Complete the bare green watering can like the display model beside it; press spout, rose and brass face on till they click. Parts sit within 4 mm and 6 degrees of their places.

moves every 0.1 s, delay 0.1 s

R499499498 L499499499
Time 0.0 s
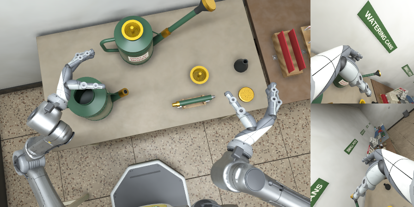C580 R567671290483515597599504516104t509490633i525612635m507613635r489613631e621678196 L452705315593516534535496407104t509510633i525388635m507387635r489387631e373766237

B496504498
L500499498 B487513492
B477524484
B469532479
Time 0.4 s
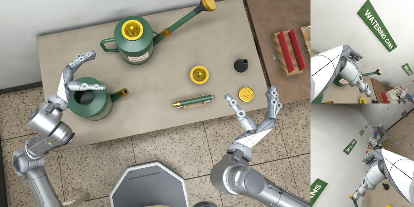C580 R567672286485515598599504515104t509490633i525612635m507613635r489613631e620678192 L452706313593517532534495406104t509510633i525388635m507387635r489387631e371766235

B465536477
R499499498 B466534478
B473527482
B484515489
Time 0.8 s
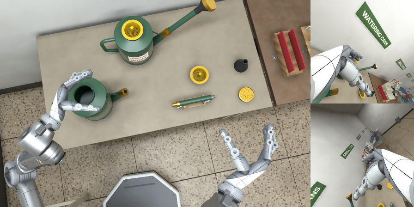C580 R562671261491514599600503508104t509490633i525612635m507613635r489613631e610678166 L449704295595516526527496404104t509510633i525388635m507387635r489387631e365766226

hold
hold
hold
hold
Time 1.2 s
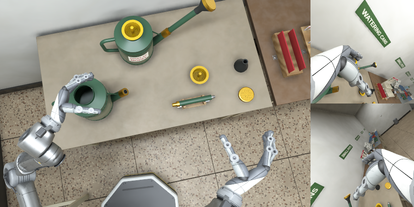C580 R563672260493515599600504507104t509490633i525612635m507613635r489613631e608678160 L451705296595517525526495404104t509510633i525388635m507387635r489387631e364766224

hold
hold
hold
hold
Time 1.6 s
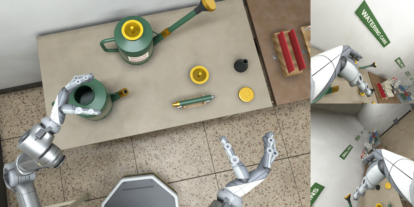C580 R562671258493515599600504507104t509490633i525612635m507613635r489613631e608678160 L450705294595516525526496404104t509510633i525388635m507387635r489387631e364766224

hold
hold
R500508507500499499500t500503501i500497501m500497500r500497500 L496502498
R502519517499498497500t501506501i500494501m500493500r500493500 L493506499500500501500
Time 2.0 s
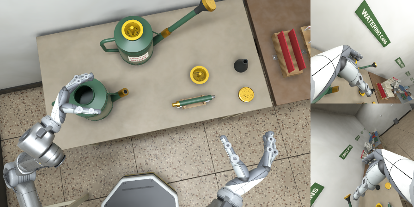C580 R563672259492515599600504507104t509490633i525612635m507613635r489613631e608678160 L450705294595516525526496404104t509510633i525388635m507387635r489387631e364766224

R503525524498495494500t501509500i500491500m500491500r500491500 L490511500500500502500
R504527526498492490500t502510500i500490499m500490500r500490500 L488513500499500503500
R504529526497490488500t502509500i500491499m500490500r500490500 L486515500498500505500
R504529525497489487500t502509500i500491500m500489500r500490500 L485516500498499507500
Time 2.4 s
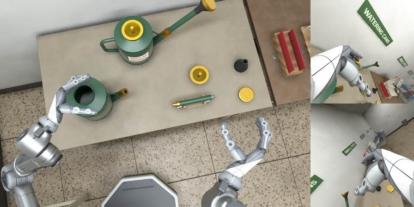C580 R564684270486519597598493516083t511501634i525600635m506601635r489601631e611682164 L446710295595520525526495404104t509510633i525388635m507387635r489387631e361768221

R504529525497489487500t502510500i500491500m500489500r500489500 L482518499498499509500
R503530525497489487500t502510500i500490500m500489500r500489500e519540521 L480519499498500510500
R502531524497489486500t501509500i500495500m500495500r500495500e521555526 L479519500498500510500
R502532523497489486500t501503500i500495500m500495500r500495500e518557523 L479520500497499510500
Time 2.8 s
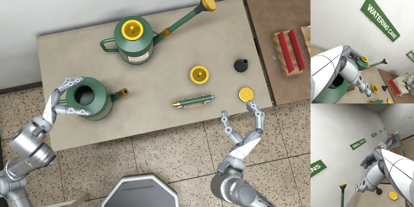C580 R564697282474528593591475533058t512513634i525588635m506587635r489587631e619697172 L438719295591533525528496404104t509510633i525388635m507387635r489387631e354766216

R503534522497490487500t500503500i500496500e512544513 L479519500497499510500
R500533519497489487500t500503500i500497500m500498500e507528504 L479517499498500510500
R498533517497489486500t501517498i499491499m500495499e504518501 L477517499498500510500
R498534517497489486500t500501500i500499500m500499500 L476517499497499510500
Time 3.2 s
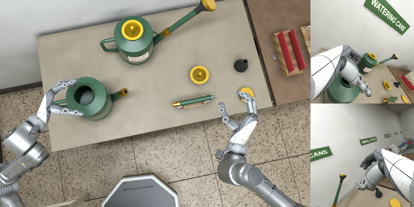C580 R565713292467539586578459548049t513518634i525584635m506584635r489584631e625716179 L429728296585548524529497404104t509510633i525388635m507387635r489387631e347764211

R496536515496489486500i500502500m500501500 L477517499497499510500
R495537513496489487500 L478517499498500511500
R495537510497489487500m500501500 L477516499498500511500
R493537507497489486500 L476516499497499510500
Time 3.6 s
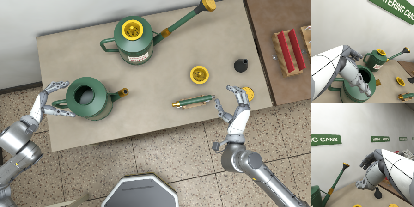C580 R563730299463551578559448562048t513519634i524584635m506584635r489584631e626720179 L419737296576561522530498405104t509510633i525388635m507387635r489387631e342761205

R492537505496489486500 L476515498497499510500
R491538503496489487500 L476515498497499510500
R490538501496489487500 L476515499498499510500
R490537500497489487500 L477515499498500510500
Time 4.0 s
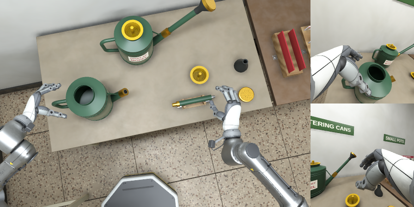C580 R559748301462562568536442573049t513519634i524584635m506584635r489584631e626724181 L408745295566573521532498405104t509510633i525388635m507387635r489387631e338757201

R489537498497489487500 L478515498497500510500
R488538497496489486500 L478514498498499509500
R488537496496489486500 L481513499498499508500
R488537496496489487500 L483512499498500508500
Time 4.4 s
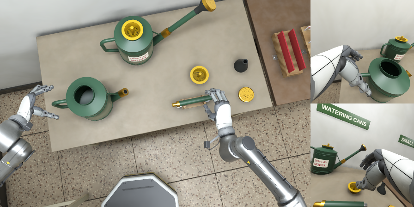C580 R554765301466573559510441580049t513518634i524584635m506584635r489584631e626729185 L398752295555582518533499406104t509510633i525388635m507387635r489387631e335755197

R489536496497490488500 L486511499499500506500
R489534496497491489500 L488511499499499504500
R490533496497493491500 L492511499499500503500
R491531498498495493500 L495511500500500502500
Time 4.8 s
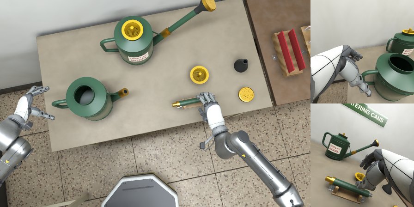C580 R550781299472581551488445582049t513518634i524584635m506584635r489584631e625733189 L392757295548586517533500406104t509510633i525388635m507387635r489387631e333755195

R493527501499497496500 L499510500
R495519503 L502508500
R498510501 L503504500
hold
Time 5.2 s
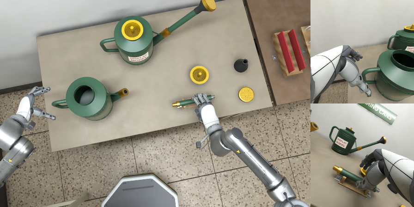C580 R547792300474583548482447583049t513518634i524584635m506584635r489584631e624741193 L392762296547587517533500406104t509510633i525388635m507387635r489387631e333757194

L500499498500500500500
R499498499
hold
hold
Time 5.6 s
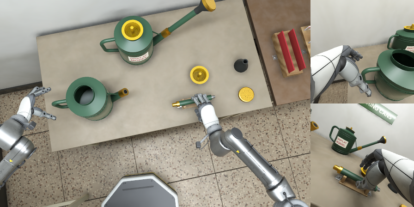C580 R547792300474583549482446583049t513518634i524584635m506584635r489584631e623742193 L392762295547587517533500406104t509510633i525388635m507387635r489387631e333757194

L500498499
R499498498
hold
L499499498
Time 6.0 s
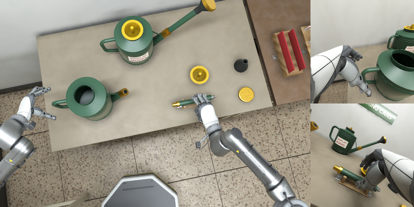C580 R547792300474583549482446583049t513518634i524584635m506584635r489584631e623742194 L392762296547587517533500406104t509510633i525388635m507387635r489387631e333757194

hold
hold
R498507504t501504500i500497500m500497500r500496500 L506511502
R497514510t501505500i500496500m500495500r500495500 L513523505
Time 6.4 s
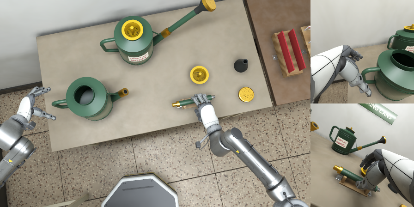C580 R547792300474583549482446583049t513519634i524584635m506584635r489584631e623742194 L392762296547587517533500406104t509510633i525388635m507387635r489387631e333757194

R496517512t501505500i500496500m500495500r500495500 L517531507
R495515510t501504500i500496500m500495500r500495500 L518533507
R496512506t501504500i500496500m500495500r500495500e495518507 L517530505
R497508504i500496500m500495500r500495500e496517504 L514525503
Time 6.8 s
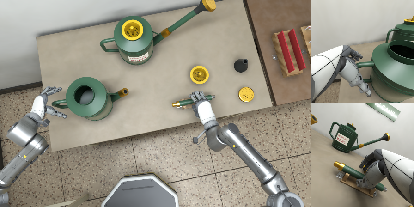C580 R545800305474584548482447583037t514524634i524578635m506577635r489577631e621749198 L400776299547587516533500406104t509510633i525388635m507387635r489387631e337765197

R498504501500500500500t501503500i500496500m500495500r500495500e497511503 L510519501
R499501500t501503500i500496500m500495500r500495500 L507513501
Rt501504500i500496500m500495500r500495500
Rt501504500i500496500m500495500r500495500 L500501499
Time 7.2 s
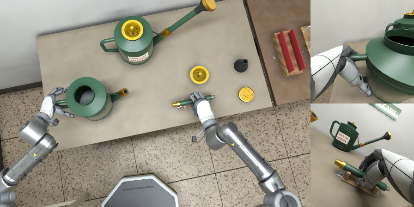C580 R544802306474584548482447583027t515528634i524573635m506571635r489571631e620753198 L404783300547587516533500406104t509510633i525388635m507387635r489387631e341771198

Rt500499500i500496500m500495500r500495500
Ri500496500m500495500r500495500
Ri500496500m500501500r500500499
Ri500496500m500502500r500501500
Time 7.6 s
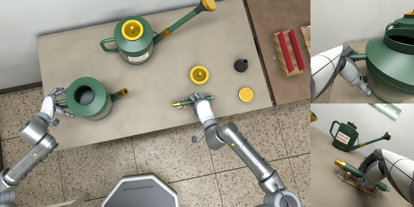C580 R544802306474584548482447583024t515527634i524568635m506566636r489565632e620753198 L404783300547587517533500406104t509510633i525388635m507387635r489387631e341771198

Ri500496500
Rt500503500i501500500m500499500 L500499499
Rt501511498i500497499m500496499r500498499
Rt502519495i499492497m500494498r500497499
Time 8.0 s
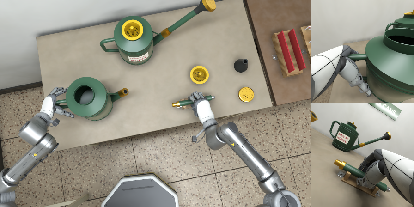C580 R544802306474584548482447583023t515528634i525566636m506567636r489567632e620753198 L404783300547587517533500406104t509510633i525388635m507387635r489387631e341771198

Rt502522493i498488495m500493497r500496499
R500497499t502521494i498488496r500497499
R500490499t502521494i498487496m500493497r500497499
R499481499t502521494
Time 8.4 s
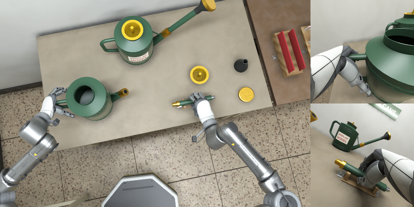C580 R545801306474584548482447583019t515530634i525566635m507566635r489566631e620753198 L404783300547587517533500406104t509510633i525388635m507387635r489387631e341771198

R496471499500500497500t502521494
R492464500500500494500t502522494i499488496
R483463503499501491500t502522494m499494498
R474465506499501487500t502522494
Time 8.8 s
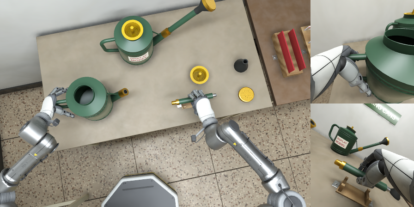C580 R543789307479585548480448583019t515530634i525565635m507565635r489566631e620745200 L404783300547587517533500406104t509510633i525388635m507387635r489387631e341771198

R465468509499501484500t502522494
R460471510499502483500t502522493
R456473510499502483500t502522493
R455475510499502483500t502522493
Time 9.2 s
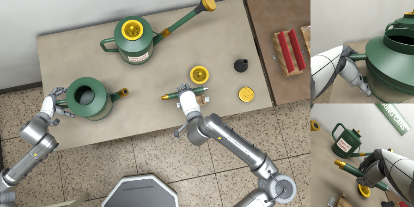C580 R528776311501588547470455584019t515530634i525565635m506565635r489566631e612742216 L404783300546587517533500406104t509510633i525388635m507387635r489387631e341771198

R455475510500501483500t502522493
R455474510500501482500t501522493
R456474508499502482500t501522493
R457473506499502483500t501522493
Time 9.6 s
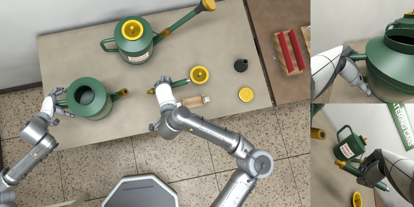C580 R510766316525585546461465586019t515530634i525565635m506565635r489566631e592739238 L404783300546587517533500406104t509510633i525388635m507387635r489387631e341771198

R459475503499502484500t501522493
R462480501500501486500t501522493e448468524
R465488498500501489500t501522493e456465516
R469496496500501491500t501521493e461470511
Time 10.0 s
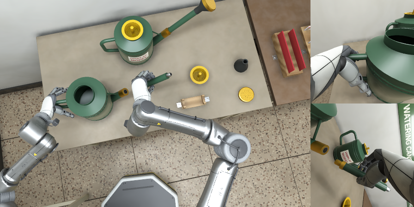C580 R493756317545578544457476587019t515530634i525565635m506565635r489566631e569728251 L403784300547587516533500406104t509510633i525388635m507387635r489387631e341771198

R476504495500500495500t501521493e469479507
R483507496500500498500t501522493
R492505497t501522493
Rt501522493i498487495
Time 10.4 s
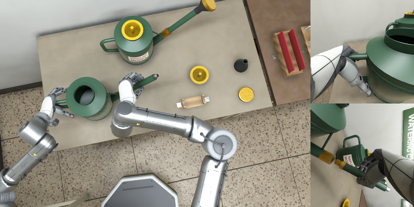C580 R483758316551574543456479587019t515530634i525565635m506565635r489566631e555718255 L403783300547587517533500406104t509510633i525388635m507387635r489387631e341771198

Rt501521493
Rt501521493
Rt501522494
Rt501522494
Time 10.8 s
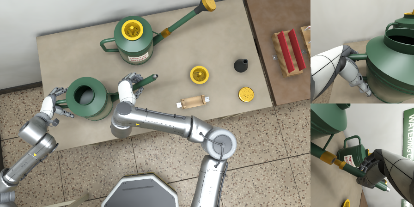C580 R483758316551575543456479587019t515530634i525565635m506565635r489566631e555718255 L403783300547587517533500406104t509510633i525388635m507387635r489387631e341771198

R502499499t501522494
Rt501522494
Rt501522493
Rt501522493
Rt501522493
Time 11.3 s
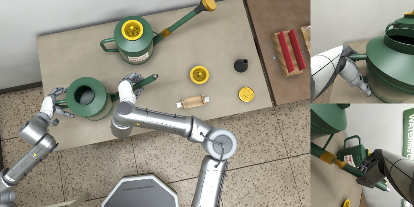C580 R483758316551575543456479587019t515530634i525565635m506565635r489566631e555719255 L403783300547587517533500406104t509510633i525388635m507387635r489387631e341771198

Rt501522493
R501499500t501522493
R501501500t501522493
R500502500500500501500t501522493
R499502499t501522493
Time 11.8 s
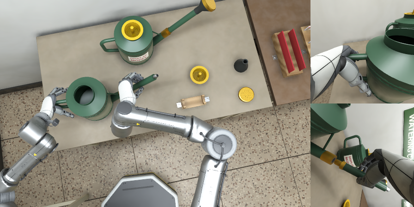C580 R483759316551575543456479587019t515530634i525565635m506565635r489566631e555719255 L403783300547587517533500406104t509510633i525388635m507387635r489387631e341771198

R498502498t501522493
R498502498t501522493r500498500
R498502498t501522493
R498503498t501522493
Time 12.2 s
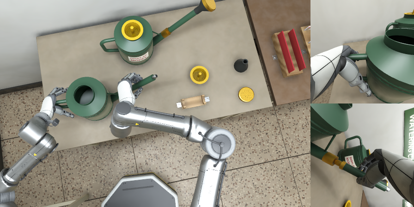C580 R482760316550575543456479587019t515530634i525565635m506565635r489566632e554720255 L403783300547587517533500406104t509510633i525388635m507387635r489387631e341771198

R498503498t501522493r500497499
R497502498t500522493
R497502498t500522493
R498503498t500522493
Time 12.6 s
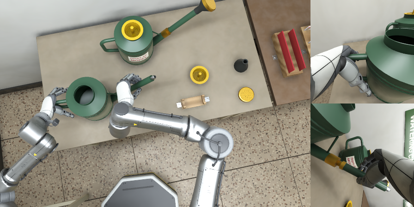C580 R480762316550575543456479587019t515530634i525565635m506565635r489566632e553720256 L403783300547587517533500406104t509510633i525388635m507387635r489387631e341771198

R498503498t500522493
R498503498t500522493
R498502499t500522493
Rt500522493
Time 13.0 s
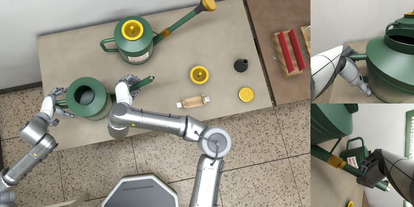C580 R479764315550575543456479587019t515530634i525565635m506565635r489565631e551721256 L403783300547587517533500406104t509510633i525388635m507387635r489387631e341771198

Rt500522493
Rt500522493
Rt500522493
R501499498t502534487i497481492m500490496r500495499
R499501498t505547476i496473486m500486493r500493498 L503500500
R498502498t505548475i496472486 L504501500
R498502499t505549475i496471486m499485493r500493497 L504501500
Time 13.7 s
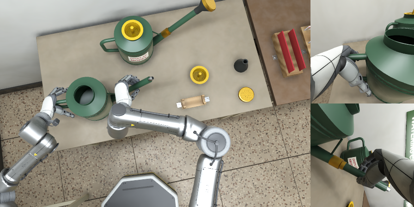C580 R479764315550575543456479587018t515530634i524565635m507565635r489565632e551721256 L404784300547587517533500406104t509510633i525388635m507387635r489387631e341772198

R497503498t505549474 L504502500
R496505498t505549474 L504503500
R495506498t505549474 L504504500
Rt507549474i497473487m499484493
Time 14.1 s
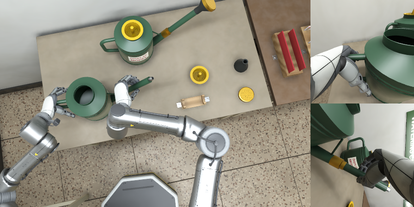C580 R478764315550575543456479587018t515530634i524564635m507565635r488565631e550722256 L404784301547587517533500406104t509510633i525388635m507387635r489387631e341772198

Rt507549474
Rt507549474
Rt507549474
R498503499t503527491i500485495m500492497r500496499 L503503500
R500500499t500500499i501500500m500499500r500500501 L501501499
R501499499t500499500m500501500r500501500 L500499499
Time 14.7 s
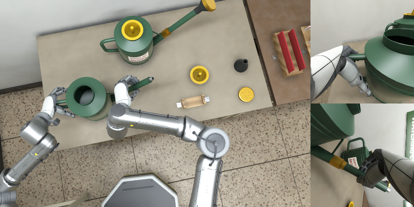C580 R478765315550575543456479587018t515530634i523565635m506564636r488565631e550722256 L404784301547586517533500406104t509510633i525388635m507387635r489387631e341772198

R502498499i499501500 L500498499
Rt500501500m500501500r500501499 L500498498
R502497498t500501500i499501500m500501500r500502500
R500500498t500497499i500505499m500505499r500505500
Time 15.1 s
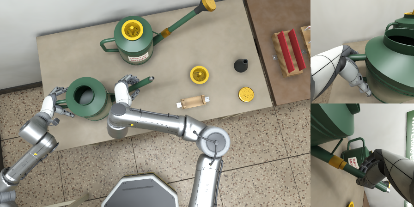C580 R478764315550575543456479587023t515527634i523566635m506566636r488566631e551721256 L404784301547587516533500406104t509510633i525388635m507387635r489387631e341772198

R495506497i501508499m500508499r500508500
R490512497t500499500i502506500m500506500
R488514497t500502501
R488513496i501500501
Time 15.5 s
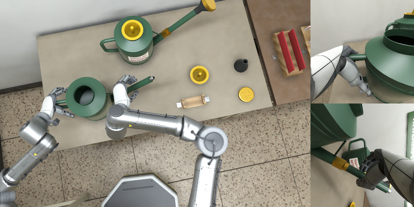C580 R476767314550575543456479587032t514525634i524573635m506573635r488573631e548723257 L404783300547587517533500406104t509510633i525388635m507387635r489387631e341772198

R491511496
R494507497t500501500
hold
hold
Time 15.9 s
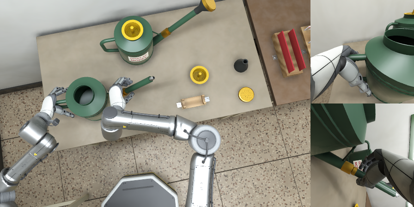C580 R471772313550575543456479587030t515527635i525573636m506574636r488574631e544725258 L404783300547587517533500406104t509510633i525388635m507387635r489387631e341772198

hold
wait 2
L502498499
hold
hold
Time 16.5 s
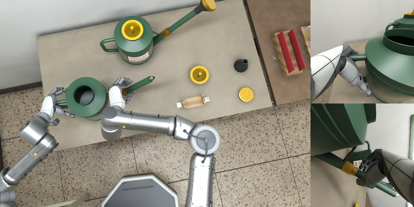C580 R471772313550575543456479587030t515527634i525573636m506574636r488574631e544725258 L404783300547587517533500406104t509510633i525388635m507387635r489387631e341772198

hold
Rt501504500i500496500m500496500r500497500 L500499499500499500500
R501500500t501506500i500495500m500495500r500495500 L499499499
Ri500494500m500494500r500495500
Rt500500499i500494500m500494500r500495500
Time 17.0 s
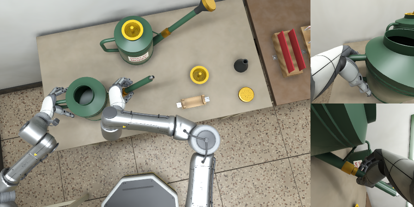C580 R471772314550575543456479587023t515530635i525569636m506570636r488571631e544725258 L403783300547587517534500406104t509510633i525388635m507387635r489387631e341772198

Rt500502499i500499499m500499499r500495500
Rt502518495i499492497m500496498r500494500
Rt504534488i498485494m500493497
Rt506543480i497478491m500489495r500493497
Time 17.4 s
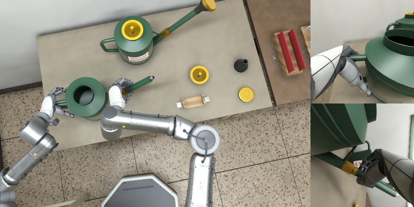C580 R471772314550575543456479587020t515531634i525567635m506567635r488567632e543726258 L403783300547587517534500406104t509510633i525388635m507387635r489387631e341772198

R501500499t505541481r501491497 L502500499
R499501499t505540481m499488495 L503502499
R497504498t505540481r500492497e492498501 L505504499
R495507497t505540481i499477491r500491497e490496501 L506506500
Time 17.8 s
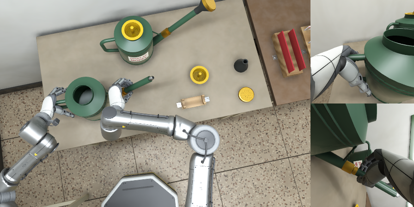C580 R471773314550575543456479587018t516533634i523567635m506567635r489567632e543726258 L404784300547587517534500406104t509510633i525388635m507387635r489387631e341772198

R493510497t505540481e491501501 L508508500
R492513497t505540481r501493497 L510510501
R493513497t505541481 L511510501
Rt505541481
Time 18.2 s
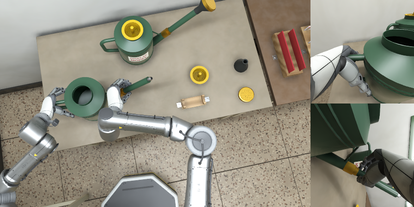C580 R469773313551574544457478587018t516533634i526567635m505567635r489567632e540724258 L404783300548586518534500406104t509510633i525388635m507387635r489387631e341772198

R496511497t505540481r500493498
Rt505541481
R496510497t504532487i497483493m500491496r500495498
R498505498t501511497i499494498m500497499r500498499 L506506500
R501500499t500499500i501500500m500501500r501500500 L503501499
R502498499i501501500r500501500 L501499499
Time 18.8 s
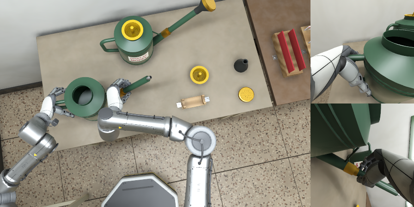C580 R469774313550575544457478587019t516532634i525567635m505568635r489568632e540724258 L404783300548586517534500406104t509510633i525388635m507387635r489387631e341772198

R503495499m500501500r500501500 L500497498e498493501
R502487496t500500499i500501500m500501500r500502500 Le498494501
R500477492t500498500i500503500m500503500r500503500 L501497498
R503467491501501502500t499494500i499507500m500506500r500507500
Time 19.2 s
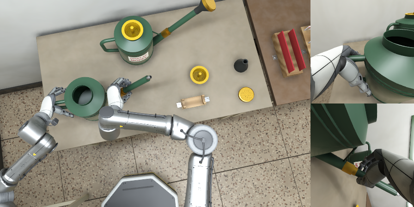C580 R470771313550575543456479587023t515530634i526569635m505569635r489570632e541722258 L403783300547587517534500406104t509510633i525388635m507387635r489387631e340770198

R508458492501502505500t499492500i499509500m501509500r500509500
R515453494502503509500t499491500i499510500m501511500r500510500
R520451495503505512500t499491500i500510500m501511500r500510499e524486493
R525453498503506514500t498491500i500510500m500510500r500510499e527490492
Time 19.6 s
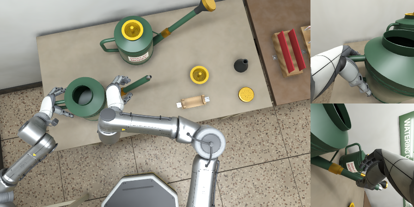C580 R472754310545578544460474588040t514522634i525579635m506579635r489579632e547713255 L403783300547587517534500406104t509510633i525388635m507387635r489387631e340770198

R529456502504506516500m500506500
R535461505504507516500
R540465508504507516500
R544472511504506516500
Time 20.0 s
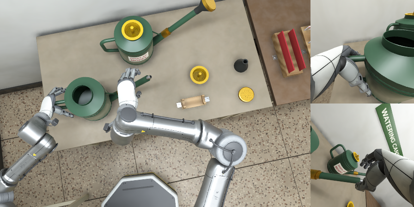C580 R484736311531584544476462589059t513514634i525588635m506589635r489589631e561708251 L403783300547587517534500406104t509510633i525388635m507387635r489387631e340770198

R547479514504506516500
R549486516504507516500
R550492517504507517500
R550497517505506517500
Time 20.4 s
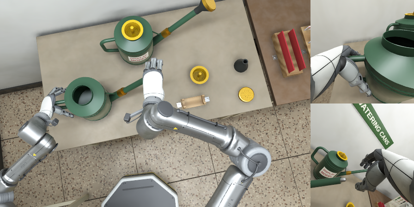C580 R503726318514587547495453588059t512513634i525588635m506589635r489589631e579709243 L403783300547587517534500406104t509510633i525388635m507387635r489387631e340770198

R550501517505506516500
R550506516504507516500
R549509516504507516500
R549512516505506516500
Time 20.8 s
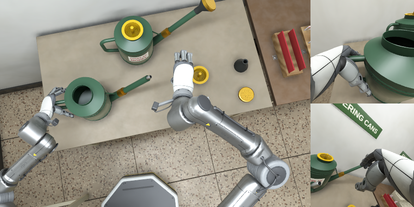C580 R524726326496585552516449585059t512513634i525588635m506589635r489589631e595715233 L403783300547587517534500406104t509510633i525388635m507387635r489387631e340770198

R548514514505506516500
R548517512504507516500
R547520511504507516500
R546522510505506517500
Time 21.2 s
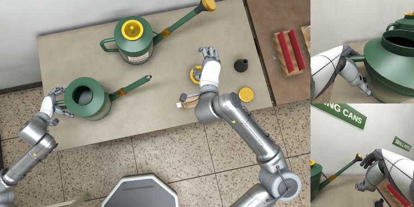C580 R544733333481579558537451579059t512513634i525588635m506589635r489589631e606722223 L403783300547587517534500406104t509510633i525388635m507387635r489387631e340770198

R545524508505506517500
R545526506504507516500
R543527505504507516500
R542529504504506516500
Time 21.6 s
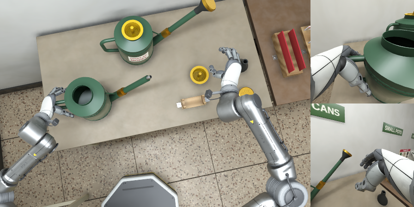C580 R564743338468569565555458572059t512513634i525588635m506589635r489589631e613728213 L403783300547587517534500406104t509510633i525388635m507387635r489387631e340770198

R542531502504506516500
R541532501505507516500
R540533500505507516500
R539534500504507516500
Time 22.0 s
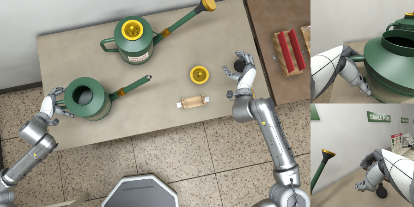C580 R582756340459556572571470564059t512513634i525588635m506589635r489589631e618734206 L403783300547587517534500406104t509510633i525388635m507387635r489387631e340770198

R538535499504507516500
R537536498504507516500
R535536498504507516500
R533536498504506514500
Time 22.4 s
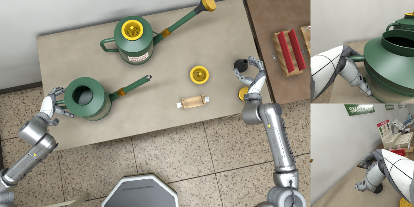C580 R599771340454541579582486555059t512513634i525588635m506589635r489589631e620745202 L403783300547587517534500406104t509510633i525388635m507387635r489387631e340770198

R530536498503505512500e495534498
R524532499502504508500e493532502
R517528501502502504500e491528505
R508521505501501502500e490520510
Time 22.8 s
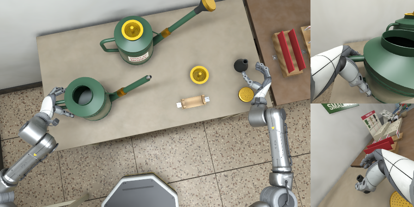C580 R613787341454529584587499549059t512513634i525588635m506589635r489589631e618758201 L403783300546587517534500406104t509510633i525388635m507387635r489387631e340770198

R501513508e490512513
R498506506e493506510
Re496503505
R499498499
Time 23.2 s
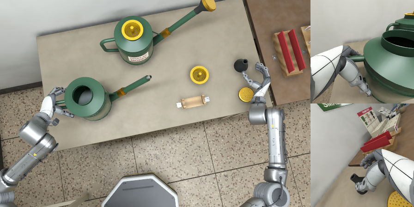C580 R615794344454527584588500548059t512513634i525588635m506589635r489589631e615763204 L403783300546587517534500406104t509510633i525388635m507387635r489387631e340770198

hold
hold
hold
R498498498 L498499499
R497498498 L497500499
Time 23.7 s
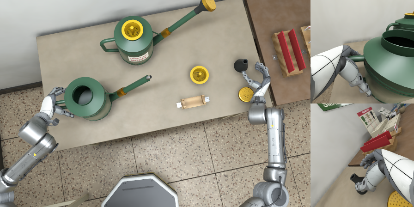C580 R615794344454527584588500548059t512513634i525588635m506589635r489589631e615764204 L403783300546587517534500406104t509510633i525388635m507387635r489387631e340770198

hold
R498498499
hold
hold
R494502506t501505500i500497500m500497500r500497500
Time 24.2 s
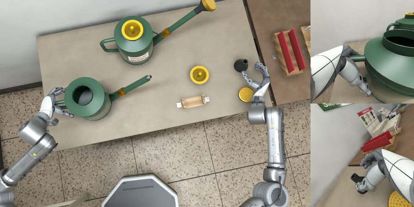C580 R614794344454527584588500548059t512513634i525588635m506589635r489589631e615764204 L403783300546587517534500406104t509510633i525388635m507387635r489387631e340770198

R490505514t501507500i500495500m500495500r500495500
R489506517i500495500m500495500
R490505515t501504500i500495500m500495500r500495500 L499499499
R492504511t501503500i500495500m500495500r500495500
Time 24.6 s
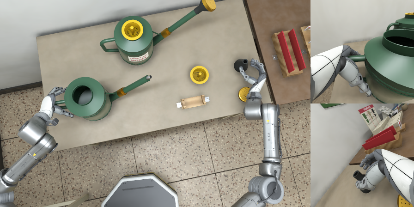C580 R611797350454527584588500548048t513520634i525584635m506584635r489585631e611765210 L403783300546587517534500406104t509510633i525388635m507387635r489387631e340770198

R494502507t501503500i500495500m500495500
R496500503t501503500i500495500m500495500r500496500
Rt501503500i500495500m500495500r500496500
Rt501503500i500495500m500495500r500496500
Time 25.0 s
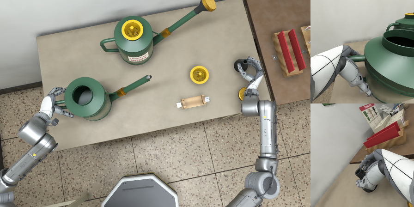C580 R609798353454527584588500548038t514523634i525577635m506577635r489579631e608766214 L403783300546587517534500406104t509510633i525388635m507387635r489387631e340770198

Rt501504500i500495500m500495500r500496500
Ri500495500m500495500r500496500
Rt500499500i500495500m500495500r500501500
R498499499i500495500m500495500r500501500
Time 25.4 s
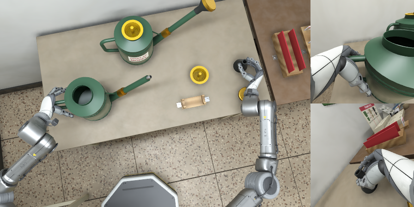C580 R609798353454527584588500548029t514526634i525571635m506571636r489575631e608766214 L403783300546587517534500406104t509510633i525388635m507387635r489387631e340770198

Ri500495500m500495500
Ri500495500m500497500
R499498499i500495500m500500499
Ri500495500
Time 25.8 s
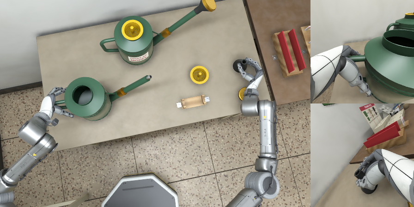C580 R609798353454527584588500548026t514524634i525564635m506567636r489577631e608767214 L403783300546587517534500406104t509510633i525388635m507387635r489387631e340770198

Ri500495500m500501500
Rt500505499i499498499m500499500
Rt501514497i498495497m500497499r500499500
R499497498t502521495i498491496m500495498r500498500
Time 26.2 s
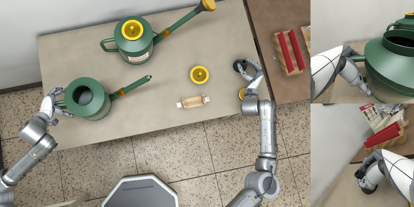C580 R609798353454527584588500548024t514524634i525562636m506567635r489577631e608766214 L403783300546587517534500406104t509510633i525388635m507387635r489387631e340770198

R498489498t502522495i498488496m500494498r500497500 L498500498500499500500
R496479499500500499500t501520495 L496501497
R492470499499499496500t501520495i498487495m500493498r500497499 L497501497500499500500
R485466499498498493500t501520495r500497499e505481503 L498500498
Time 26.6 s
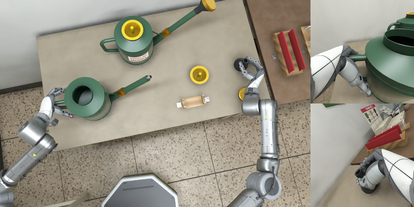C580 R608792353454528584588499548021t515527634i525562636m506566635r489575631e609765214 L402783300546587517535500406104t509510633i525388635m507387635r489387631e340770197

R481468500497498489500t501520495e504479503
R479472500495497486500t501521494r500498500e502479506
R477473500495497484500t501521494e500479508
R476475500495496483500t501521494
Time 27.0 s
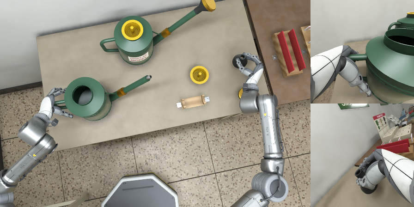C580 R600780354457541581585487551020t515527634i525561635m507566635r489574631e611756214 L402783300546587517535500406104t509510633i525388635m507387635r489387631e340770197

R475475500494496482500t501521494
R474475500494496482500t501521494r500497499
R473476500495496483500t501521494
R473477500494496483500t501521494
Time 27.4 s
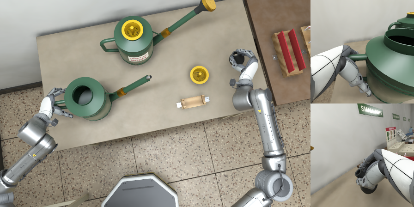C580 R590771354466557575576469558020t515527634i525561635m507566635r489574631e611747217 L402783300546587517535500406104t509510633i525388635m507387635r489387631e340770197

R473477499494497483500t501521494r500498500
R473477499495497483500t501521494
R472478499495496483500t501521494
R472478498494496483500t500521494m499494497r500497499
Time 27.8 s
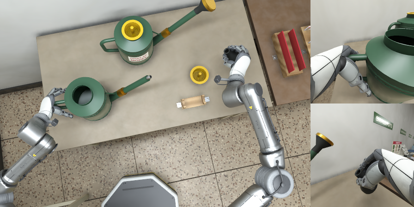C580 R579762354480570568563456564020t515527634i525561635m507566635r489574631e608739221 L402783300546587517535500406104t509510633i525388635m507387635r489387631e340770197

R472479498494496483500t500521494
R471480498494496482500t500521494
R471481497494496482500t500521495r500498500
R471481496495497483500t500521495
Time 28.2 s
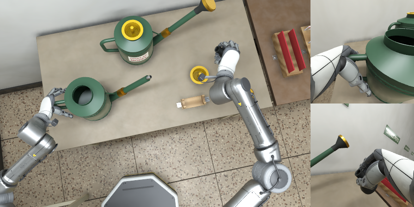C580 R567754353496579561546447572020t515527634i525561635m506565635r489573631e603733227 L402783300546587517535500406104t509510633i525388635m507387635r489387631e340770197

R471481495495497483500t500521495i498489496
R471482494494496483500t500521494
R470483493494496483500t500521494
R470484493494496483500t500521494r500497499
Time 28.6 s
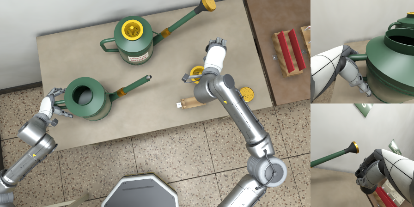C580 R556747351514583554528444578020t515527634i524561635m506565635r489573631e597727233 L402783300546587517535500406104t509510633i525388635m507387635r489387631e340770197

R470485492495497483500t500521494
R470486490495497483500t500521494
R470488488494496483500t499521494r500498500 L500499499
R471489487494496483500t499521494
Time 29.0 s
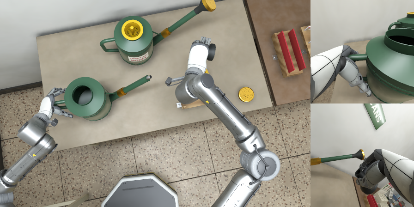C580 R543741347533580549509445583020t515527634i524562635m506565635r489573631e589721239 L402783300546587517535500406104t509510633i525388635m507387635r489387631e340770197

R471490487495497483500t499521494
R472491486495497483500t499521494r500497499
R471492484494497483500t499521494
R471493483494496483500t499521494
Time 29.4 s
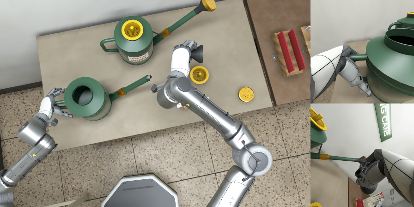C580 R532737341551573545491452587020t515527634i524562635m506565635r489573631e581715243 L402783300546587517535500406104t509510633i525388635m507387635r489387631e340770197

R472494483494496483500t499521494
R472496483494497483500t499521494e473481508
R472498482494497483500t499521494e470472505
R472498481495497483500t498521494e468469503
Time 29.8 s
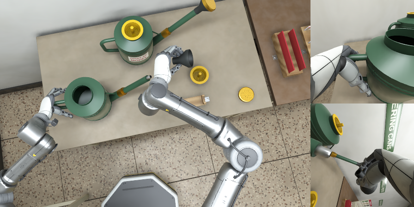C580 R520735334567561543475465590020t515527634i524562635m506565635r489573631e571708247 L402783300546587517535500406104t509510633i525388635m507387635r489387631e340770197

R474499482495497484500t498521494m500495498e467472502
R475501484495497485500t498521494e466475501
R474503484495498488500t498521494e465481502
R473505485496498491500t498521494e465485503
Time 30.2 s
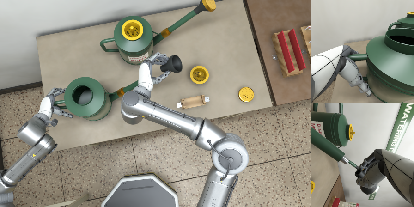C580 R508735327578546542464478591020t515527634i524562635m506565635r489573631e557695247 L402783300546587517535500406104t509510633i525388635m507387635r489387631e340770197

R476507489498499495500t498521494e471493504
R482508493499500498500t498521494
R491506496t498521494
Rt498521494
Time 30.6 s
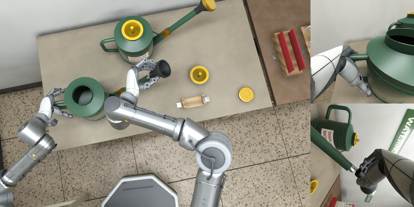C580 R499738323581542542461484591020t515527634i524562635m506565635r489573631e545690248 L401783300546587517535500406104t509510633i525388635m507387635r489387631e340770197

Rt497521494
Rt497521494
Rt497521494
Rt497521494i499489496
R502500499t497521494 L502499499
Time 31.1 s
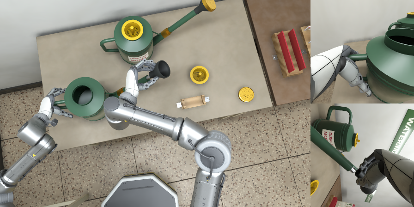C580 R499738323581542542461484591020t515527634i524562635m506565635r489573631e545691248 L402783300546587517535500406104t509510633i525388635m507387635r489387631e340770197

R503500499t497521494
Rt497521494 L502498499
Rt497521494
Rt497521494
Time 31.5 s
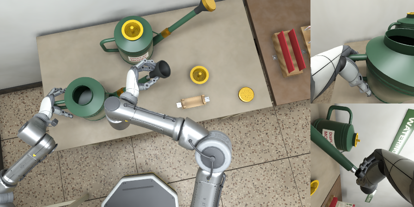C580 R499738323581542542461484591020t515527634i525561635m506566635r489573631e545691248 L402783300546587517535500406104t509510633i525388635m507387635r489387631e340770197

Rt497521494
R501500498500500499500t497521494
R501503497501499496500t497521494e493499500
R500504497501499494500t496521494
R499503497500499496500t496521494e490497500
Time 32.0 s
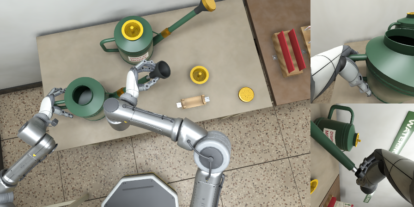C580 R499739322582539543460485590020t515527634i525561635m506566635r489573631e544690248 L402783300546587517535500406104t509510633i525388635m507387635r489387631e340770197

R499502498t496521494e491496500
R499502498500500500500t496521494
R499503498t496521494
R498503498t496521494
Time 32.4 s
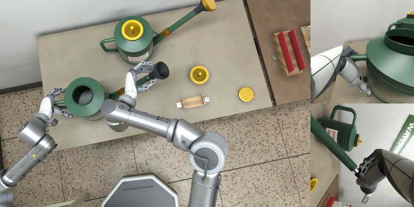C580 R498740322583536543459486590020t515527634i525561635m506566635r489573631e541689248 L402783300546587517535500406104t509510633i525388635m507387635r489387631e340770197

R498503498t496521494
R498503498t496521494
R498503498t496521494
R498503498t496521494
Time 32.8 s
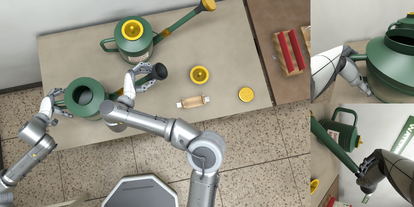C580 R497742322583537543459486590020t515527634i525561635m506566635r489573631e540689248 L402783300546587517535500406104t509510633i525388635m507387635r489387631e340770197

R498502498t496521494
R499501498t496521494
Rt496521494i498490496
Rt496521494
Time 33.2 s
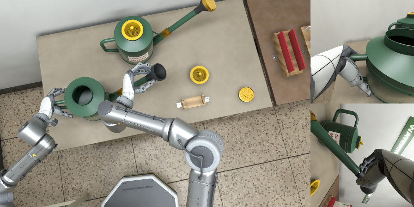C580 R495743321583537543459486590020t515527634i525561635m506566635r489573631e538690249 L402783300546587517535500406104t509510633i525388635m507387635r489387631e340770197

Rt496521494
R501499499t496526492i498487495m500493498
R500500499t500540483i496478490m500489495r500494498 L502499499
R499502498t502547477i495474487m499486493r500493498 L503500499
R498503498t502549476i495472486m499484493 L504501499
R497503498t502548476i495472486 L504502499
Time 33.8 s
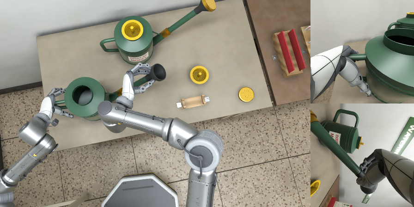C580 R495744321583536543459486590018t515528634i525561635m506565635r489573631e538690249 L403784300546587517535500406104t509510633i525388635m507387635r489387631e340771197

R496504498t502548476 L504503500
R496505498t502548476 L504504500
R497505498t502548476
Rt502548476
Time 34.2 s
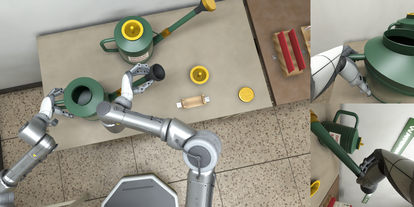C580 R494744321583536543459486590018t515528634i525561635m506565635r489572631e537691249 L402783300547586518535500406104t509510633i525388635m507387635r489387631e340771197

Rt502548476
Rt501548476
Rt501548476 L507505499
Rt501548476
Rt501548476
Rt501548476
Rt501548476
Rt501548476
Rt501548476
Rt501548476
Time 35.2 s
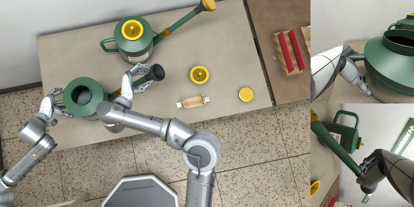C580 R494745321583536543459486590018t515529634i526561635m506565635r489572631e537691249 L402783300548586517535499406104t509510633i525388635m507387635r489387631e340771197

Rt501548477
Rt501548477
Rt501548477
Rt501548477
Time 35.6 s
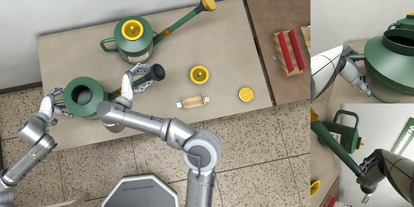C580 R494745321583536543459486590018t515529634i526561636m506565635r489572631e537691249 L402783300547586517535499406104t509510633i525388635m507387635r489387631e340771198

Rt501548477
Rt500548477
Rt500548477
Rt499535486i496480491m500489495r500495499
R498501497t499511498i499494498m500497499r500499500 L504503498
R499499498t500499500i500501500m500501500r500501500 L502501498
R500498498 L502500498
Rm500501500r500501500 L501499498
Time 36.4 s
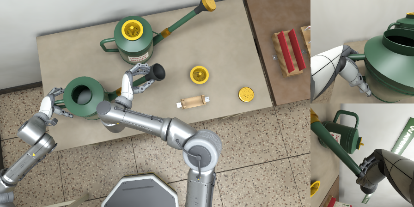C580 R494745322583536543459486590021t515527634i526563636m507566636r489573631e537691249 L402783300547587516535499406104t509510633i525388635m507387635r489387631e340770198

R502498498t500500499i500500499r500501500
R501496497t500498499i500503499m500503499r500504500
R494492494t499495499i500509499m500508499r500507500
R488488491500500501500t499493500i499515499m500512499r500509500
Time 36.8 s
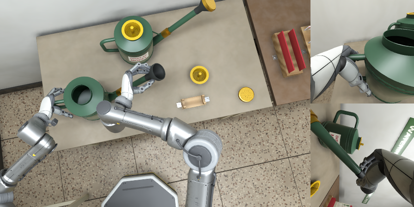C580 R494744321583537543459486590025t515525633i526565635m507568635r489575631e537690249 L402783300547587517535499406104t509510633i525388635m507387635r489387631e340770197

R489486491499500505500t499493500i498517499m500511500r500510500
R493485492498500509500t499493501i499512501m500510501r500511500
R498484494496500512500t499492501i500509501m500509501r500511500
R501483496495500515500t498491500i500508500m500510500r500511500
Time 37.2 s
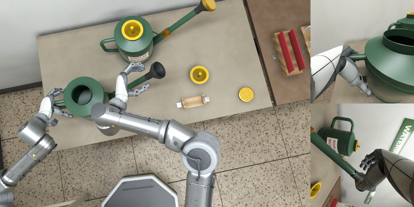C580 R489739318580543543460485590049t513517633i525584635m507581635r489588631e536687247 L402783300546587517535500406104t509510633i525388635m507387635r489387631e340770197

R503482497495500517500t498490500i500509500m500510500r500511500
R505482498495500518500t498490500i500510500m500510500r500511500
R508482499495499518500t498490500i500510500m500511500r500510500
R511483501495499518500t498490500i500510500m500511500r500510500
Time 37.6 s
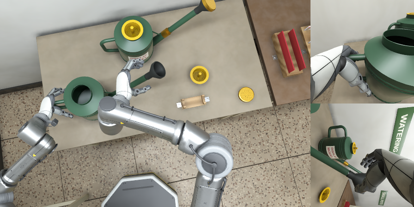C580 R489732317567564538464483592073t511505634i525595635m507594635r489603632e545685245 L402783300546587517535500406104t509510633i525388635m507387635r489387631e340770197

R513485502495500518500t498490500i500510500m500511500r500507500
R515486503495500518500t499492499i500510500m500510500
R516488503495500518500i500507500m500508500
R517490503495500518500
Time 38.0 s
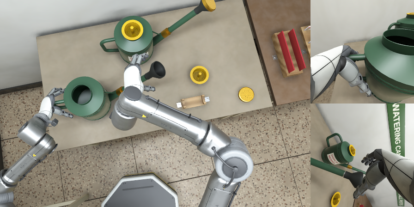C580 R493726318547582533468481593101t509492634i525609635m507609636r489613632e558686243 L402783300546587517535500406104t509510633i525388635m507387635r489387631e340770197

R518492505495500518500t500499500
R518493506496500518500t500499500
R518495506496499518500
R519497506495499518500
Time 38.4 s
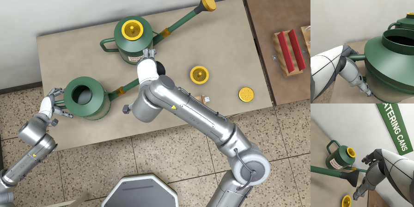C580 R499723320523594526473480594104t509490633i525611635m507613636r489613632e570691240 L402783300546587517535500406104t509510633i525388635m507387635r489387631e340770197

R519499506495500518500
R518502506495500519500
R514507506495500519500
R511511506495500518500
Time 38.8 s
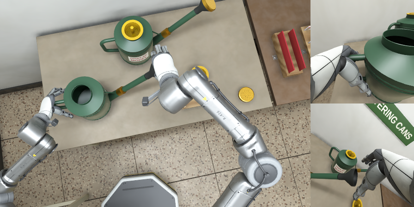C580 R505723322496598519478481596104t509490633i525611635m507613636r489613632e581698237 L402783300546587517535500406104t509510633i525388635m507387635r489387631e340770197

R506513503495499518500
R501515501495499518500
R497515500495500518500
R495514499495500518500
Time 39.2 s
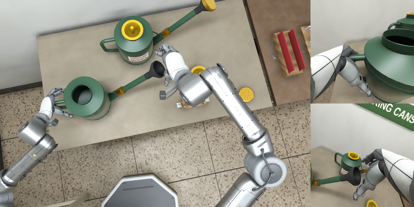C580 R507729324469595511482483597104t509490633i525611635m507613636r489613632e588708236 L402783300546587517535500406104t509510633i525388635m507387635r489387631e340770197

R494514498495499518500
R493514498495499517500
R494512498496500516500
R493511497496500514500
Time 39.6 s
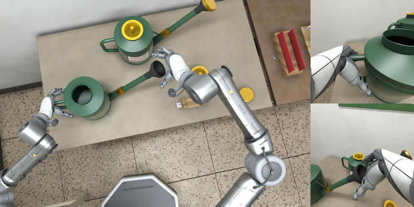C580 R503734324446584504485486598104t509490633i525611635m507613636r489613632e592719236 L402783300546587517535500406104t509510633i525388635m507387635r489387631e340770197

R491513496497500510500
R488514496498500507500
R488514496499500504500
R489512496
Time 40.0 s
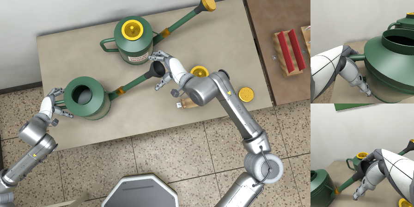C580 R499740323433574500487489599104t509490633i525611635m507613636r489613632e594726236 L402783300546587517535500406104t509510633i525388635m507387635r489387631e340770197

R491509496i500502499 L501501499
R492508497 L502502499
R492508497 L504504499
R491509496i500503499 L505506499
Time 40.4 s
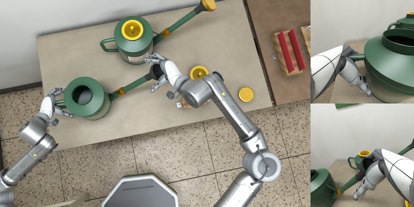C580 R495744322432573500488489599104t509489633i525611635m507613636r489613632e593728237 L403783300546587517535500406104t509510633i525388635m507387635r489387631e340770197

R489512496 L506507500
R488515496 L507509500
R490514497t500502501
hold
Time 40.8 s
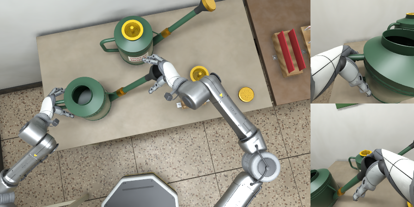C580 R494745321431573501488488599104t509489633i525616634m507613636r489613632e593729237 L403783300547587518535500406104t509510633i525388635m507387635r489387631e341771198

Ri500496502
Rt500503501i500494502
R492511498t500503501i500493502 L505508500
R500502500t500502501i500494503 L503505499
R506494502i500494502 L500501499
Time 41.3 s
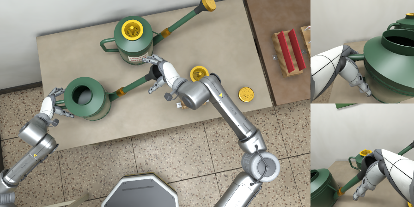C580 R494745321431572500488489599104t509490633i525615634m507613636r489613632e592729237 L403783300547586518535500406104t509510633i525388635m507387635r489387631e341771198

R507492501 L498498498
R508491500 L497496497
R512485498
R518479498i500501500
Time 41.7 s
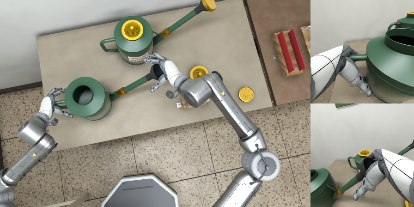C580 R496744323432573499488489599104t509489633i525608636m507613636r489613632e593728237 L402783300546587517535499406104t509510633i525388635m507387635r489387631e340770197

R526474500500502500500i500502499
R533471501500505500500t500503501i500503499
R536477501499507501500t500500501i500505499
R537485502499509501500t500499500
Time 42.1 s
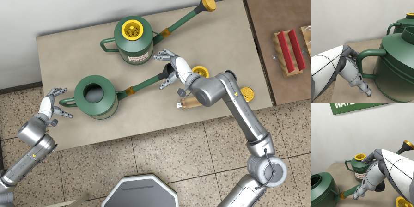C580 R507734323432573502492489599102t509491633i525607637m507613636r489613632e597724232 L402782300546587517535500406104t509510633i525388635m507387635r489387631e340770197

R538497503499510501500e513492485
R538509502499511501500t500498500
R540520501499512501500
R540527500498513501500
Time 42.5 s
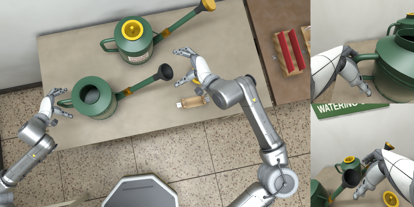C580 R523732325431572511507491599104t509490633i525612635m507613636r489613632e604721225 L402783300546587517535500406104t509510633i525388635m507387635r489387631e340770197

R540532498498513500500
R539533497499513500500
R539532496499513501500
R539531494498513501500
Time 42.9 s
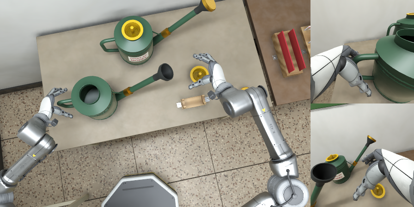C580 R541745326434571523526493596104t509490633i525612635m507613636r489613632e612722215 L402782300546587517535500406104t509510633i525388635m507387635r489387631e340770197

R540529493498513501500
R541527493499513501500
R542526492499514500500
R542524491498514500500
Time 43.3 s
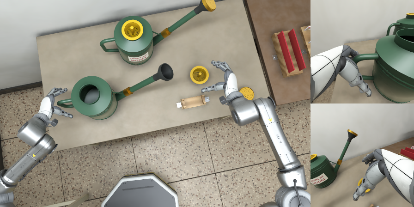C580 R559759324438570534545496589104t509490633i525612635m507613636r489613632e617722205 L402782300546587517535500406104t509510633i525388635m507387635r489387631e340770197

R543522490498513501500
R544523490498513501500
R544522490499513500500
R544521490499513500500
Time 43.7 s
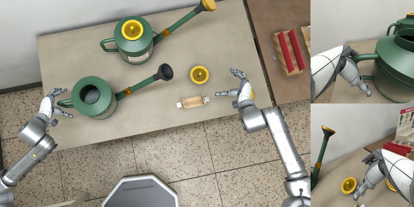C580 R579770321445571544562499579104t509490633i525612635m507613636r489613632e620720198 L402782300546587517535500406104t509510633i525388635m507387635r489387631e340770197

R544521489498514501500
R543522489498514501500
R541522490498513500500
R539522491499511500500
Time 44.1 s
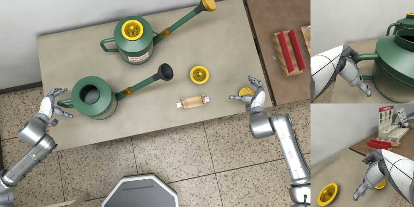C580 R599780317454571553577502564104t509490633i525612635m507613636r489613632e622720193 L402782300546587517535500406104t509510633i525388635m507387635r489387631e340770197

R532523492499508500500e500503502
R523523494499506500500
R513520497
R505517499
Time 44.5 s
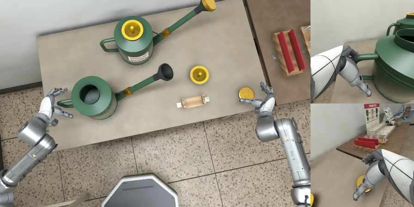C580 R613790314460571558584503554104t509490633i525612635m507613636r489613632e623721192 L402782300546587517535500406104t509510633i525388635m507387635r489387631e340770197

R501509500
hold
hold
R498498498
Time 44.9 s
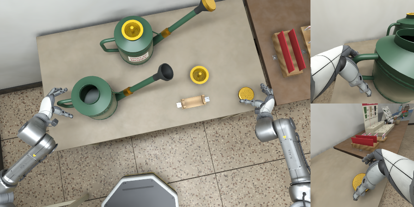C580 R615795315461572558585503553104t509490633i525612635m507613636r489613632e622723193 L402783300546587517535500406104t509510633i525388635m507387635r489387631e340770197

hold
hold
L498499499
hold
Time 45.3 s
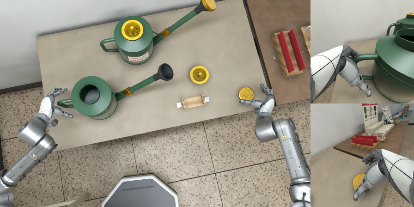C580 R615795314461572558585503553104t509490633i525612635m507613636r489613632e623723193 L402783300546587517535500406104t509510633i525388635m507387635r489387631e340770197

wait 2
Rm500498500
Ri497500500m499480497r499489501
Ri494500500m498448481r498462494
Ri493500500m499444460r500437467
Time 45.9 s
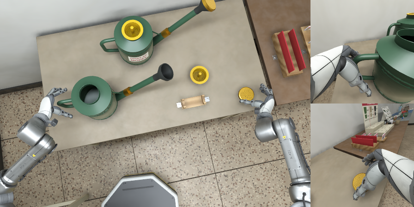C580 R615795314461572558585503553099t509490633i523613635m506598634r488605632e622723193 L402782300546587517535500406104t509510633i525388635m507387635r489387631e340770197

Ri495500500m501460454r501448446
Rm501485469r503475450
Rm501497488r501495473
Rm501499494
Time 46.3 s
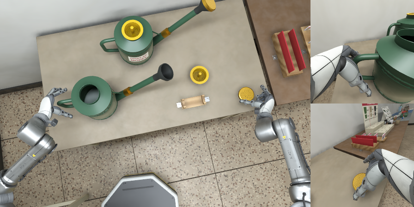C580 R615795314461572558585503553073t509490633i517611635m506547585r489544576e622723193 L402782300546587517535500406104t509510633i525388635m507387635r489387631e340770197

Rt500502501i499499500m500500496
R498505500t501506501i500496501
R497515501t501507501i500496501
R496521502t501508500i500499499 L499500499
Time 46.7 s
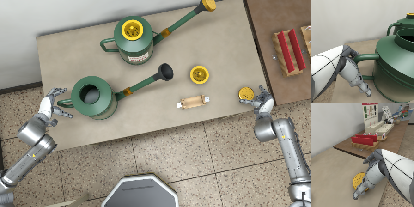C580 R615797315461572558585503553067t509493634i516605636m506547581r489543572e622724194 L402782300546587517535500406104t509510633i525388635m507387635r489387631e340770197

R496521502500501500500t501506500
R497517502
R498513501t500499499i500504498
R499507500t500501500i500506499m500500499
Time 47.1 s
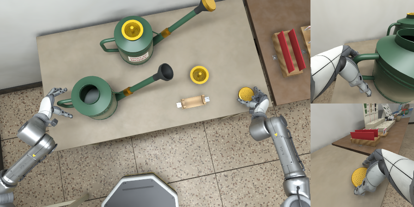C580 R613806316461572558585503553057t510500634i516601637m506547581r489543572e622729197 L402783300546587517535500406104t509510633i525388635m507387635r489387631e340770197

Rt500509501i500498500m501500497r500500498
Rt500501500i500505499m501500500r500500499
R499500499i500500499m500500501
Ri500500499r500500501
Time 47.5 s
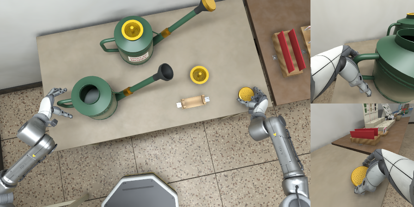C580 R613807316461572558585503553057t511503634i516605636m507547580r489543570e622730198 L402783300546587517535500406104t509510633i525388635m507387635r489387631e340770197

Ri500501499
Rt500502500
Rt501503500
hold
Rt501504500
Rt501504500i500509498
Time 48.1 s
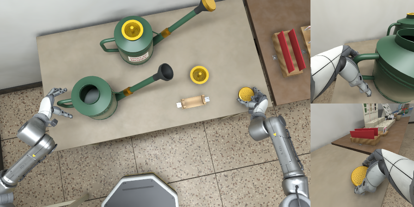C580 R613807316461572558585504553055t511503634i517601637m506547580r489543571e622730198 L402783300546587517535500406104t509510633i525388635m507387635r489387631e340770197

Rt501505500
Rt501505500
Rt501505500
Rt501505500
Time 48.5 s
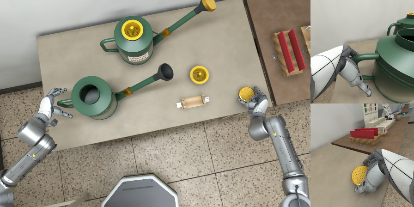C580 R613807316461572558585504553055t511506634i517608636m506547580r489543571e622730198 L402783300546587517535500406104t509510633i525388635m507387635r489387631e340770197

Rt501505500
Rt501505500
Rt501505500
hold
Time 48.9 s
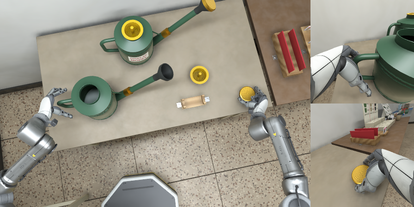C580 R613808316461572558585504553052t512509634i517609635m506547580r489543571e622730198 L402783300546587517535500406104t509510633i525388635m507387635r489387631e340770197

Rt501504500
Rt501504500
Rt501504500
hold
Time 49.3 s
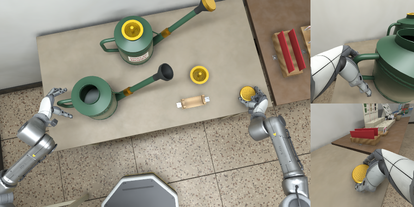C580 R613808316461572558585504553049t512512634i517609635m506547580r489543571e622730198 L402783300546587517535500406104t509510633i525388635m507387635r489387631e340770197

hold
Rt501503500
hold
hold
Rt501503501
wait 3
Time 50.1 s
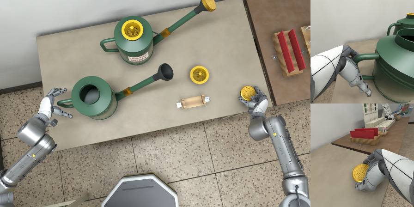C580 R613807316461572558585504553046t513515634i517609635m506547580r489543571e622730198 L402783300546587517535500406104t509510633i525388635m507387635r489387631e340770197

Rt500501500
hold
Rt500502499i500496501m500500499r500500499
Rt500510499i500489503m500500497r500500497
Rt501518497i500481503m500500496r500500497
Rt501520497i500482503r500500497
Rt501521496i500482502m500500497r500500497
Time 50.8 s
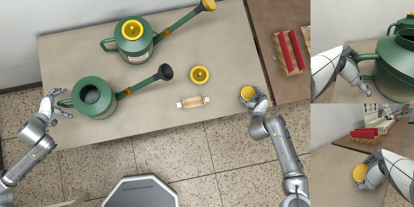C580 R613808316461572558585503553043t513516634i517603637m506547578r489543569e622730198 L402783300546587517535500406104t509510633i525388635m507387635r489387631e340770197

Rt501521496m500500497r500500497
Rt501520497i500481502m500500497r500500497
Rt501520497m500500497r500501497
Rt501520497m500500497r500501497
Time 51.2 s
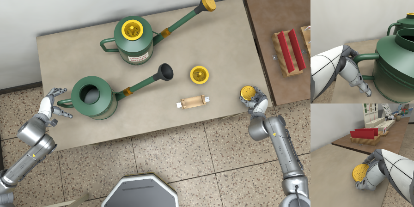C580 R613808316461572558585503553042t513517634i517603637m507547574r489543565e622730198 L402783300546587517535500406104t509510633i525388635m507387635r489387631e340770197

Rt501520497m500500497r500501497
R499493499t501520496m500500497r500501498 L497495498
R498484499t501520496 L493487497
R493474500500500501500t501520496m500501498r500502499 L490480495
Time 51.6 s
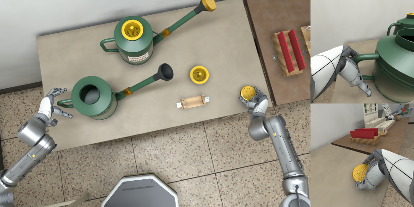C580 R614807316461572558585503552041t513517634i516603637m507547570r489545561e622730197 L401782300546587517535500406104t509510633i525388635m507387635r489387631e339770197

R487467501500500503500t501519497 L489477494
R477466503498501505500t501519497 L495480496
R465468505497502508500t501519497 L507488500
R458470507496503511500t501519497 L515499503
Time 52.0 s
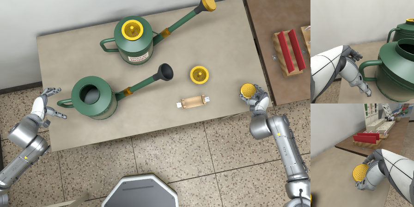C580 R608795317459571557585508552042t513518634i516603637m507548568r489547560e622725196 L398773298546587517535500406104t509510633i525388635m507387635r489387631e337765196

R455471507496503512500t501519496 L518509504500501500500
R455471506496503512500t501520496 L516516504
R455470505496502512500t501519497e492496517 L513520503
R456468505496502512500t500519497 L510519502
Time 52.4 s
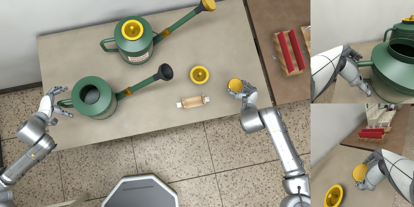C580 R589782320450566556585525546042t513518634i516603637m507548568r489547560e620723200 L406777300546587517535500406104t509510633i525388635m507387635r489387631e341767201

R457465504496503512500t500519497 L507514501
R459465504496503512500t500519497 L504508500
R460464503496502512500t500519497
R460463503496502512500t500519496
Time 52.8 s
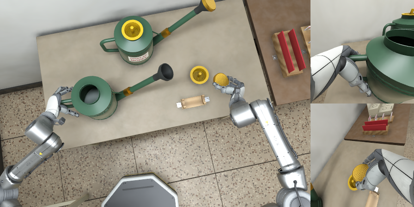C580 R570768322441560554581543540042t513517634i516603637m507548568r489547560e616721206 L409783301546587517535500406104t509510633i525388635m507387635r489387631e344772201

R462462503496503511500t500520496i501482502
R462462502496503511500t500519497
R462461502496502512500t500519497
R462462501496502512500t500519497
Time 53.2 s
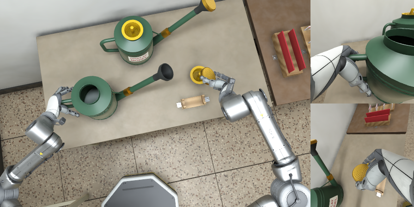C580 R553751324434552553573559533042t513518634i517604637m507548568r489547560e612719214 L409783301546587517535500406104t509510633i525388635m507387635r489387631e344772201

R462461501496503512500t500519497
R461463500496503512500t500519497
R460465499496503511500t500519497
R461472498497502510500t500519496
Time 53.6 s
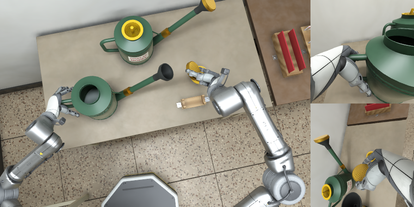C580 R536735325427543553563573526042t513518634i517603637m507548568r489547560e605716223 L409783301546587517535500406104t509510633i525388635m507387635r489387631e344772201

R464480497498501507500t500519496e482493517
R470491496499501504500t500519497
R476501495t500518497
R485504496t500518497
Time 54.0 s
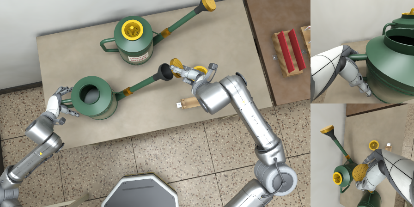C580 R521726324424538554555581521042t513518634i517604637m507548568r489547560e598713230 L409783301546587517535500406104t509510633i525388635m507387635r489387631e344772201

R495502498t500519497
Rt500519497
Rt500519497
Rt500519497 L500499499
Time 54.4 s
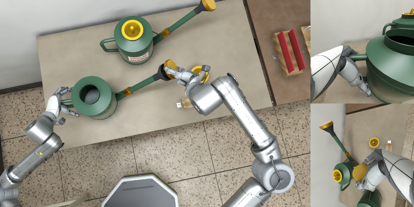C580 R517728323424537554555581521042t513518634i517604637m507548568r489547560e596713231 L409783301546587517535500406104t509510633i525388635m507387635r489387631e343772201

R499500498500499501500t500519497
R498502498499499501500t500519496
R498504498t500519496
R497504497t500519497
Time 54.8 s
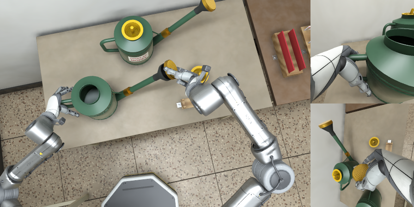C580 R516728323423537553554582521042t513518634i517604637m507548568r489547560e596714231 L409783301546587517535500406104t509510633i525388635m507387635r489387631e344772201

R496503497t499518497
R495500498500500499500t499518497
R495499498500500497500t500518497
R494499498502500493500t500519497
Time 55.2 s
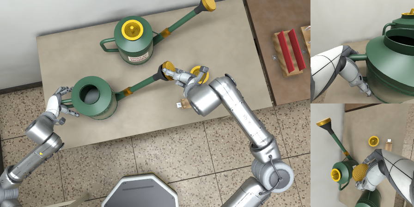C580 R515730322424537553554581521042t513518634i517604637m507548568r489547560e596714231 L409783301546587517535500406104t509510633i525388635m507387635r489387631e344772201

R494499497503500489500t500519497
R494500497502500489500t500519497
R495502497502500491500t500519497
R496502498501500494500t500519497
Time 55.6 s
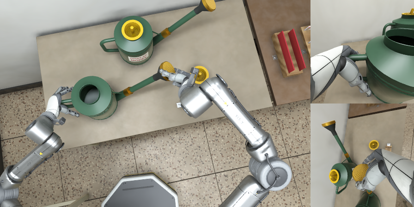C580 R513731322429546554564573523042t513518634i517604637m507548568r489547560e593711233 L409783301546587517535500406104t509510633i525388635m507387635r489387631e344772201

R497502498t500519496
Rt500519496
R499501499t500518497
R499501499t500518497
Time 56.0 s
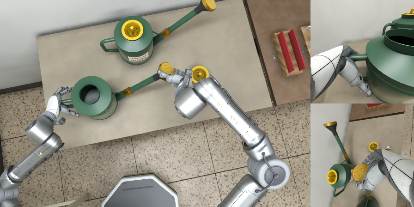C580 R512732322432549554568569524042t513518634i517604637m507548568r489547560e591710234 L409783301546587517535500406104t509510633i525388635m507387635r489387631e344772201

Rt500518497
Rt500515498i500486502
R499500499t500506499i500495501
R500499499t500499500i500501500
hold
R501498499t500499500
Ri500499500
R502497499t500498500i500502500
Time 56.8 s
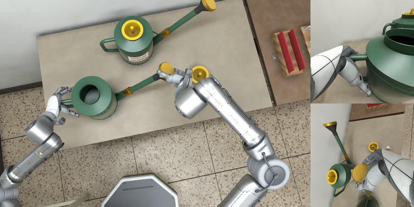C580 R512731322432549554568569524045t513516634i518606636m507548568r489547560e591710234 L409783301546587517535500406104t509510633i525388635m507387635r489387631e344772201

R505492500500499500500t499492500i500504499m500499503r500499503
R508487501499498500500t497483500i499507498m500500506r500498506
R507486501496496499500t497483500m500500506r500497507
R503485500494494497500t498487499i499502499m500500507r500498506
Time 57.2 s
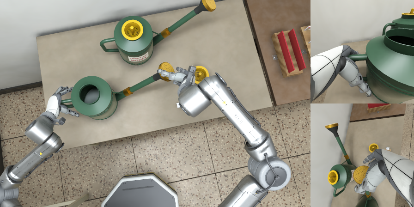C580 R514728322431550552568569524060t511503634i517611635m507548572r489545565e592710234 L409783301546587517535500406104t509510633i525388635m507387635r489387631e344772201

R495485499492493496500t499494500m500499506r500499505
R489484497491491496500
R486486496491491496500t500499500i500503499m500500502
R486488496492492497500m500500501
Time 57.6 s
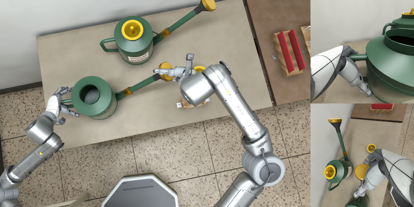C580 R512722321428560536569569524067t509494634i517608636m507547579r489543571e586706237 L409783301546587517535500406104t509510633i525388635m507387635r489387631e344772201

R487493497493493497500
R489498497495495498500
R489502496i500502499 L501500499
R490506496i500501500 L502501499
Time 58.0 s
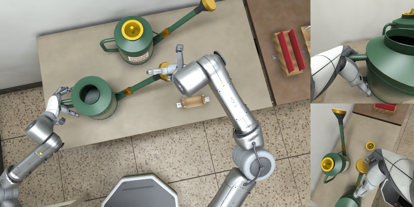C580 R506720320428565524569568524068t509494634i517609635m506547580r489543571e578703242 L409783301546587517535500406104t509510633i525388635m507387635r489387631e344772201

R489507495500500500500i500501500 L504503499
R487508494 L504504500
R484510495i497497501 L504506501
R483512496i494493502 L505508501
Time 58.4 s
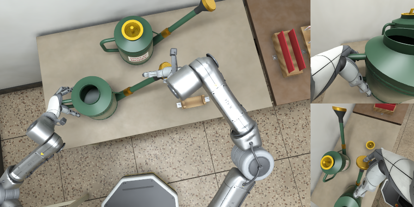C580 R503722318429566525571567524072t509494634i522616633m506547580r489543571e576703242 L410784301547587517535500406104t509510633i525388635m507387635r489387631e344773202

R486513498i492489503 L505508501
Ri490484504
Ri489482505 L505508501
R490511500i489481505
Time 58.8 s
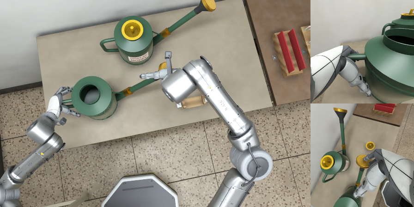C580 R502722317432568527573564525072t509494634i523618633m506547580r489543571e575703243 L410784301547586517535500406104t509510633i525388635m507387635r489387631e345773202

Ri489481504
Ri489479504
R491511500t500501500i490485504
R502504504t501505500i493487503 L502504500
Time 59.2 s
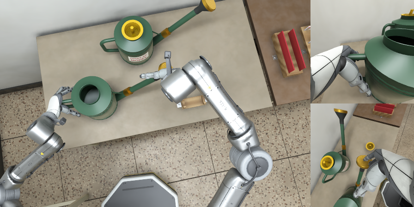C580 R502722317432568527574563525073t509494634i522619632m506547580r489543571e575702243 L410784301548586518535500406104t509510633i525388635m507387635r489387631e344773202

R515495508t501508500i494485503 L499500499
R521489505t501510500i497486502 L497497498
R522484500t501510500i500489500 L496494497
R522485497500500502500t502510500i501490500 L494486494
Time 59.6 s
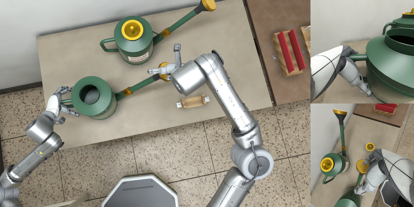C580 R508719321429566524570567524055t511504634i516602635m506547580r489543571e576703242 L409784302547587517535499406104t509510633i525388635m507387635r489387631e344773202

R523492498502500499500t502510500i501490500 L491479494e493485499
R528504502505500496500t502511500i500490500 L485472494
R532516505507500494500t502511500i500490500 L482466493
R535525507509500492500t502509500i500490500 L481463492
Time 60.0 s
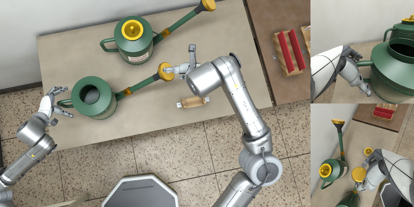C580 R519719321431567527572563527035t513517634i516588635m506547580r489543571e582702238 L404774299546587517535500406104t509510633i525388635m507387635r489387631e340767200

R535531508510500491500t501506500i500490500 L480461492
R533534507511500490500t500506499i501490499m500500499r500500499 L481466493
R532537507511500490500t499495500i500499500m500500501r500500501 L482473493
R530539508511500490500t500497500i500499500m500500501r500500501 L484480494
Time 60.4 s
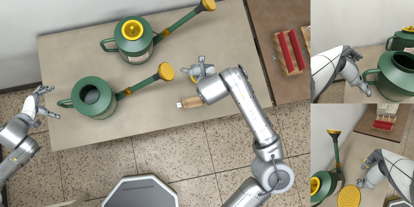C580 R534733325441571537580548536020t514525633i517576635m507547579r489543571e593708232 L396759296546587517535500406104t509510633i525388635m507387635r489387631e335757198

R528541508511500490500t499499500 L484486495
R525542507511500490500t502520496i502481495m500500498r500500498 L490494496
R523544506511500490500t500500501i499500500m500501500r500500499e511512492 L496498498
R521545506511500490500t499498501i499503501
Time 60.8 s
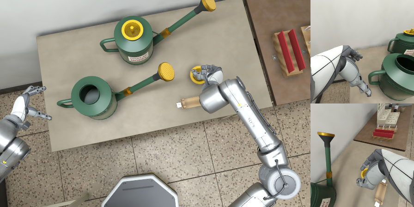C580 R547751330451572549586529543009t516531632i518567633m507547579r489543571e601714226 L390754295546587517535500406104t509510633i525388635m507387635r489387631e333753195

R519546506511500490500i499509502m500500501r500500501
R517547505511501490500
R514545505511501491500
R509542504509500493500i499501500
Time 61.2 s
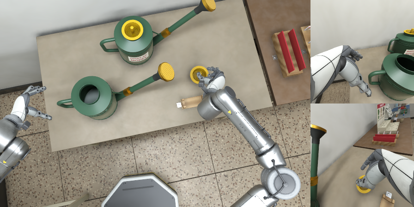C580 R555772333462570561588508546021t514525634i517576635m507547580r489543571e605720224 L390754295546587517535500406104t509510633i525388635m507387635r489387631e333752195

R506536503506500494500
R503529503504501496500
R500521503
R499512501
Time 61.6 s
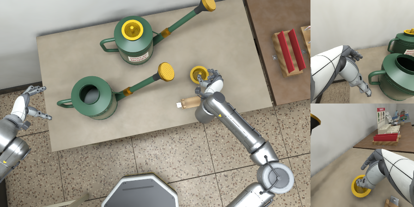C580 R558787336467567566588498547021t514525634i516577635m507547580r489543571e604729226 L390754295546587517535500406104t509510633i525388635m507387635r489387631e333752195

hold
hold
hold
hold
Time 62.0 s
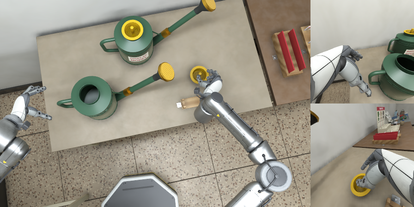C580 R557789336467567566589498546021t514525634i516577635m507547580r489543571e604730227 L390754295546587517535500406104t509510633i525388635m507387635r489387631e333752195

hold
hold
R499498499
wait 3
R499509501t500503500i500498500
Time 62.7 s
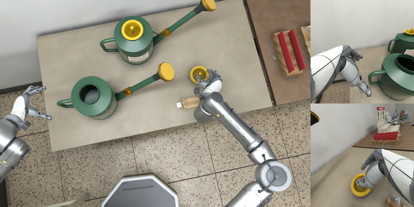C580 R557789336467567566589498546021t514525634i516577635m507547580r489543571e604730227 L390754295546587517535500406104t509510633i525388635m507387635r489387631e333753195

R498518504t501505500i500496500
R497521505t501505500i500496500
R497518504t501504500i500496500
R498513502t501504500i500496500
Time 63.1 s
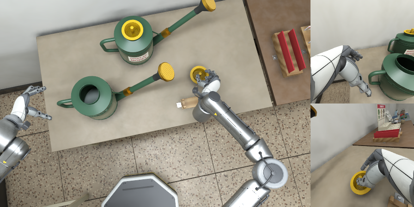C580 R557795338467567566589498546015t515529634i516574635m507547580r489543571e602734229 L390754295546587517535500406104t509510633i525388635m507387635r489387631e333753195

R499510501t501504500i500496500
R500505500i500495500
R499501500t500503500i500495500
Rt500503500i500495500
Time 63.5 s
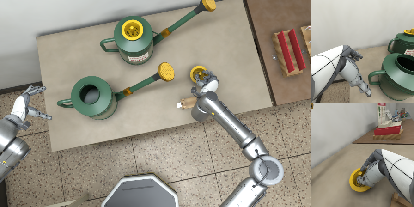C580 R556800339467567566589498546008t516533634i517569635m507547580r489543571e601737230 L390754295546587517535500406104t509510633i525388635m507387635r489387631e333753195

Rt501504500i501495500
Rt501504500i501495500
R500499499t500502500
Rt500505498i500494498m500500499r500500499
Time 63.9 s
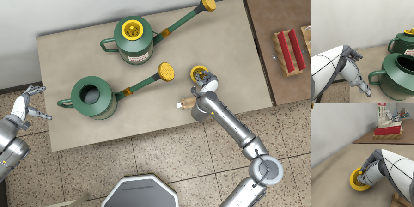C580 R556800339467567566589498546003t516536634i517564636m507547580r489543571e600737230 L390754295546587517535500406104t509510633i525388635m507387635r489387631e333753195

Rt501512496i502488495m500500497r500500497
Rt502517494i503484493m500500496
Rt502517494r500500497
R500497498t501517494m500500497r500500497
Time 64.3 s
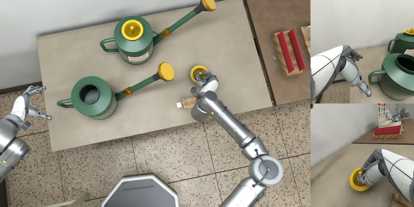C580 R556800339467567566589498546001t516537634i518562635m507547577r489543569e600737230 L390754295546587517535500406104t509510633i525388635m507387635r489387631e333753195

R500489498t502516495m500500497r500500497
R498480497t502516495m500500497r500500497e499489500
R493473492500499500500t502516495m500500497r500501497e501485499
R486468485t502516495m500500497r500501497e502483497
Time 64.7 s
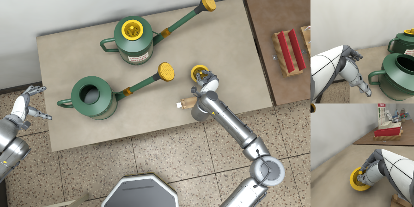C580 R555796339467567567589498546001t516538634i518562635m507547574r489543565e601735230 L390754295546587517535500406104t509510633i525388635m507387635r489387631e333753195

R478467477500497500500t502516495m500500497r500501497
R473468472500495500500t502516494m500500497r500501498
R469471469500494500500t502516494m500501497
R467472468500494500500t502516494r500502499
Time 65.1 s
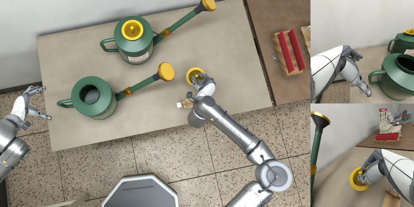C580 R547783330464567565587498550001t516538634i518562635m507547570r489545561e603727227 L390754295546587517535500406104t509510633i525388635m507387635r489387631e333753195

R466474469499494500500t502515495i502484494m500501499
R465475469499494500500
R463475470500494500500
R462476471500494500500
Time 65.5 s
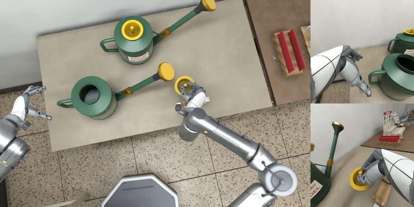C580 R532771316459567562582498557001t517538634i518562635m507548568r489547560e603721226 L390754295546587517535500406104t509510633i525388635m507387635r489387631e333753195

R461477472499494500500
R459476475499494501500e482489515
R457477477500494501500e480488517
R456477479500494500500
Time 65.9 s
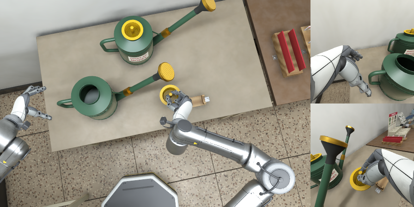C580 R515761304454567558577498563001t517538634i518562635m507548568r489547560e598717230 L390754295546587517535500406104t509510633i525388635m507387635r489387631e333753195

R456478483500494500500
R454479486500494500500
R453480490500494500500
R452480494500494500500
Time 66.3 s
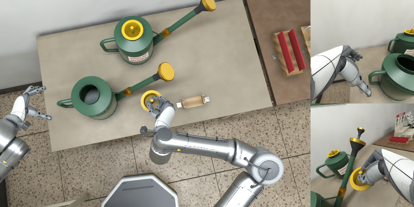C580 R495752297449567554572498570001t517538634i518562635m507548568r489547560e587713239 L390754295546587517535500406104t509510633i525388635m507387635r489387631e333753195

R452481498500494501500
R452482501500494501500
R452484504500494500500
R451485506500494500500
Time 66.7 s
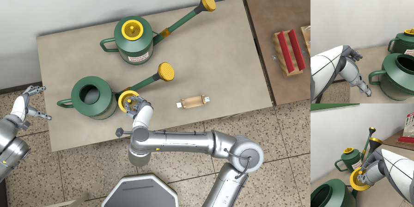C580 R474744296445567549565498576001t517538634i518562635m507548568r489547560e570709247 L390754295546587517535500406104t509510633i525388635m507387635r489387631e333753195

R452486509500495501500
R453488511501495501500
R456490512501495501500
R461493512500496501500
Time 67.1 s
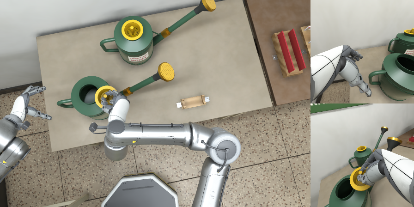C580 R452738299441568544559499581001t517538634i518562635m507548568r489547560e552708253 L390754295546587517535500406104t509510633i525388635m507387635r489387631e333753195

R467497510501497501500
R475502508501498501500
R485509505
R494514503
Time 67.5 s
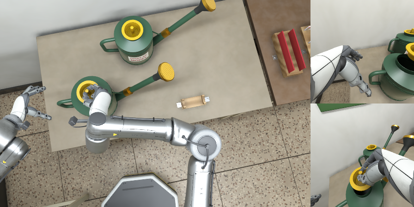C580 R436737304439568541555499584001t517538634i518562635m507548568r489547560e538708255 L390754295546587517535500406104t509510633i525388635m507387635r489387631e333753195

R499510501
hold
hold
hold
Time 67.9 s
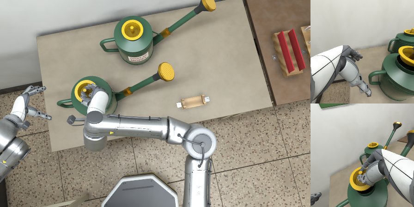C580 R434741305438567541555499584001t517538634i518562635m507548568r489547560e536710256 L390754295546587517535500406104t509510633i525388635m507387635r489387631e333753195

hold
R502499499
R503499499
hold
hold
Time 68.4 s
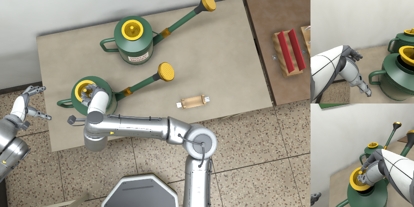C580 R434741305438567541555499584001t517538634i518562635m507548568r489547560e537710256 L390754295546587517535500406104t509510633i525388635m507387635r489387631e333753195

hold
R501505497500500499500
R501511497
R501514498
R501515498
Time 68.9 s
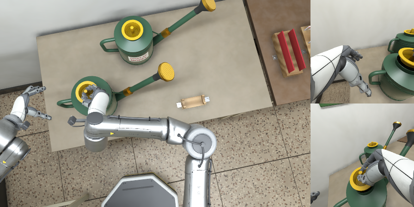C580 R434744304439568541555498584001t517538634i518562635m507548568r489547560e537711256 L390754295546587517535500406104t509510633i525388635m507387635r489387631e333753195

R501512499
R501508499
hold
hold
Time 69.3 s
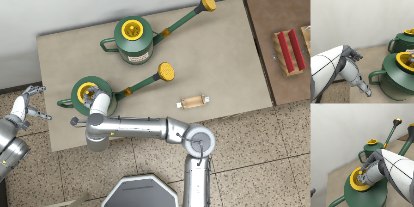C580 R434750304439568541555498584001t517538634i518562635m507548568r489547560e537714257 L390754295546587517535500406104t509510633i525388635m507387635r489387631e333753195

hold
R501500499t501508498i501492498
R501501499t500501500i500499500
R501500499t500499500i500501500
R502497499
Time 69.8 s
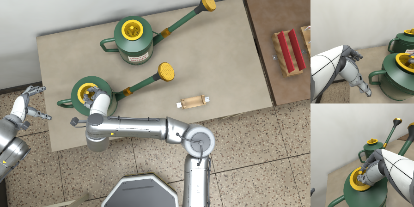C580 R434750304439568541555498584002t516537634i517563636m507548568r489547560e536715257 L390754295546587517535500406104t509510633i525388635m507387635r489387631e333753195

R503491498t500499499i500501499
R505485496
R508478492t499495500i499505500m500500501
R511473489t499492500i499509500m500501504r500498505
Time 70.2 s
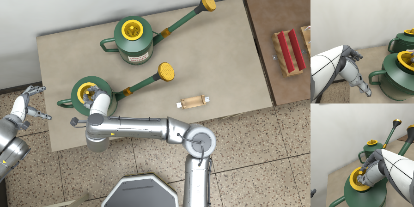C580 R435747304439568541555498584005t516536633i518565635m507548568r489547560e537713256 L390754295546587517535500406104t509510633i525388635m507387635r489387631e333753195

R515474482t498489501i499511501m500500505r500497507
R519478474t498489500i499512500m500498508r500497507
R522482467499500500500t499490500i500510500m500498506r500499506
R523485463m500499506
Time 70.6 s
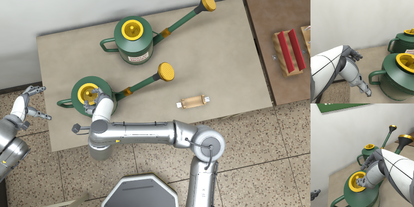C580 R441737296439567542555498584022t514525634i516577635m507548574r489544567e543706254 L390754295546587517535500406104t509510633i525388635m507387635r489387631e333753195

R522488466
R519490470r500500501
R515492476
R511494482
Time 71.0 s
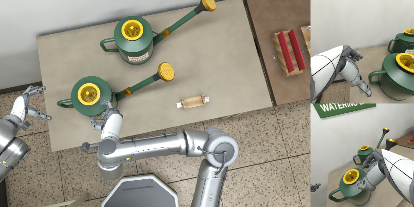C580 R450731282439568541555499584030t513518634i517583635m507547580r489543571e551701251 L390754295546587517535500406104t509510633i525388635m507387635r489387631e333753195

R506497490
hold
hold
hold
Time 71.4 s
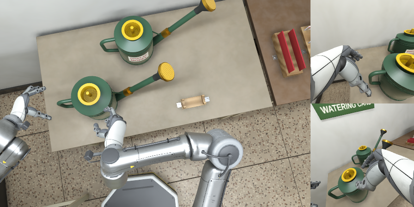C580 R452730278439568541555499584031t513518634i517583635m507547580r489543571e553699250 L390754295546587517535500406104t509510633i525388635m507387635r489387631e333753195

hold
R502499498
hold
hold
hold
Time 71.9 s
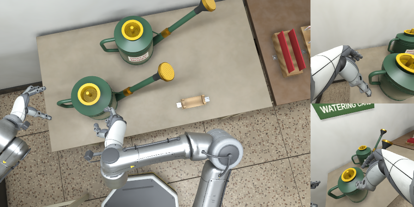C580 R453730277439568541555499584031t513518634i517583635m507547580r489543571e553699250 L390754295546587517535500406104t509510633i525388635m507387635r489387631e333753195

hold
hold
hold
hold
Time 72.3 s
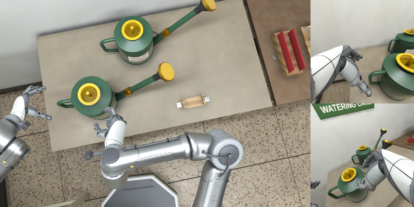C580 R453730278439568541555499584031t513518634i517583635m507547580r489543571e553699250 L390754295546587517535500406104t509510633i525388635m507387635r489387631e333753195

hold
hold
hold
hold
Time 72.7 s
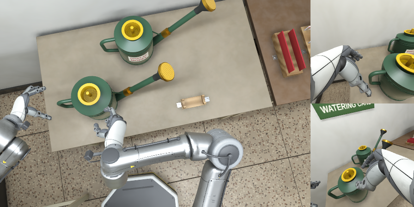C580 R453730277439568541555499584031t513518634i517583635m507547580r489543571e553699250 L390754295546587517535500406104t509510633i525388635m507387635r489387631e333753195

done
